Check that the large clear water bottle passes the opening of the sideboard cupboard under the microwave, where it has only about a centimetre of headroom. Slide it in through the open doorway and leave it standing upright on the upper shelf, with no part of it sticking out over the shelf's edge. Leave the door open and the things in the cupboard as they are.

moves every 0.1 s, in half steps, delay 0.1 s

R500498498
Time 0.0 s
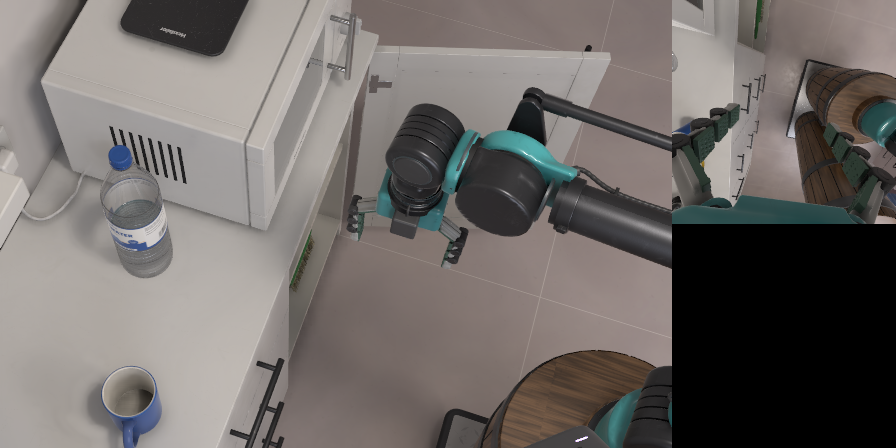C561 R540800402500600500595500470116

R496500500502498500500
R488504501506494499500
R477510503510488497500
R465514508515482496500
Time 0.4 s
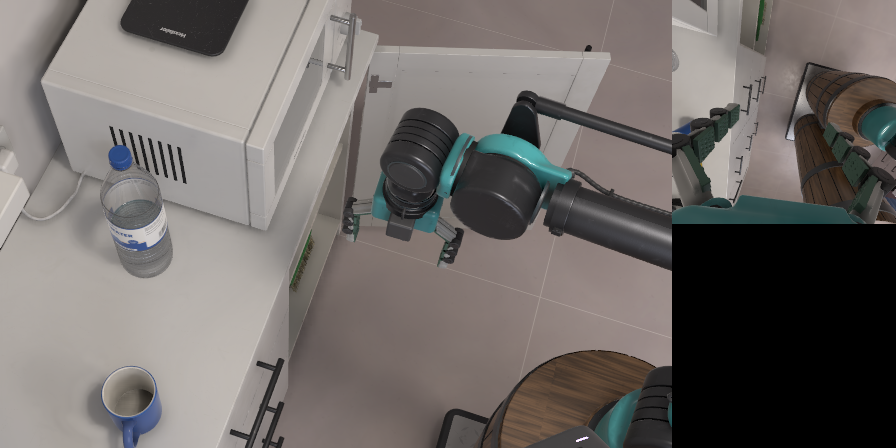C561 R539801402500600503596500473116

R455518509519476496500
R448522510523474497500
R444522511524472499500
R444522511526472499500
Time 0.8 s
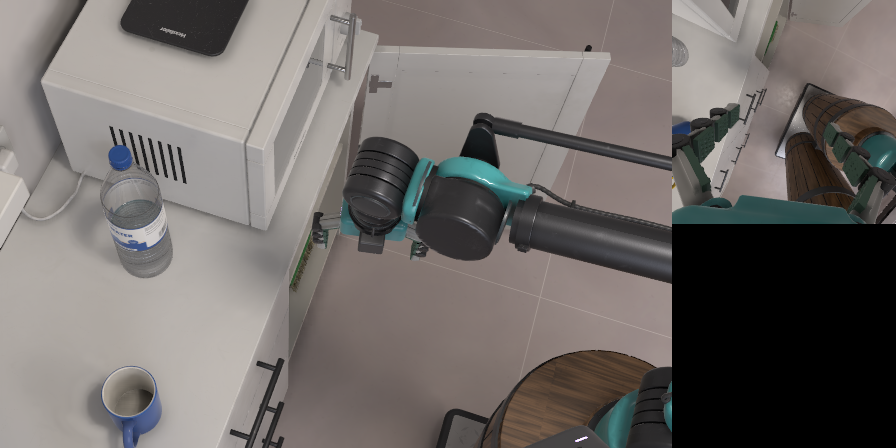C561 R528805405502598518600500491116

R444522509526472501500
R444522509524472503500
R444522509524472505500
R444522509526472505500
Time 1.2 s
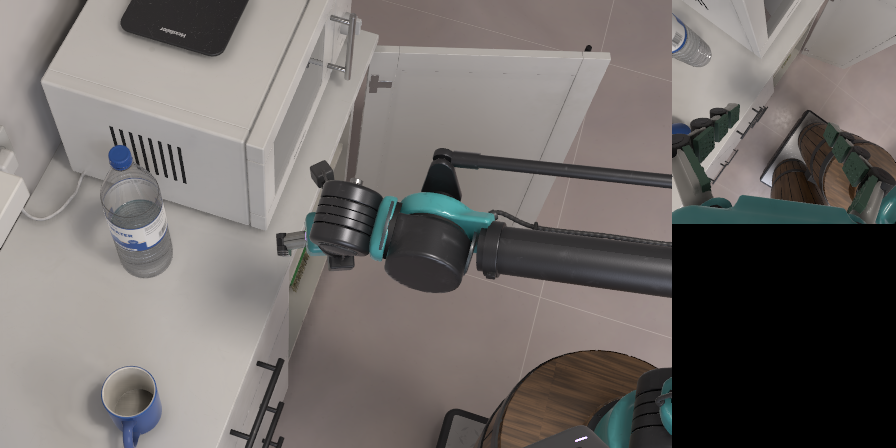C561 R514812408494592538599500516116

R444522509525472507500
R444522511523472509500
R444522509523472509500
R444522509523472511500
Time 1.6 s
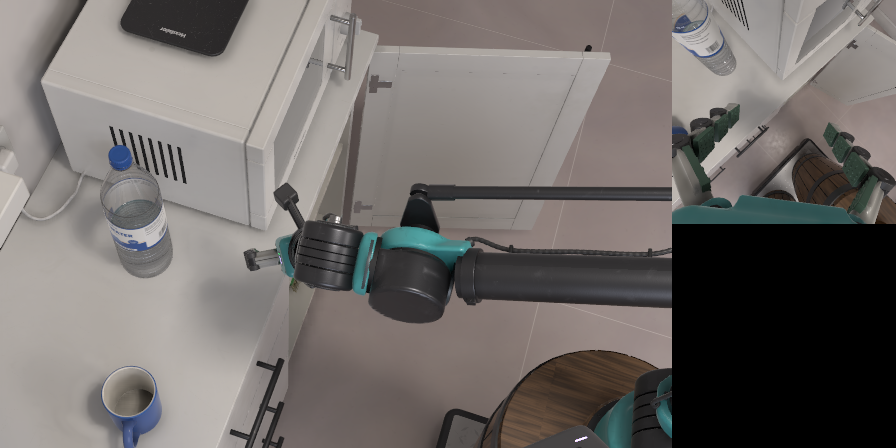C561 R503816410482585550594500534116

R444522509521472513500
R444522509521472513500
R445520507520472515500
R443520507520470515500
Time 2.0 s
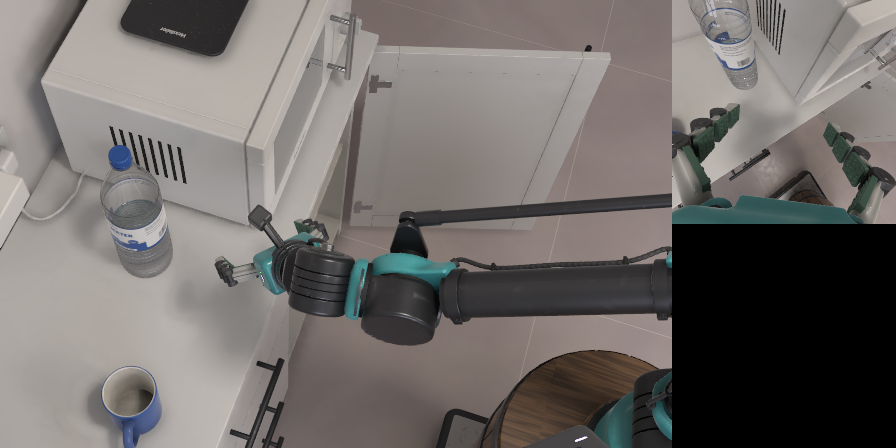C561 R490822413464573558585500553116

R444520509520470517500
R444522509518472518500
R444522509516472518500
R444520509516472518500
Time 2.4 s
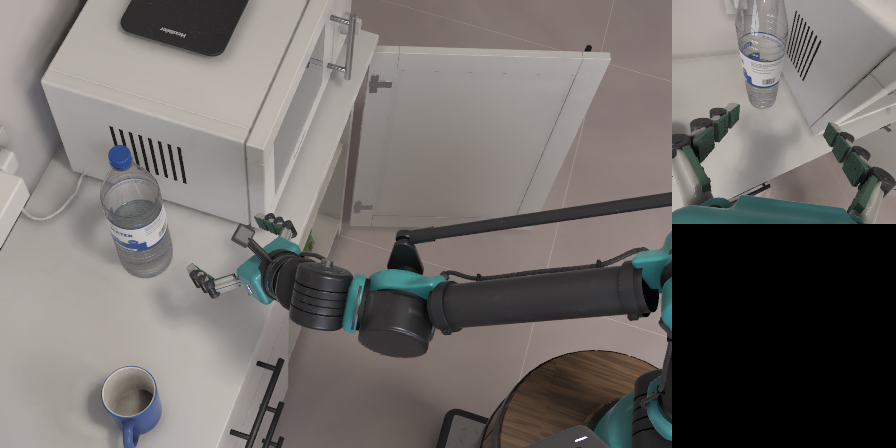C561 R477827415443559557571500570116

R449518508514474518500
R455516507512478518500
R467512504508482513500
R480506502505488509500
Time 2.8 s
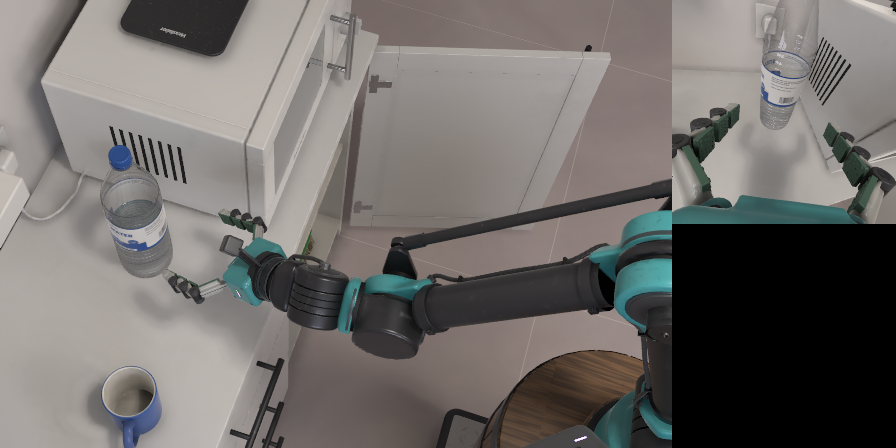C561 R466832417427545551557500582116

R490500501502494504500
hold
hold
R502498498
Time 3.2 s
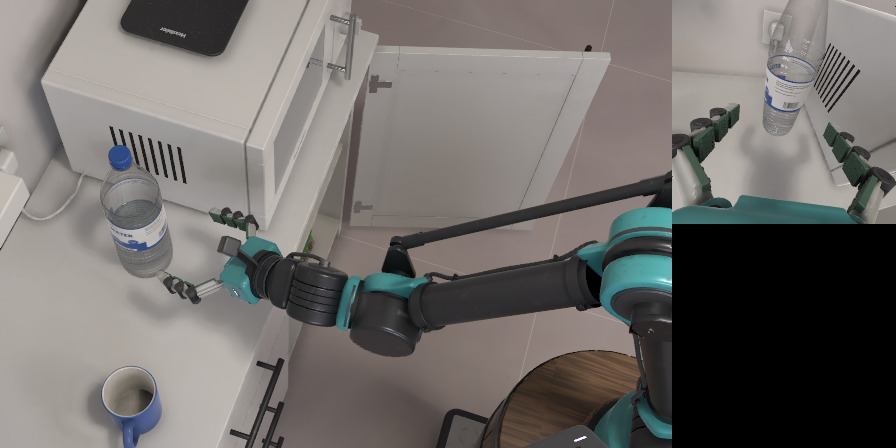C561 R464833417424543549554500584116

hold
hold
R502496498
R502496496
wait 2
R500498500
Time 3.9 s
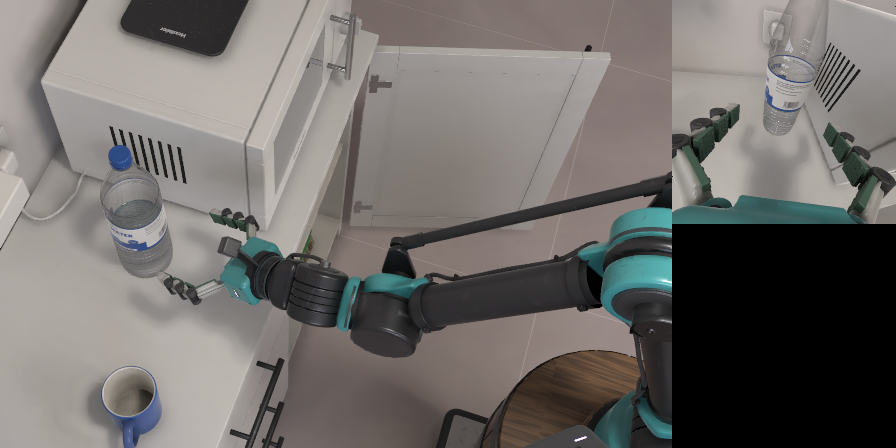C561 R464833417424543549554500584116

R489502507
R476506517502500500497
R456510527
R446512534500500502492
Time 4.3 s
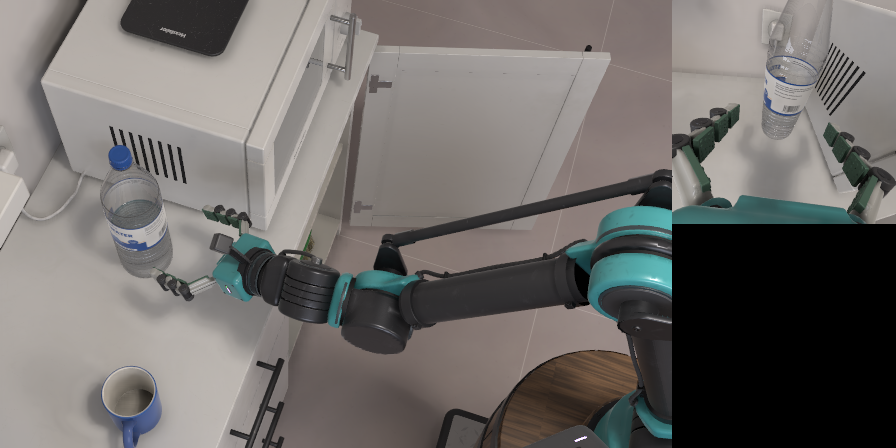C561 R458834420424542549554499584116

R445508536
R450504532500500500492
R459500525
R467498520
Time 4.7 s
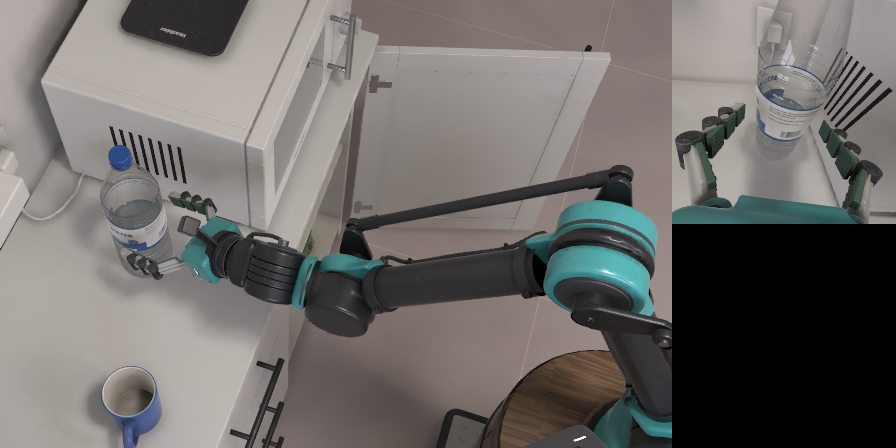C561 R448836427424542549554500584105

R476496515
R480498512
hold
hold
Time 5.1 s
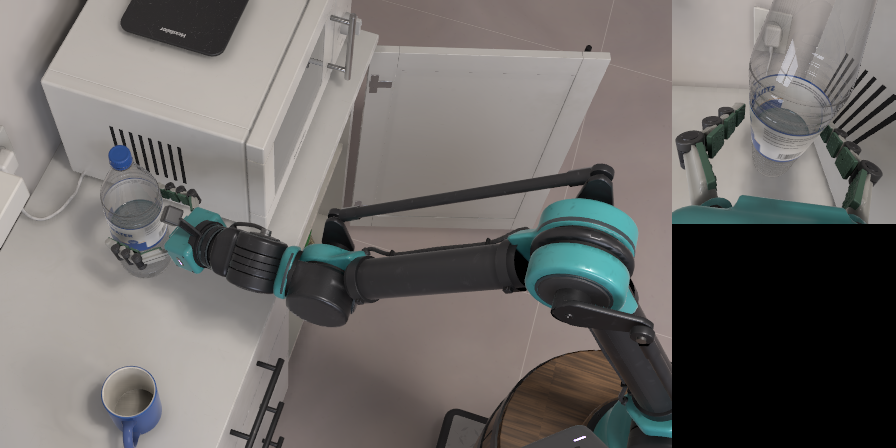C561 R442837431424542549554500584105

R502496498502500502460
R500496498502500502460
R500498498500500500460
hold
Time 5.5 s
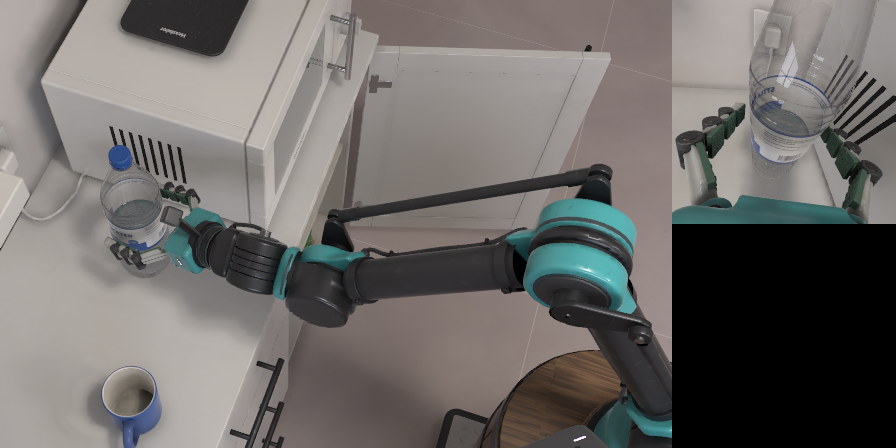C561 R442836431423541549554500584103

R502496500500500500464
hold
hold
hold
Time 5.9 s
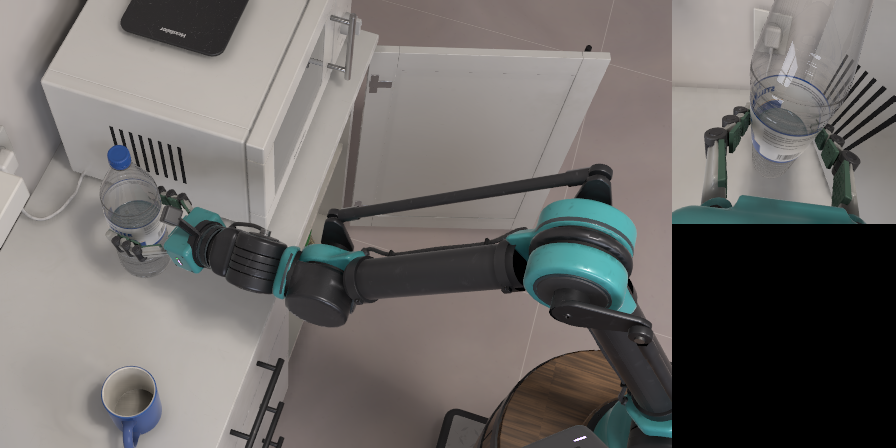C561 R442836431423542549554500584080

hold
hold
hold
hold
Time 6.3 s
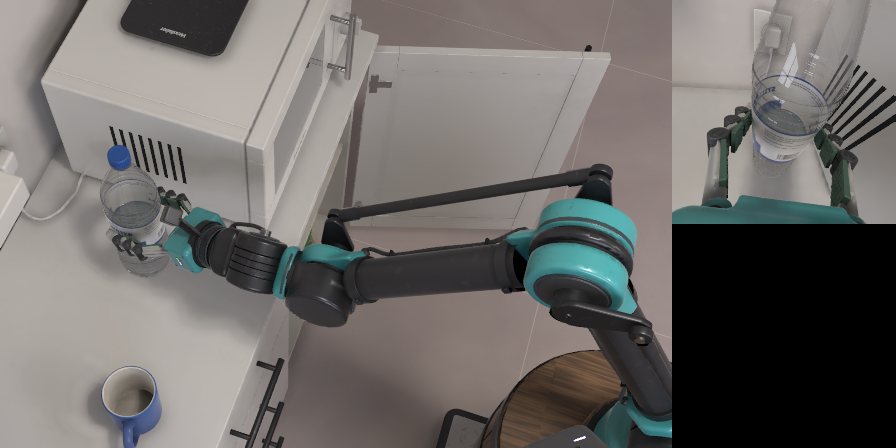C561 R442836431423542549554500584078

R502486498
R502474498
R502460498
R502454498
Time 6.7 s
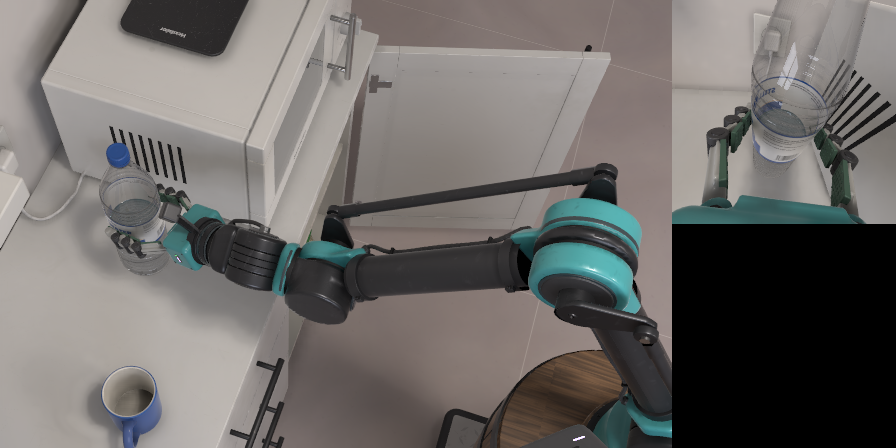C561 R442833431423542549554500584079

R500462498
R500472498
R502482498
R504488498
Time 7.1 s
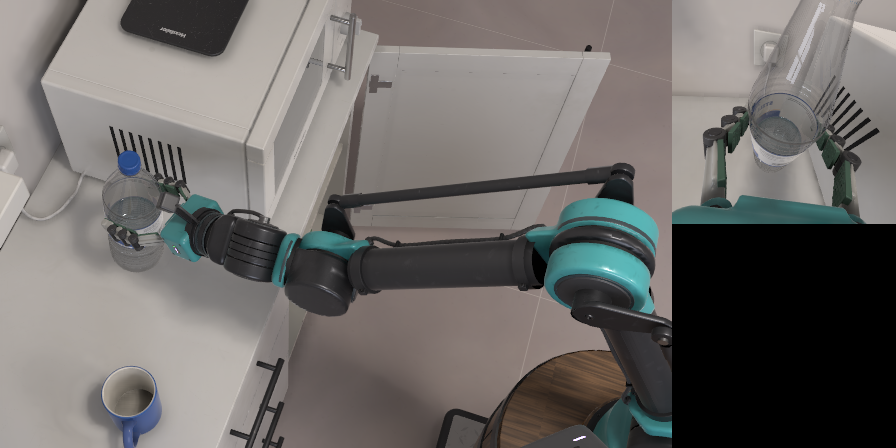C561 R442827431423542549554500584082

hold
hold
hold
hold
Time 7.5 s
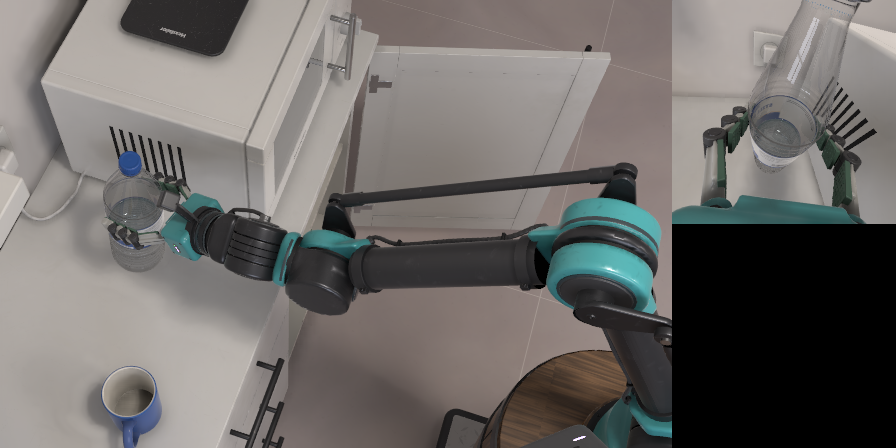C561 R442826431424542549554500584082

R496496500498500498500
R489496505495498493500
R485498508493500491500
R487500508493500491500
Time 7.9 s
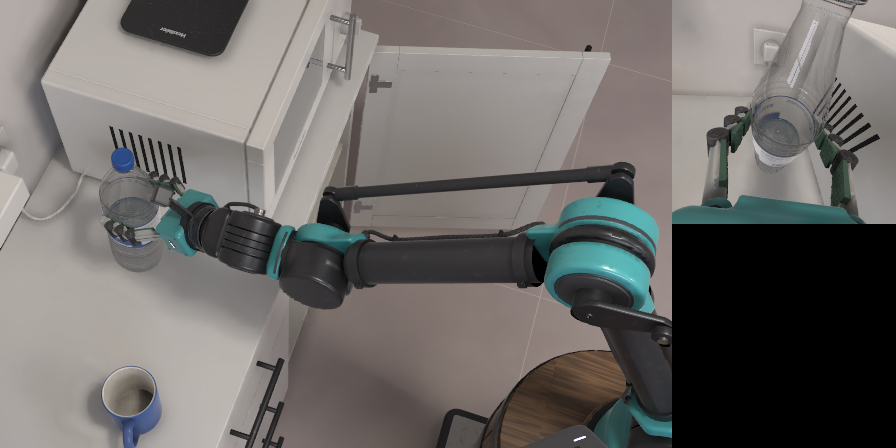C561 R440827432425546547553500585078

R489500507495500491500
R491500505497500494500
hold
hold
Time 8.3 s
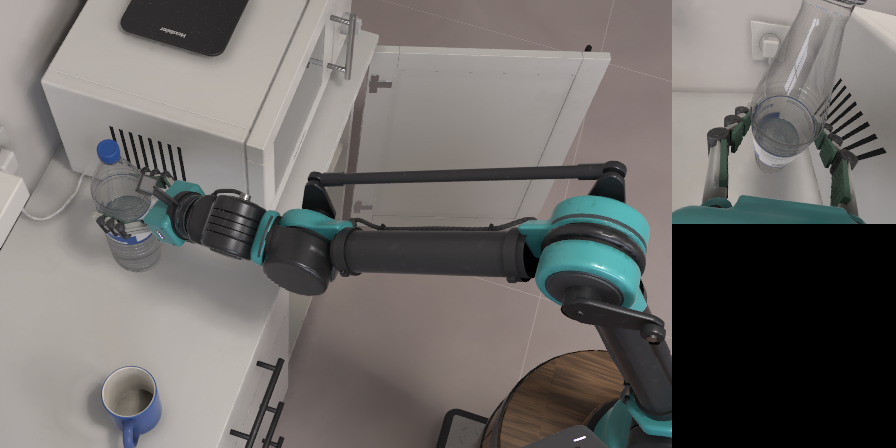C561 R438827433428552545553500585078

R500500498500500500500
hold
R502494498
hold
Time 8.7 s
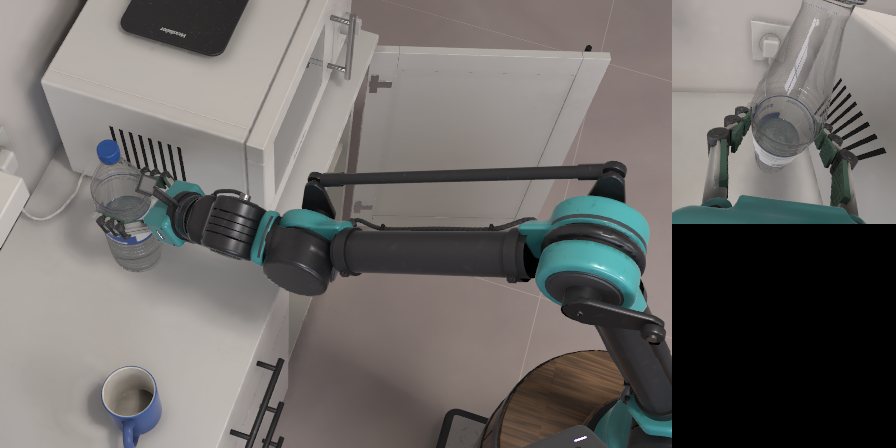C561 R438827433428552546553500585078

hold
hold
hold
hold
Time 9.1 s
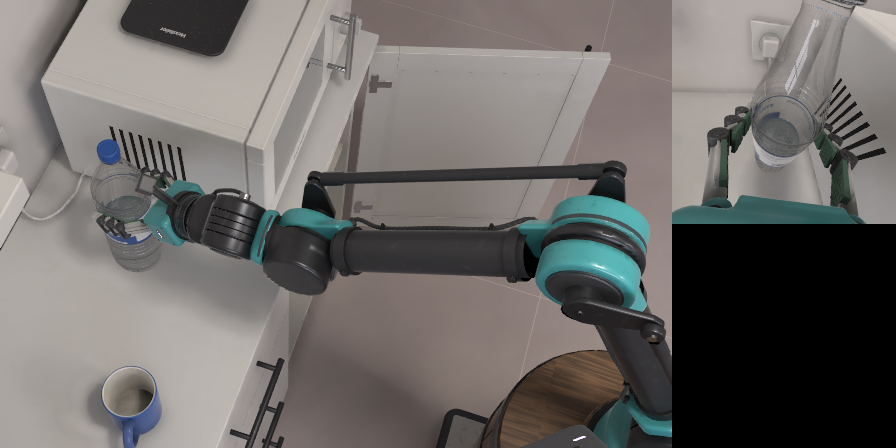C561 R438827433428553545553500585078

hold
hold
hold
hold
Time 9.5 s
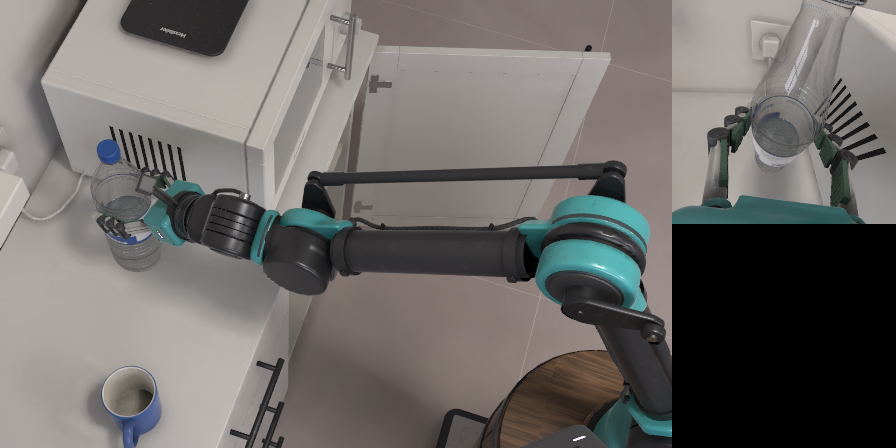C561 R438827433428553545553500585077

hold
hold
hold
R502496498500500500526
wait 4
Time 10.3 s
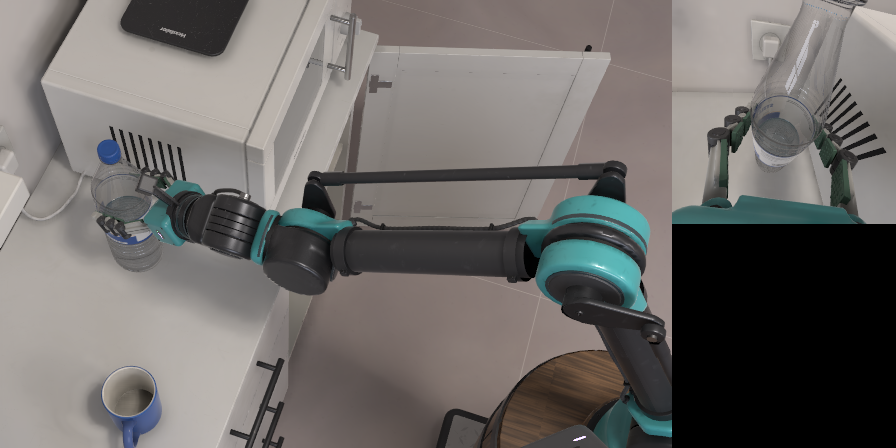C561 R438827433428553545553500585078

hold
hold
hold
R500504498502500502500
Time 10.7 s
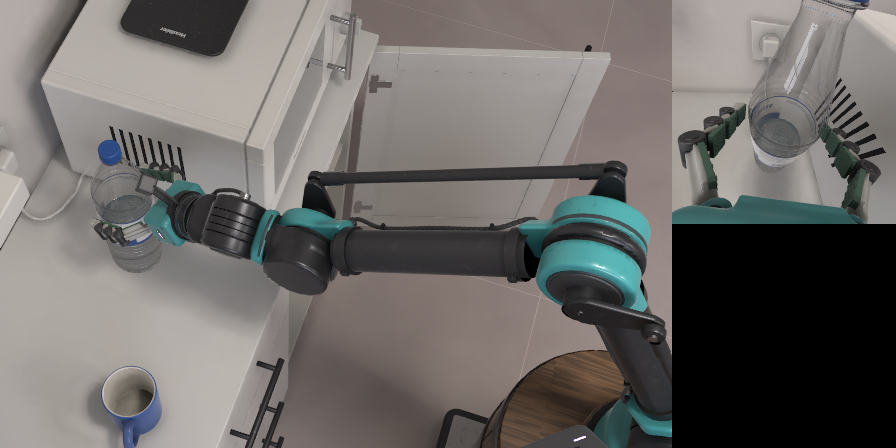C561 R438827433428553545553500585104

R500518500503500504500
R502528498505500509500
R502534496507500511500
R504534497507500509500
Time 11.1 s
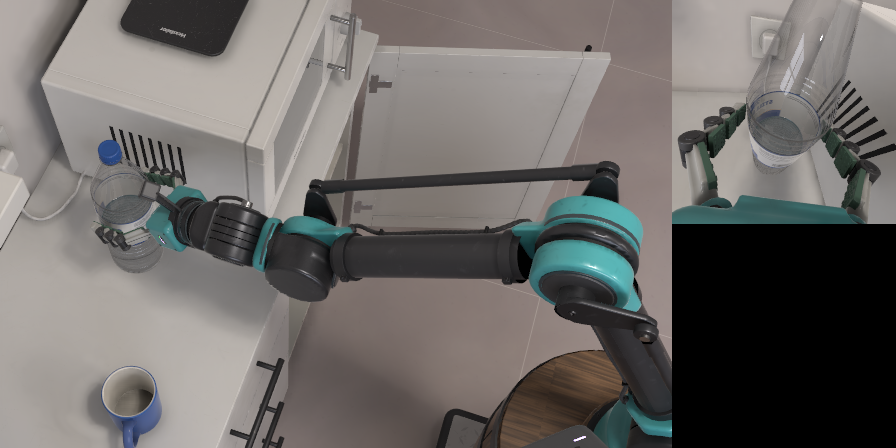C561 R438831433426549546553500585104

R502526496505500507500
R502514496502500504500
R502504498
hold
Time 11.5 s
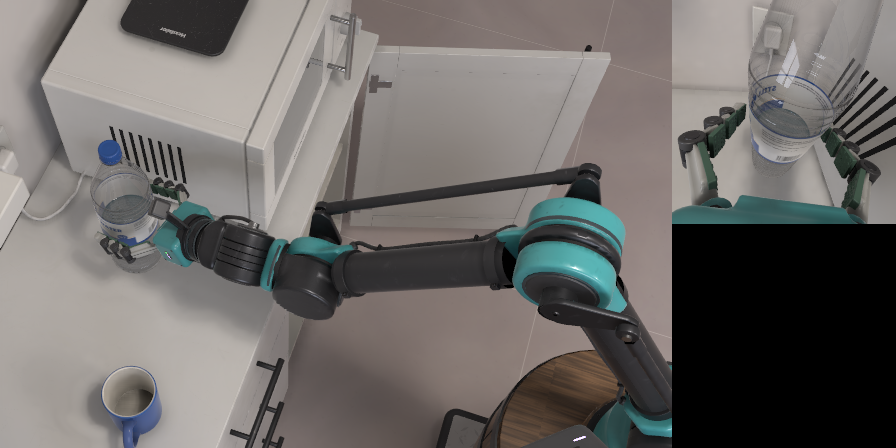C561 R438837433424543548553500585104

hold
R502496498500500500460
hold
hold
hold
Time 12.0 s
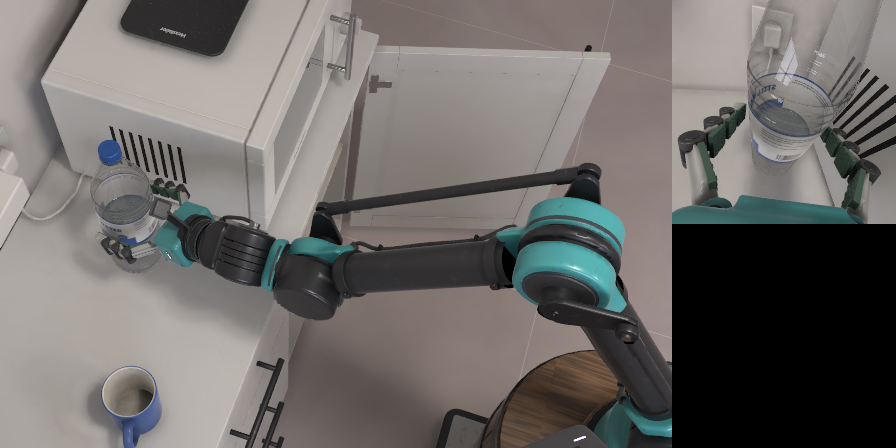C561 R438837433424543548553500585102

hold
hold
hold
hold
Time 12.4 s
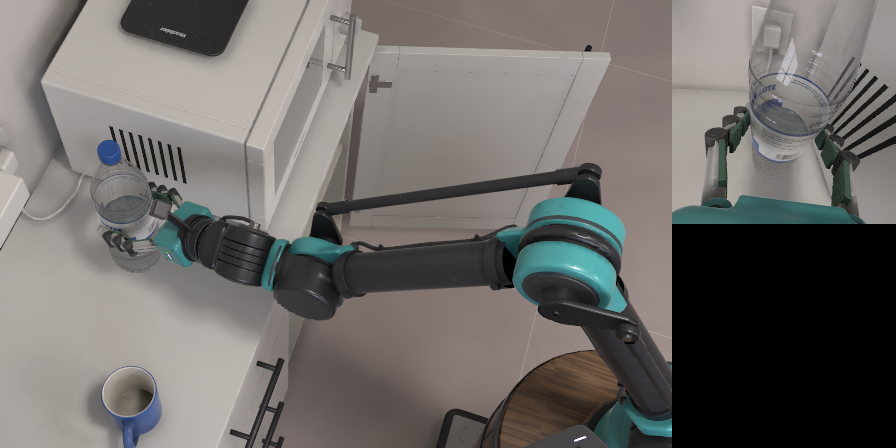C561 R438837433424543548553500585079

hold
hold
R500488500
R500474500
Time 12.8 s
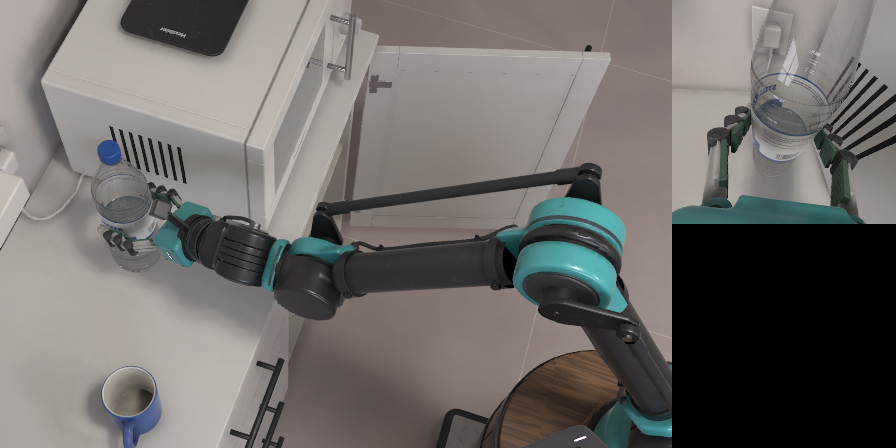C561 R438837433424543548553500585078

R502460498
R502452496502500502500
R502456496
R502468498
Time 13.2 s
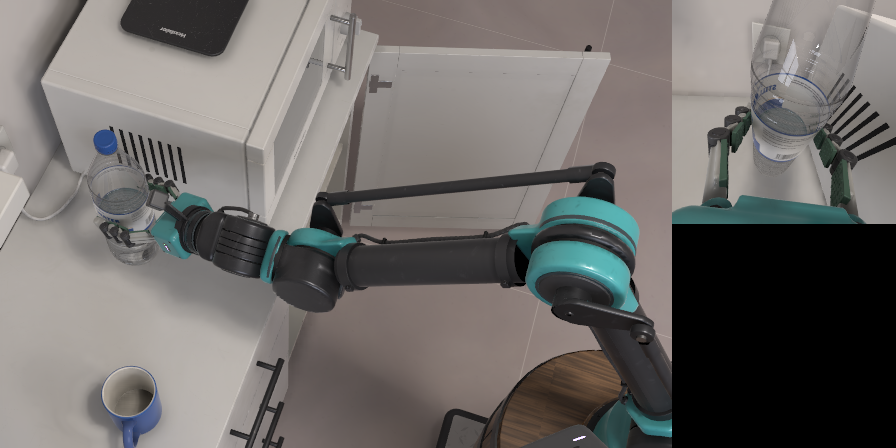C561 R438830433424543548553500585077

R502482498
hold
R502494498
hold
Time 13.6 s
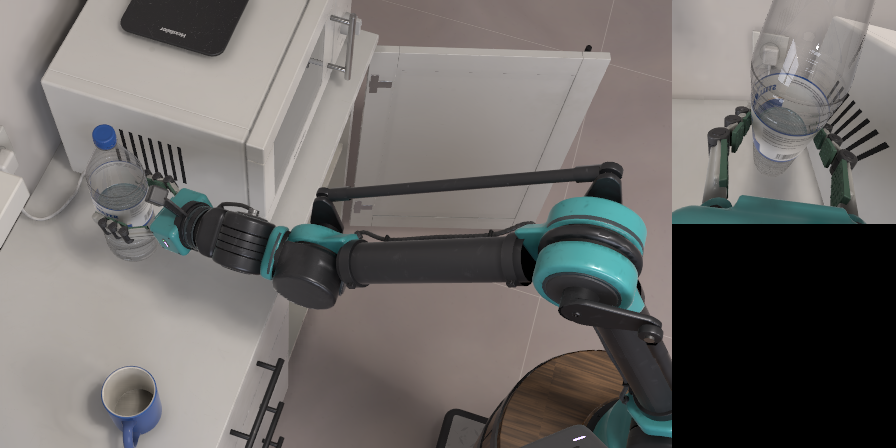C561 R438827433423543548553500585077

hold
hold
R517490494500498500500
R535484490500494500500
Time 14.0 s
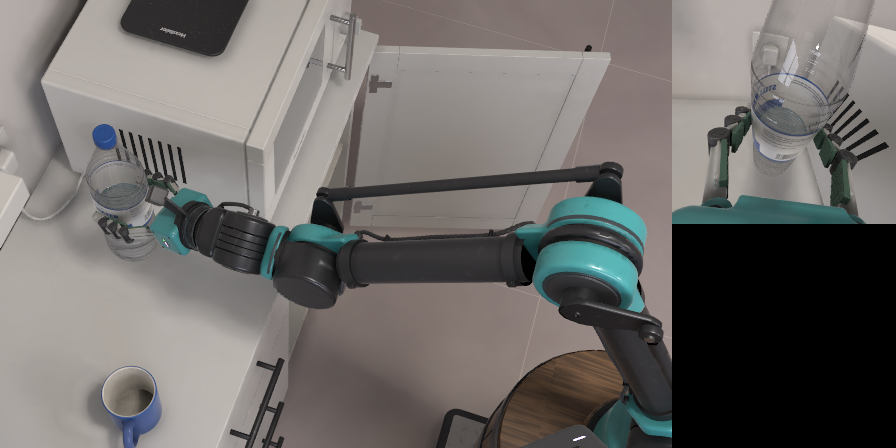C561 R438827433423543548553500585077

R558476483502490500500
R575472479502486502500
R589472477500482502500
R602474476500480500500
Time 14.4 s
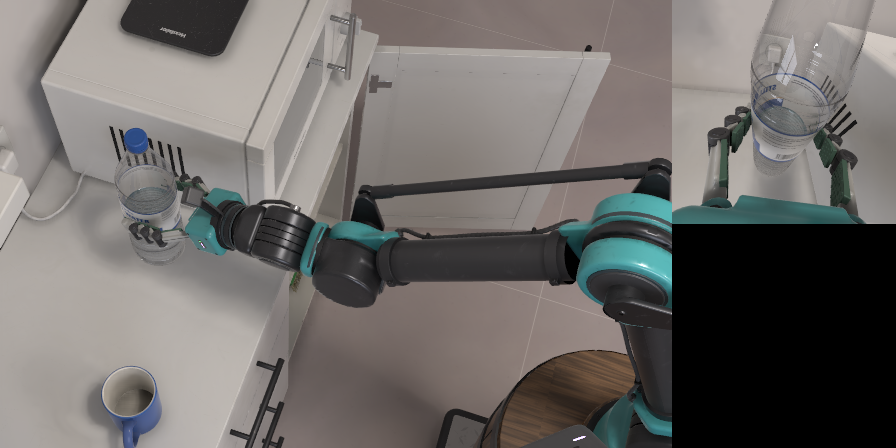C561 R452823429419542541545500589077

R606476477502480500500
R607480479502480500500
R609486485502480500500
R610490491502478500500
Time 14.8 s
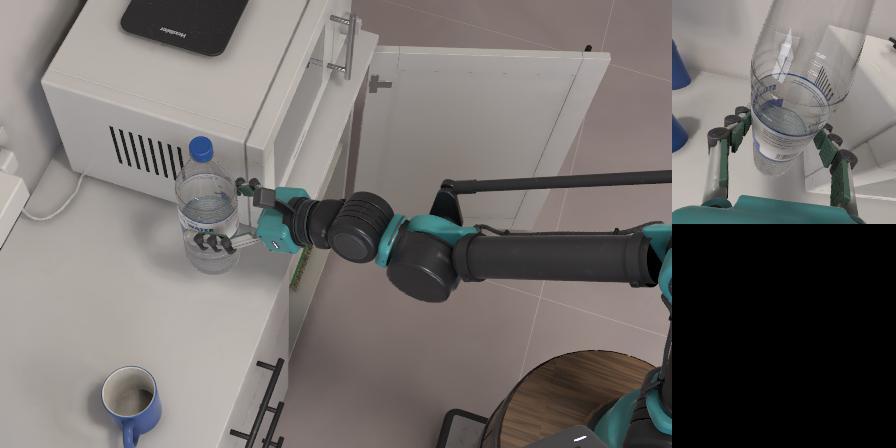C561 R475820424414543528531500595077

R611494499500478500500
R610500505500478500500
R607508511502478500500
R604518519502478502500
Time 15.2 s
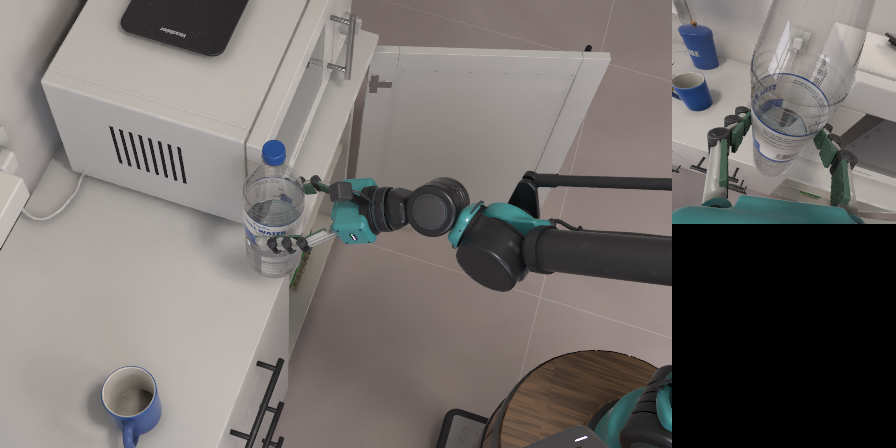C561 R499820424411543513514500599077

R597532528500478502500
R588544535500476500500
R578558542502476500500
R567568546502478500500
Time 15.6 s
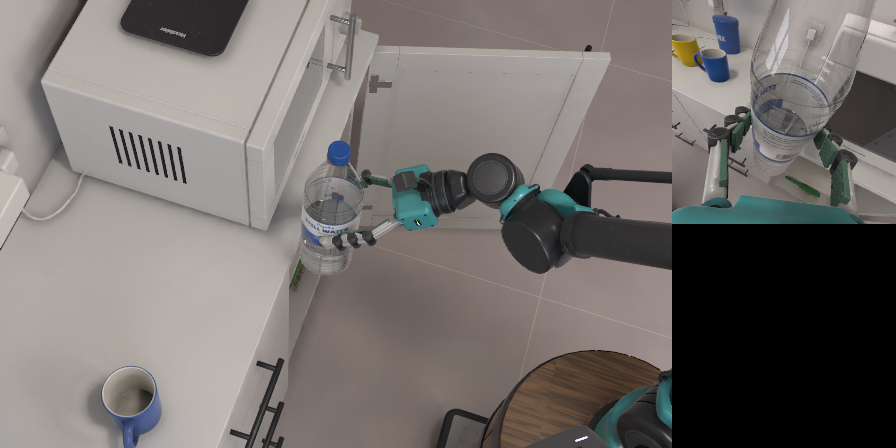C561 R519829430409542497496500600077

R554576551500480498500
R544582552500480498500
R534588552502482498500
R528590554502482498500
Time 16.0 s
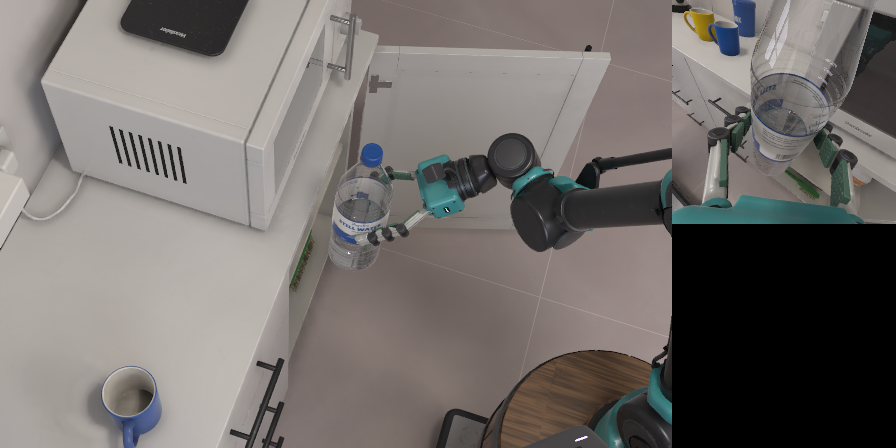C561 R530846441411541483481500598077

R522592553500482498500
R516594550500484498500
R510594550500486498500
R506594547500488500500
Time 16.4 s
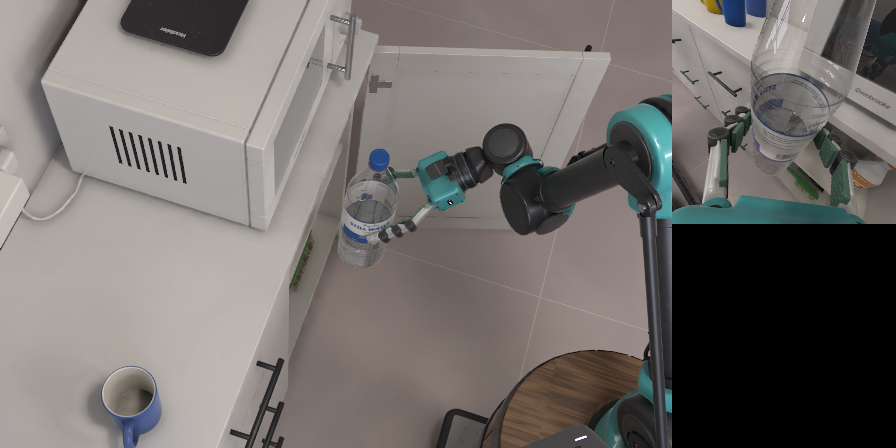C561 R534870454414542471468500595077

R502594547500490500500
R501594544500492498500
R497594542500492498500
R491594541
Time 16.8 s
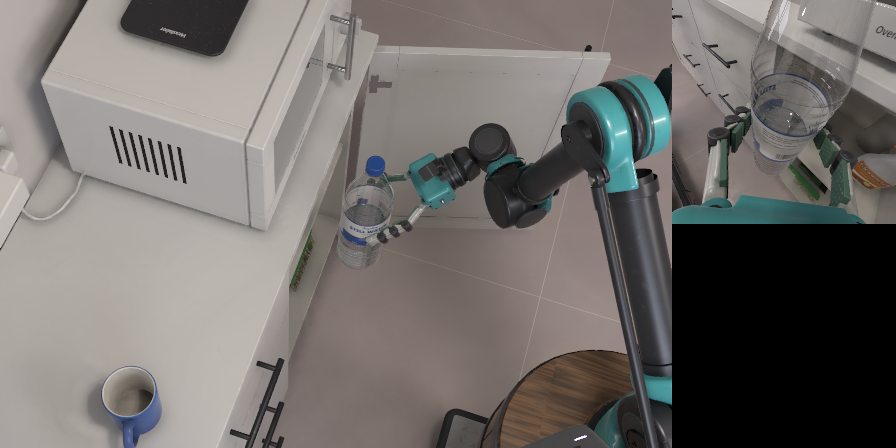C561 R534889462416542466463500593077

R483592538502496498500
R480588536
R478580532
R478570528500502500500
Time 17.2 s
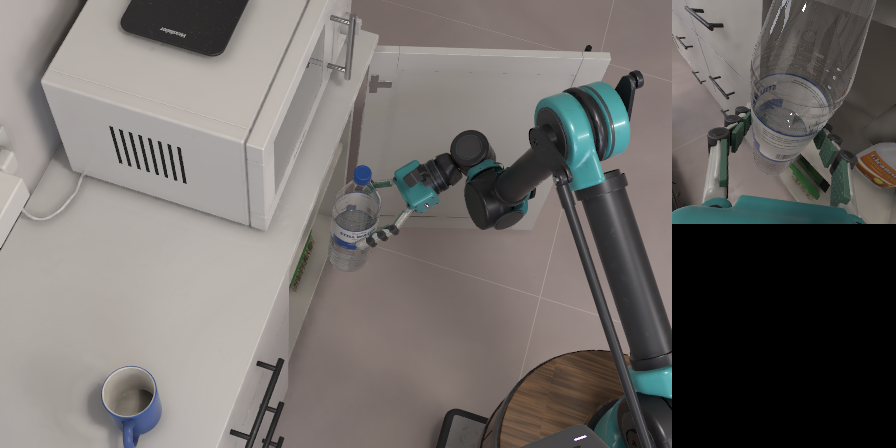C561 R530911471417542464460500592077

R477558521
R480548518500502500500
R484536512
R489522509500502500500
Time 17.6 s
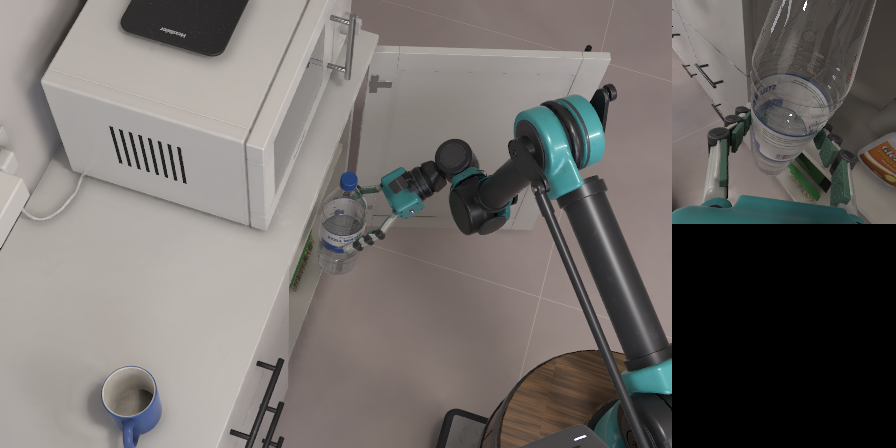C561 R525925476416542465461500592077

R494508503
hold
hold
hold
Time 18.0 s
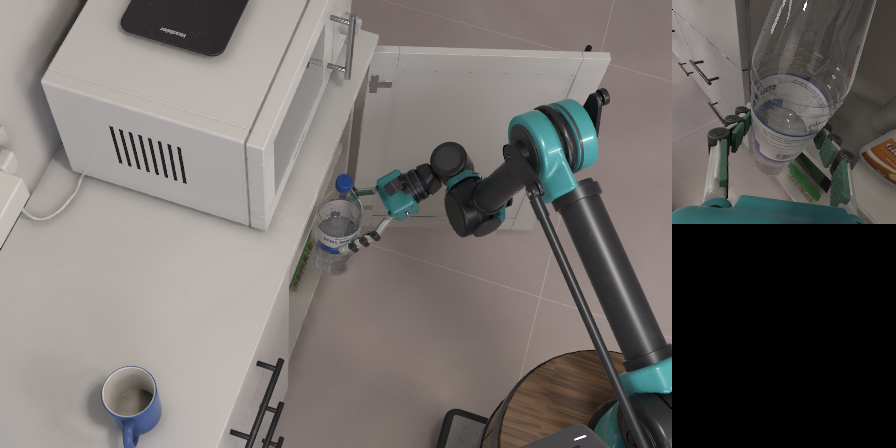C561 R524927477416542465462500592077

hold
hold
R502492500
hold
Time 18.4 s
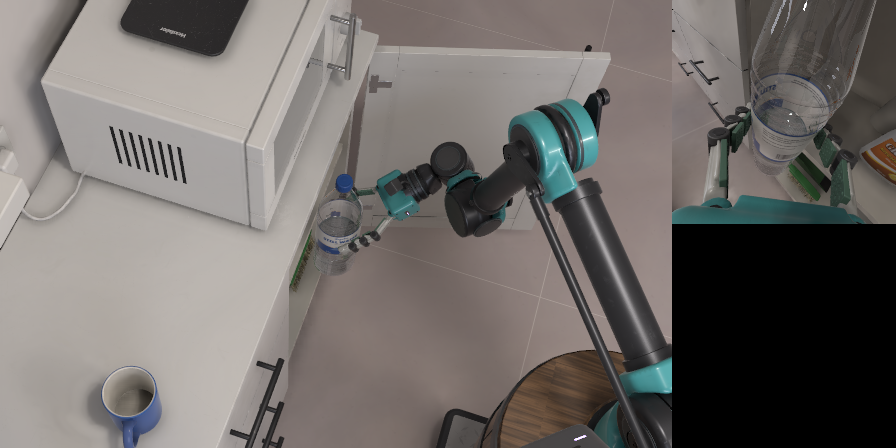C561 R524927477416542465462500592077

R500492498
R500492498
hold
R500494500
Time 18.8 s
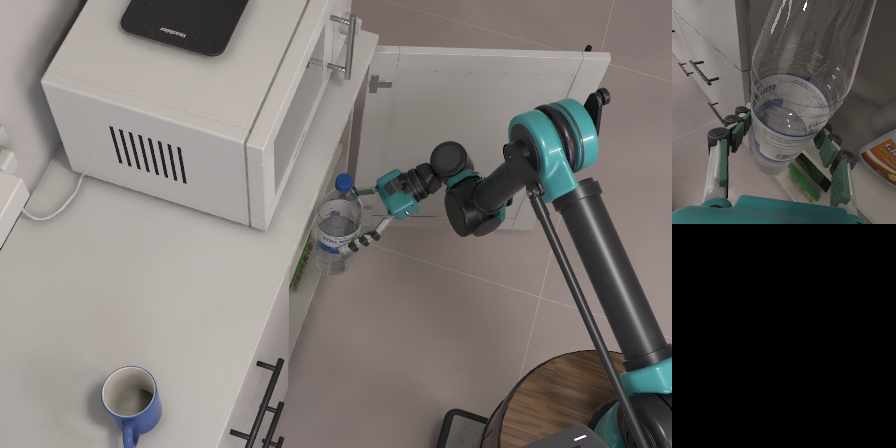C561 R524927477416542465462500592077

R492496503
R483496506502500498500
R477496507
R475494507
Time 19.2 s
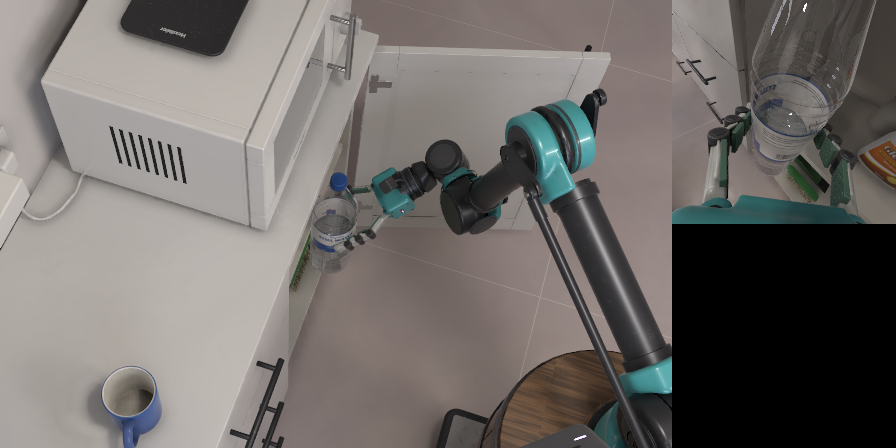C561 R521927478417543466462500592077

R473496509500500500500
R471494509
R467494508
R467494510
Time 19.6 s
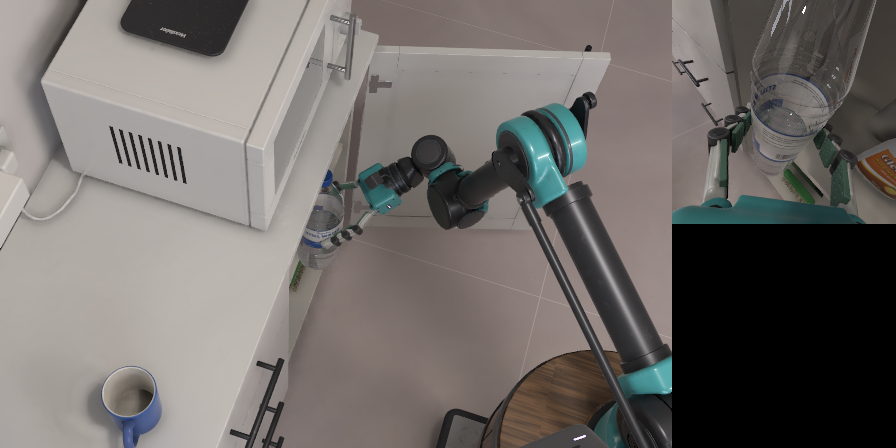C561 R514927480417544465461500592077

R464494512
R460494511
R458494511
R458494511
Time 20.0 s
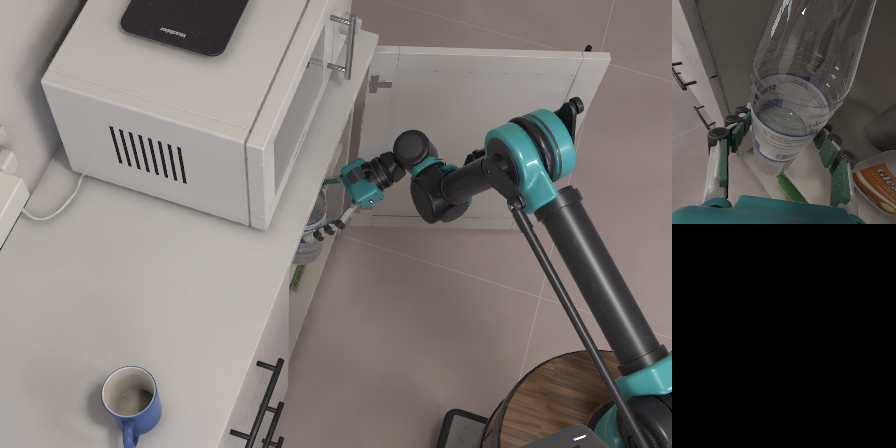C561 R506927483417544465461500592077

R460492511
R462492512
R466494512
R469494508
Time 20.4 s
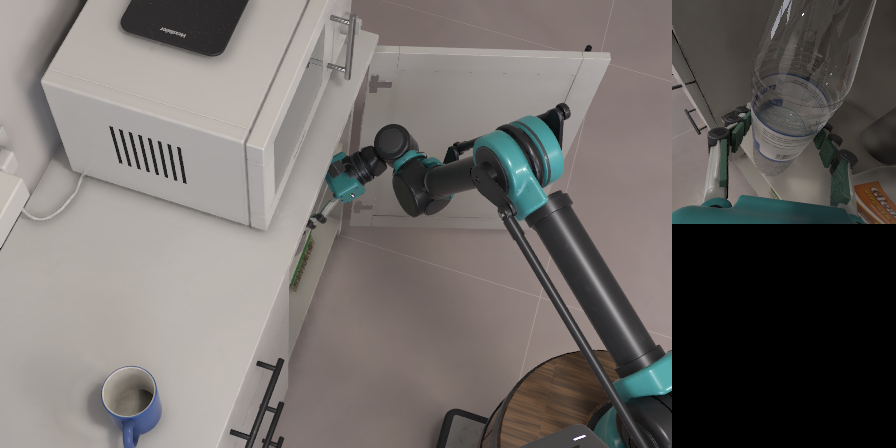C561 R497927486417544465461500592077

R473494507
R477496505
R485502504
R496504502
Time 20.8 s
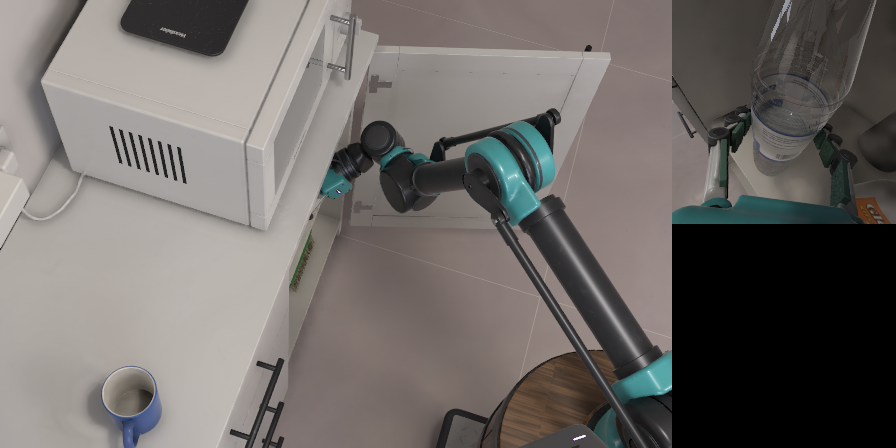C561 R491928487417544465461500592077

R502500500
hold
hold
R502494498
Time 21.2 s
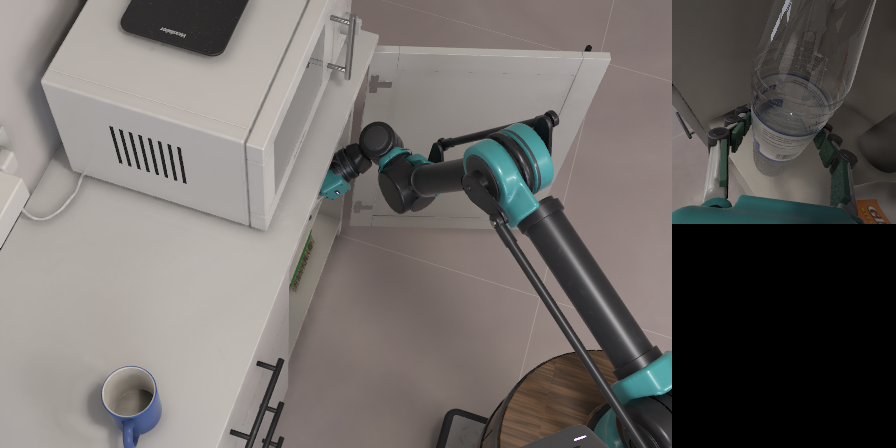C561 R490929488417543465462500592077

hold
hold
R500494500
R502494498
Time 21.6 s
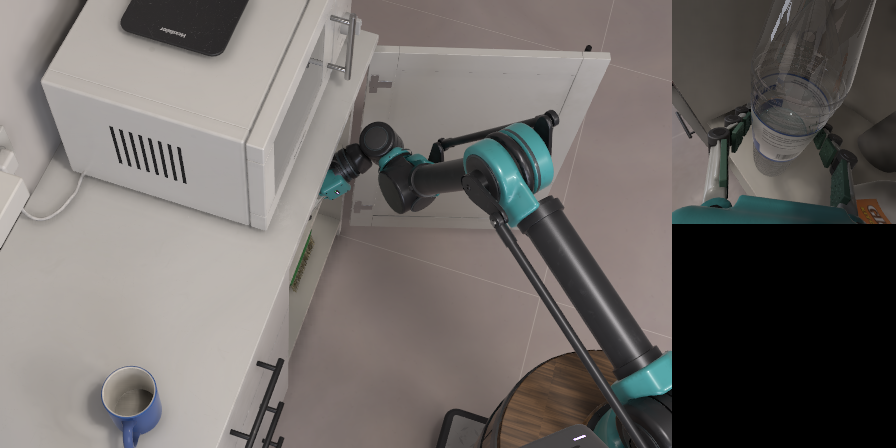C561 R490929488417544466462500592077

R502494498
hold
hold
R500496498500500500538
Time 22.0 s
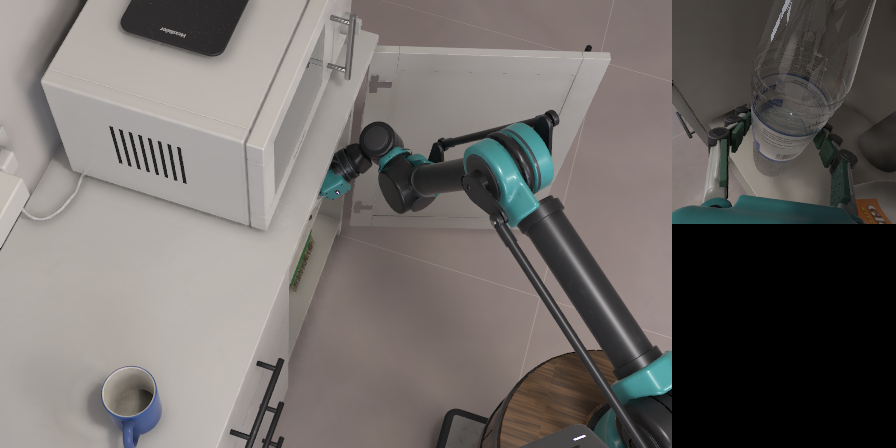C561 R490929488417544466462500592077

hold
hold
hold
hold
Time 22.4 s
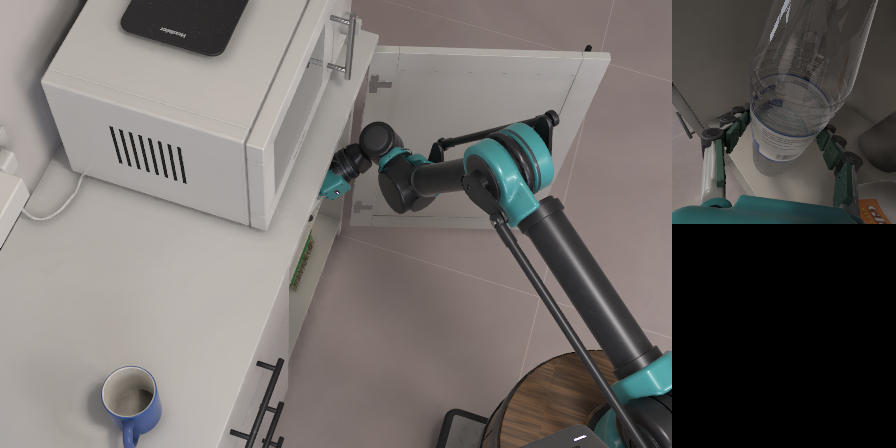C561 R490928488417544466462500592090

hold
hold
hold
R504496500
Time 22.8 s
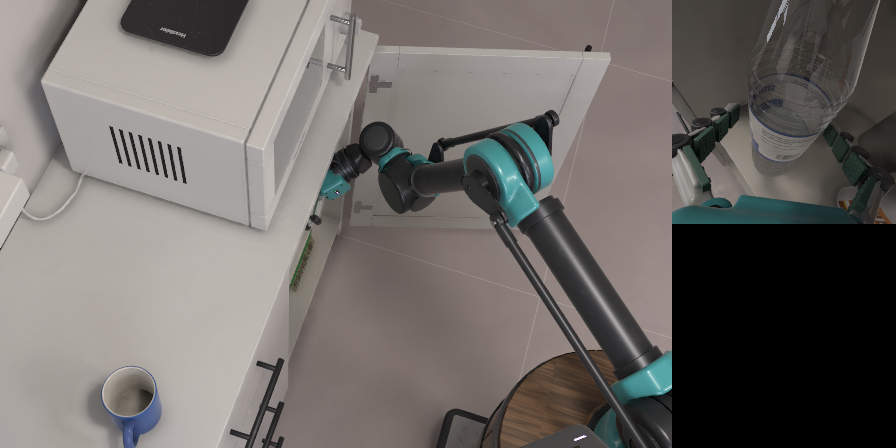C561 R490928488417544465462500592115

R516498502
R530498502
R546494500
R561488495
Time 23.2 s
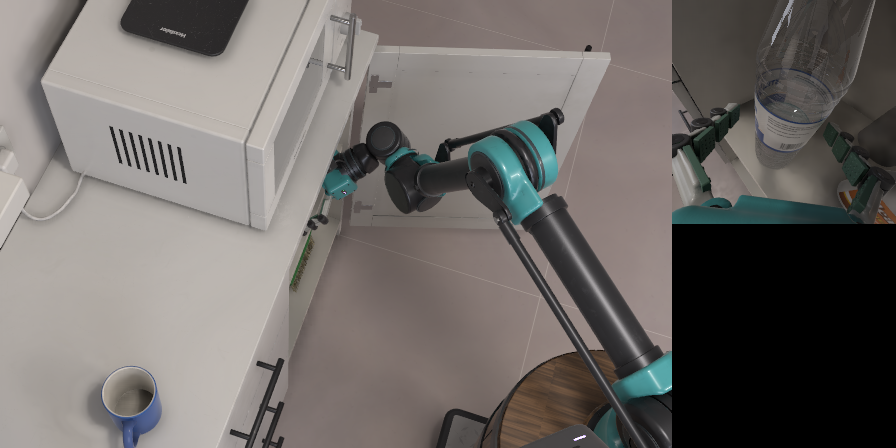C561 R495929488417544466462500592115

R574482491
R582478486
R587472480
R587468478
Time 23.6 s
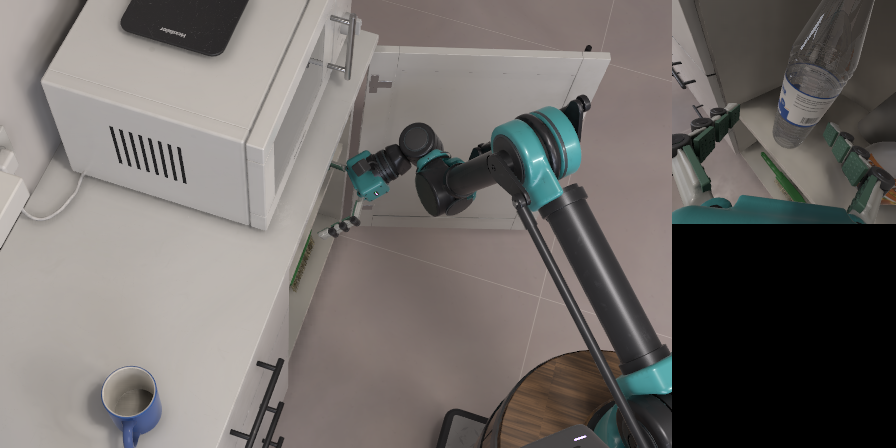C561 R512925486417543466462500593115

R577470477
R561474481
R542480487
R527488491
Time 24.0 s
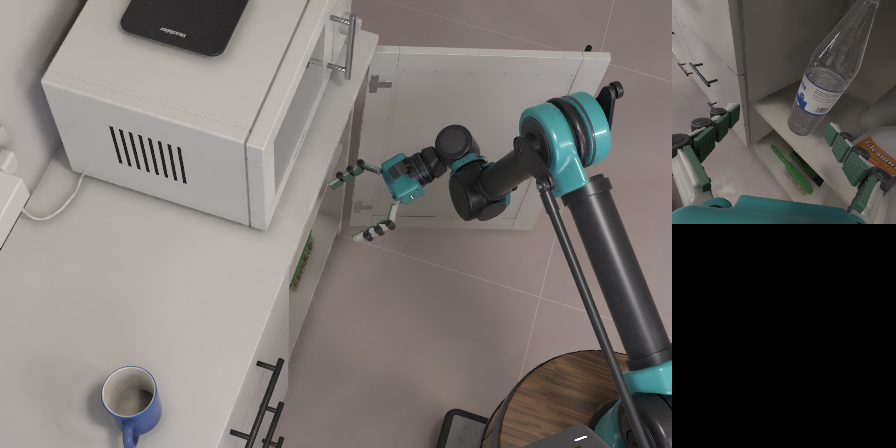C561 R527920482417544466462500593115

R513492494
hold
hold
hold
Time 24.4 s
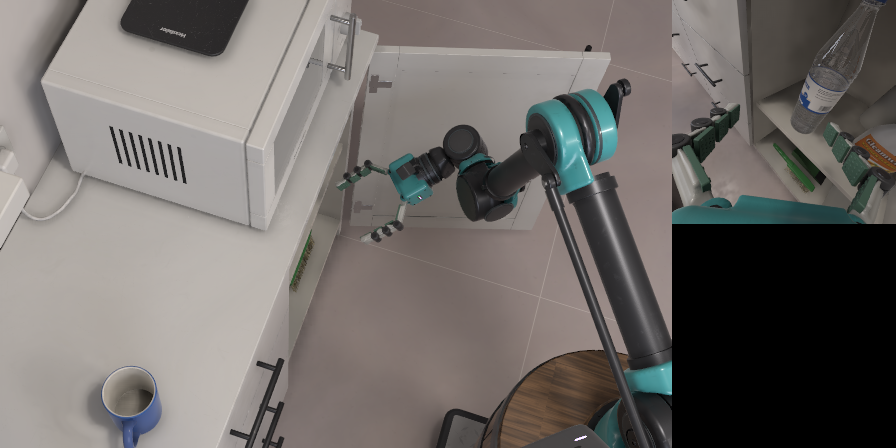C561 R529919481417544466462500592115

hold
hold
hold
hold
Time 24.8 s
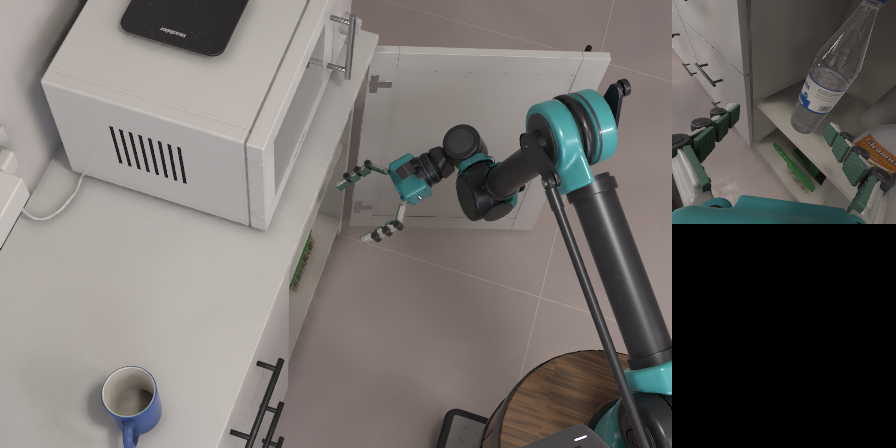C561 R529919481417544466462500592115

hold
hold
hold
hold
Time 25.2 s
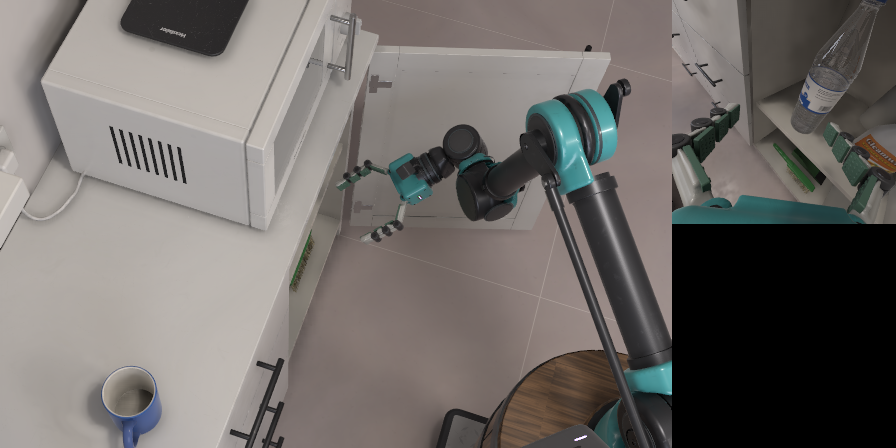C561 R529919481417544466462500592115

done
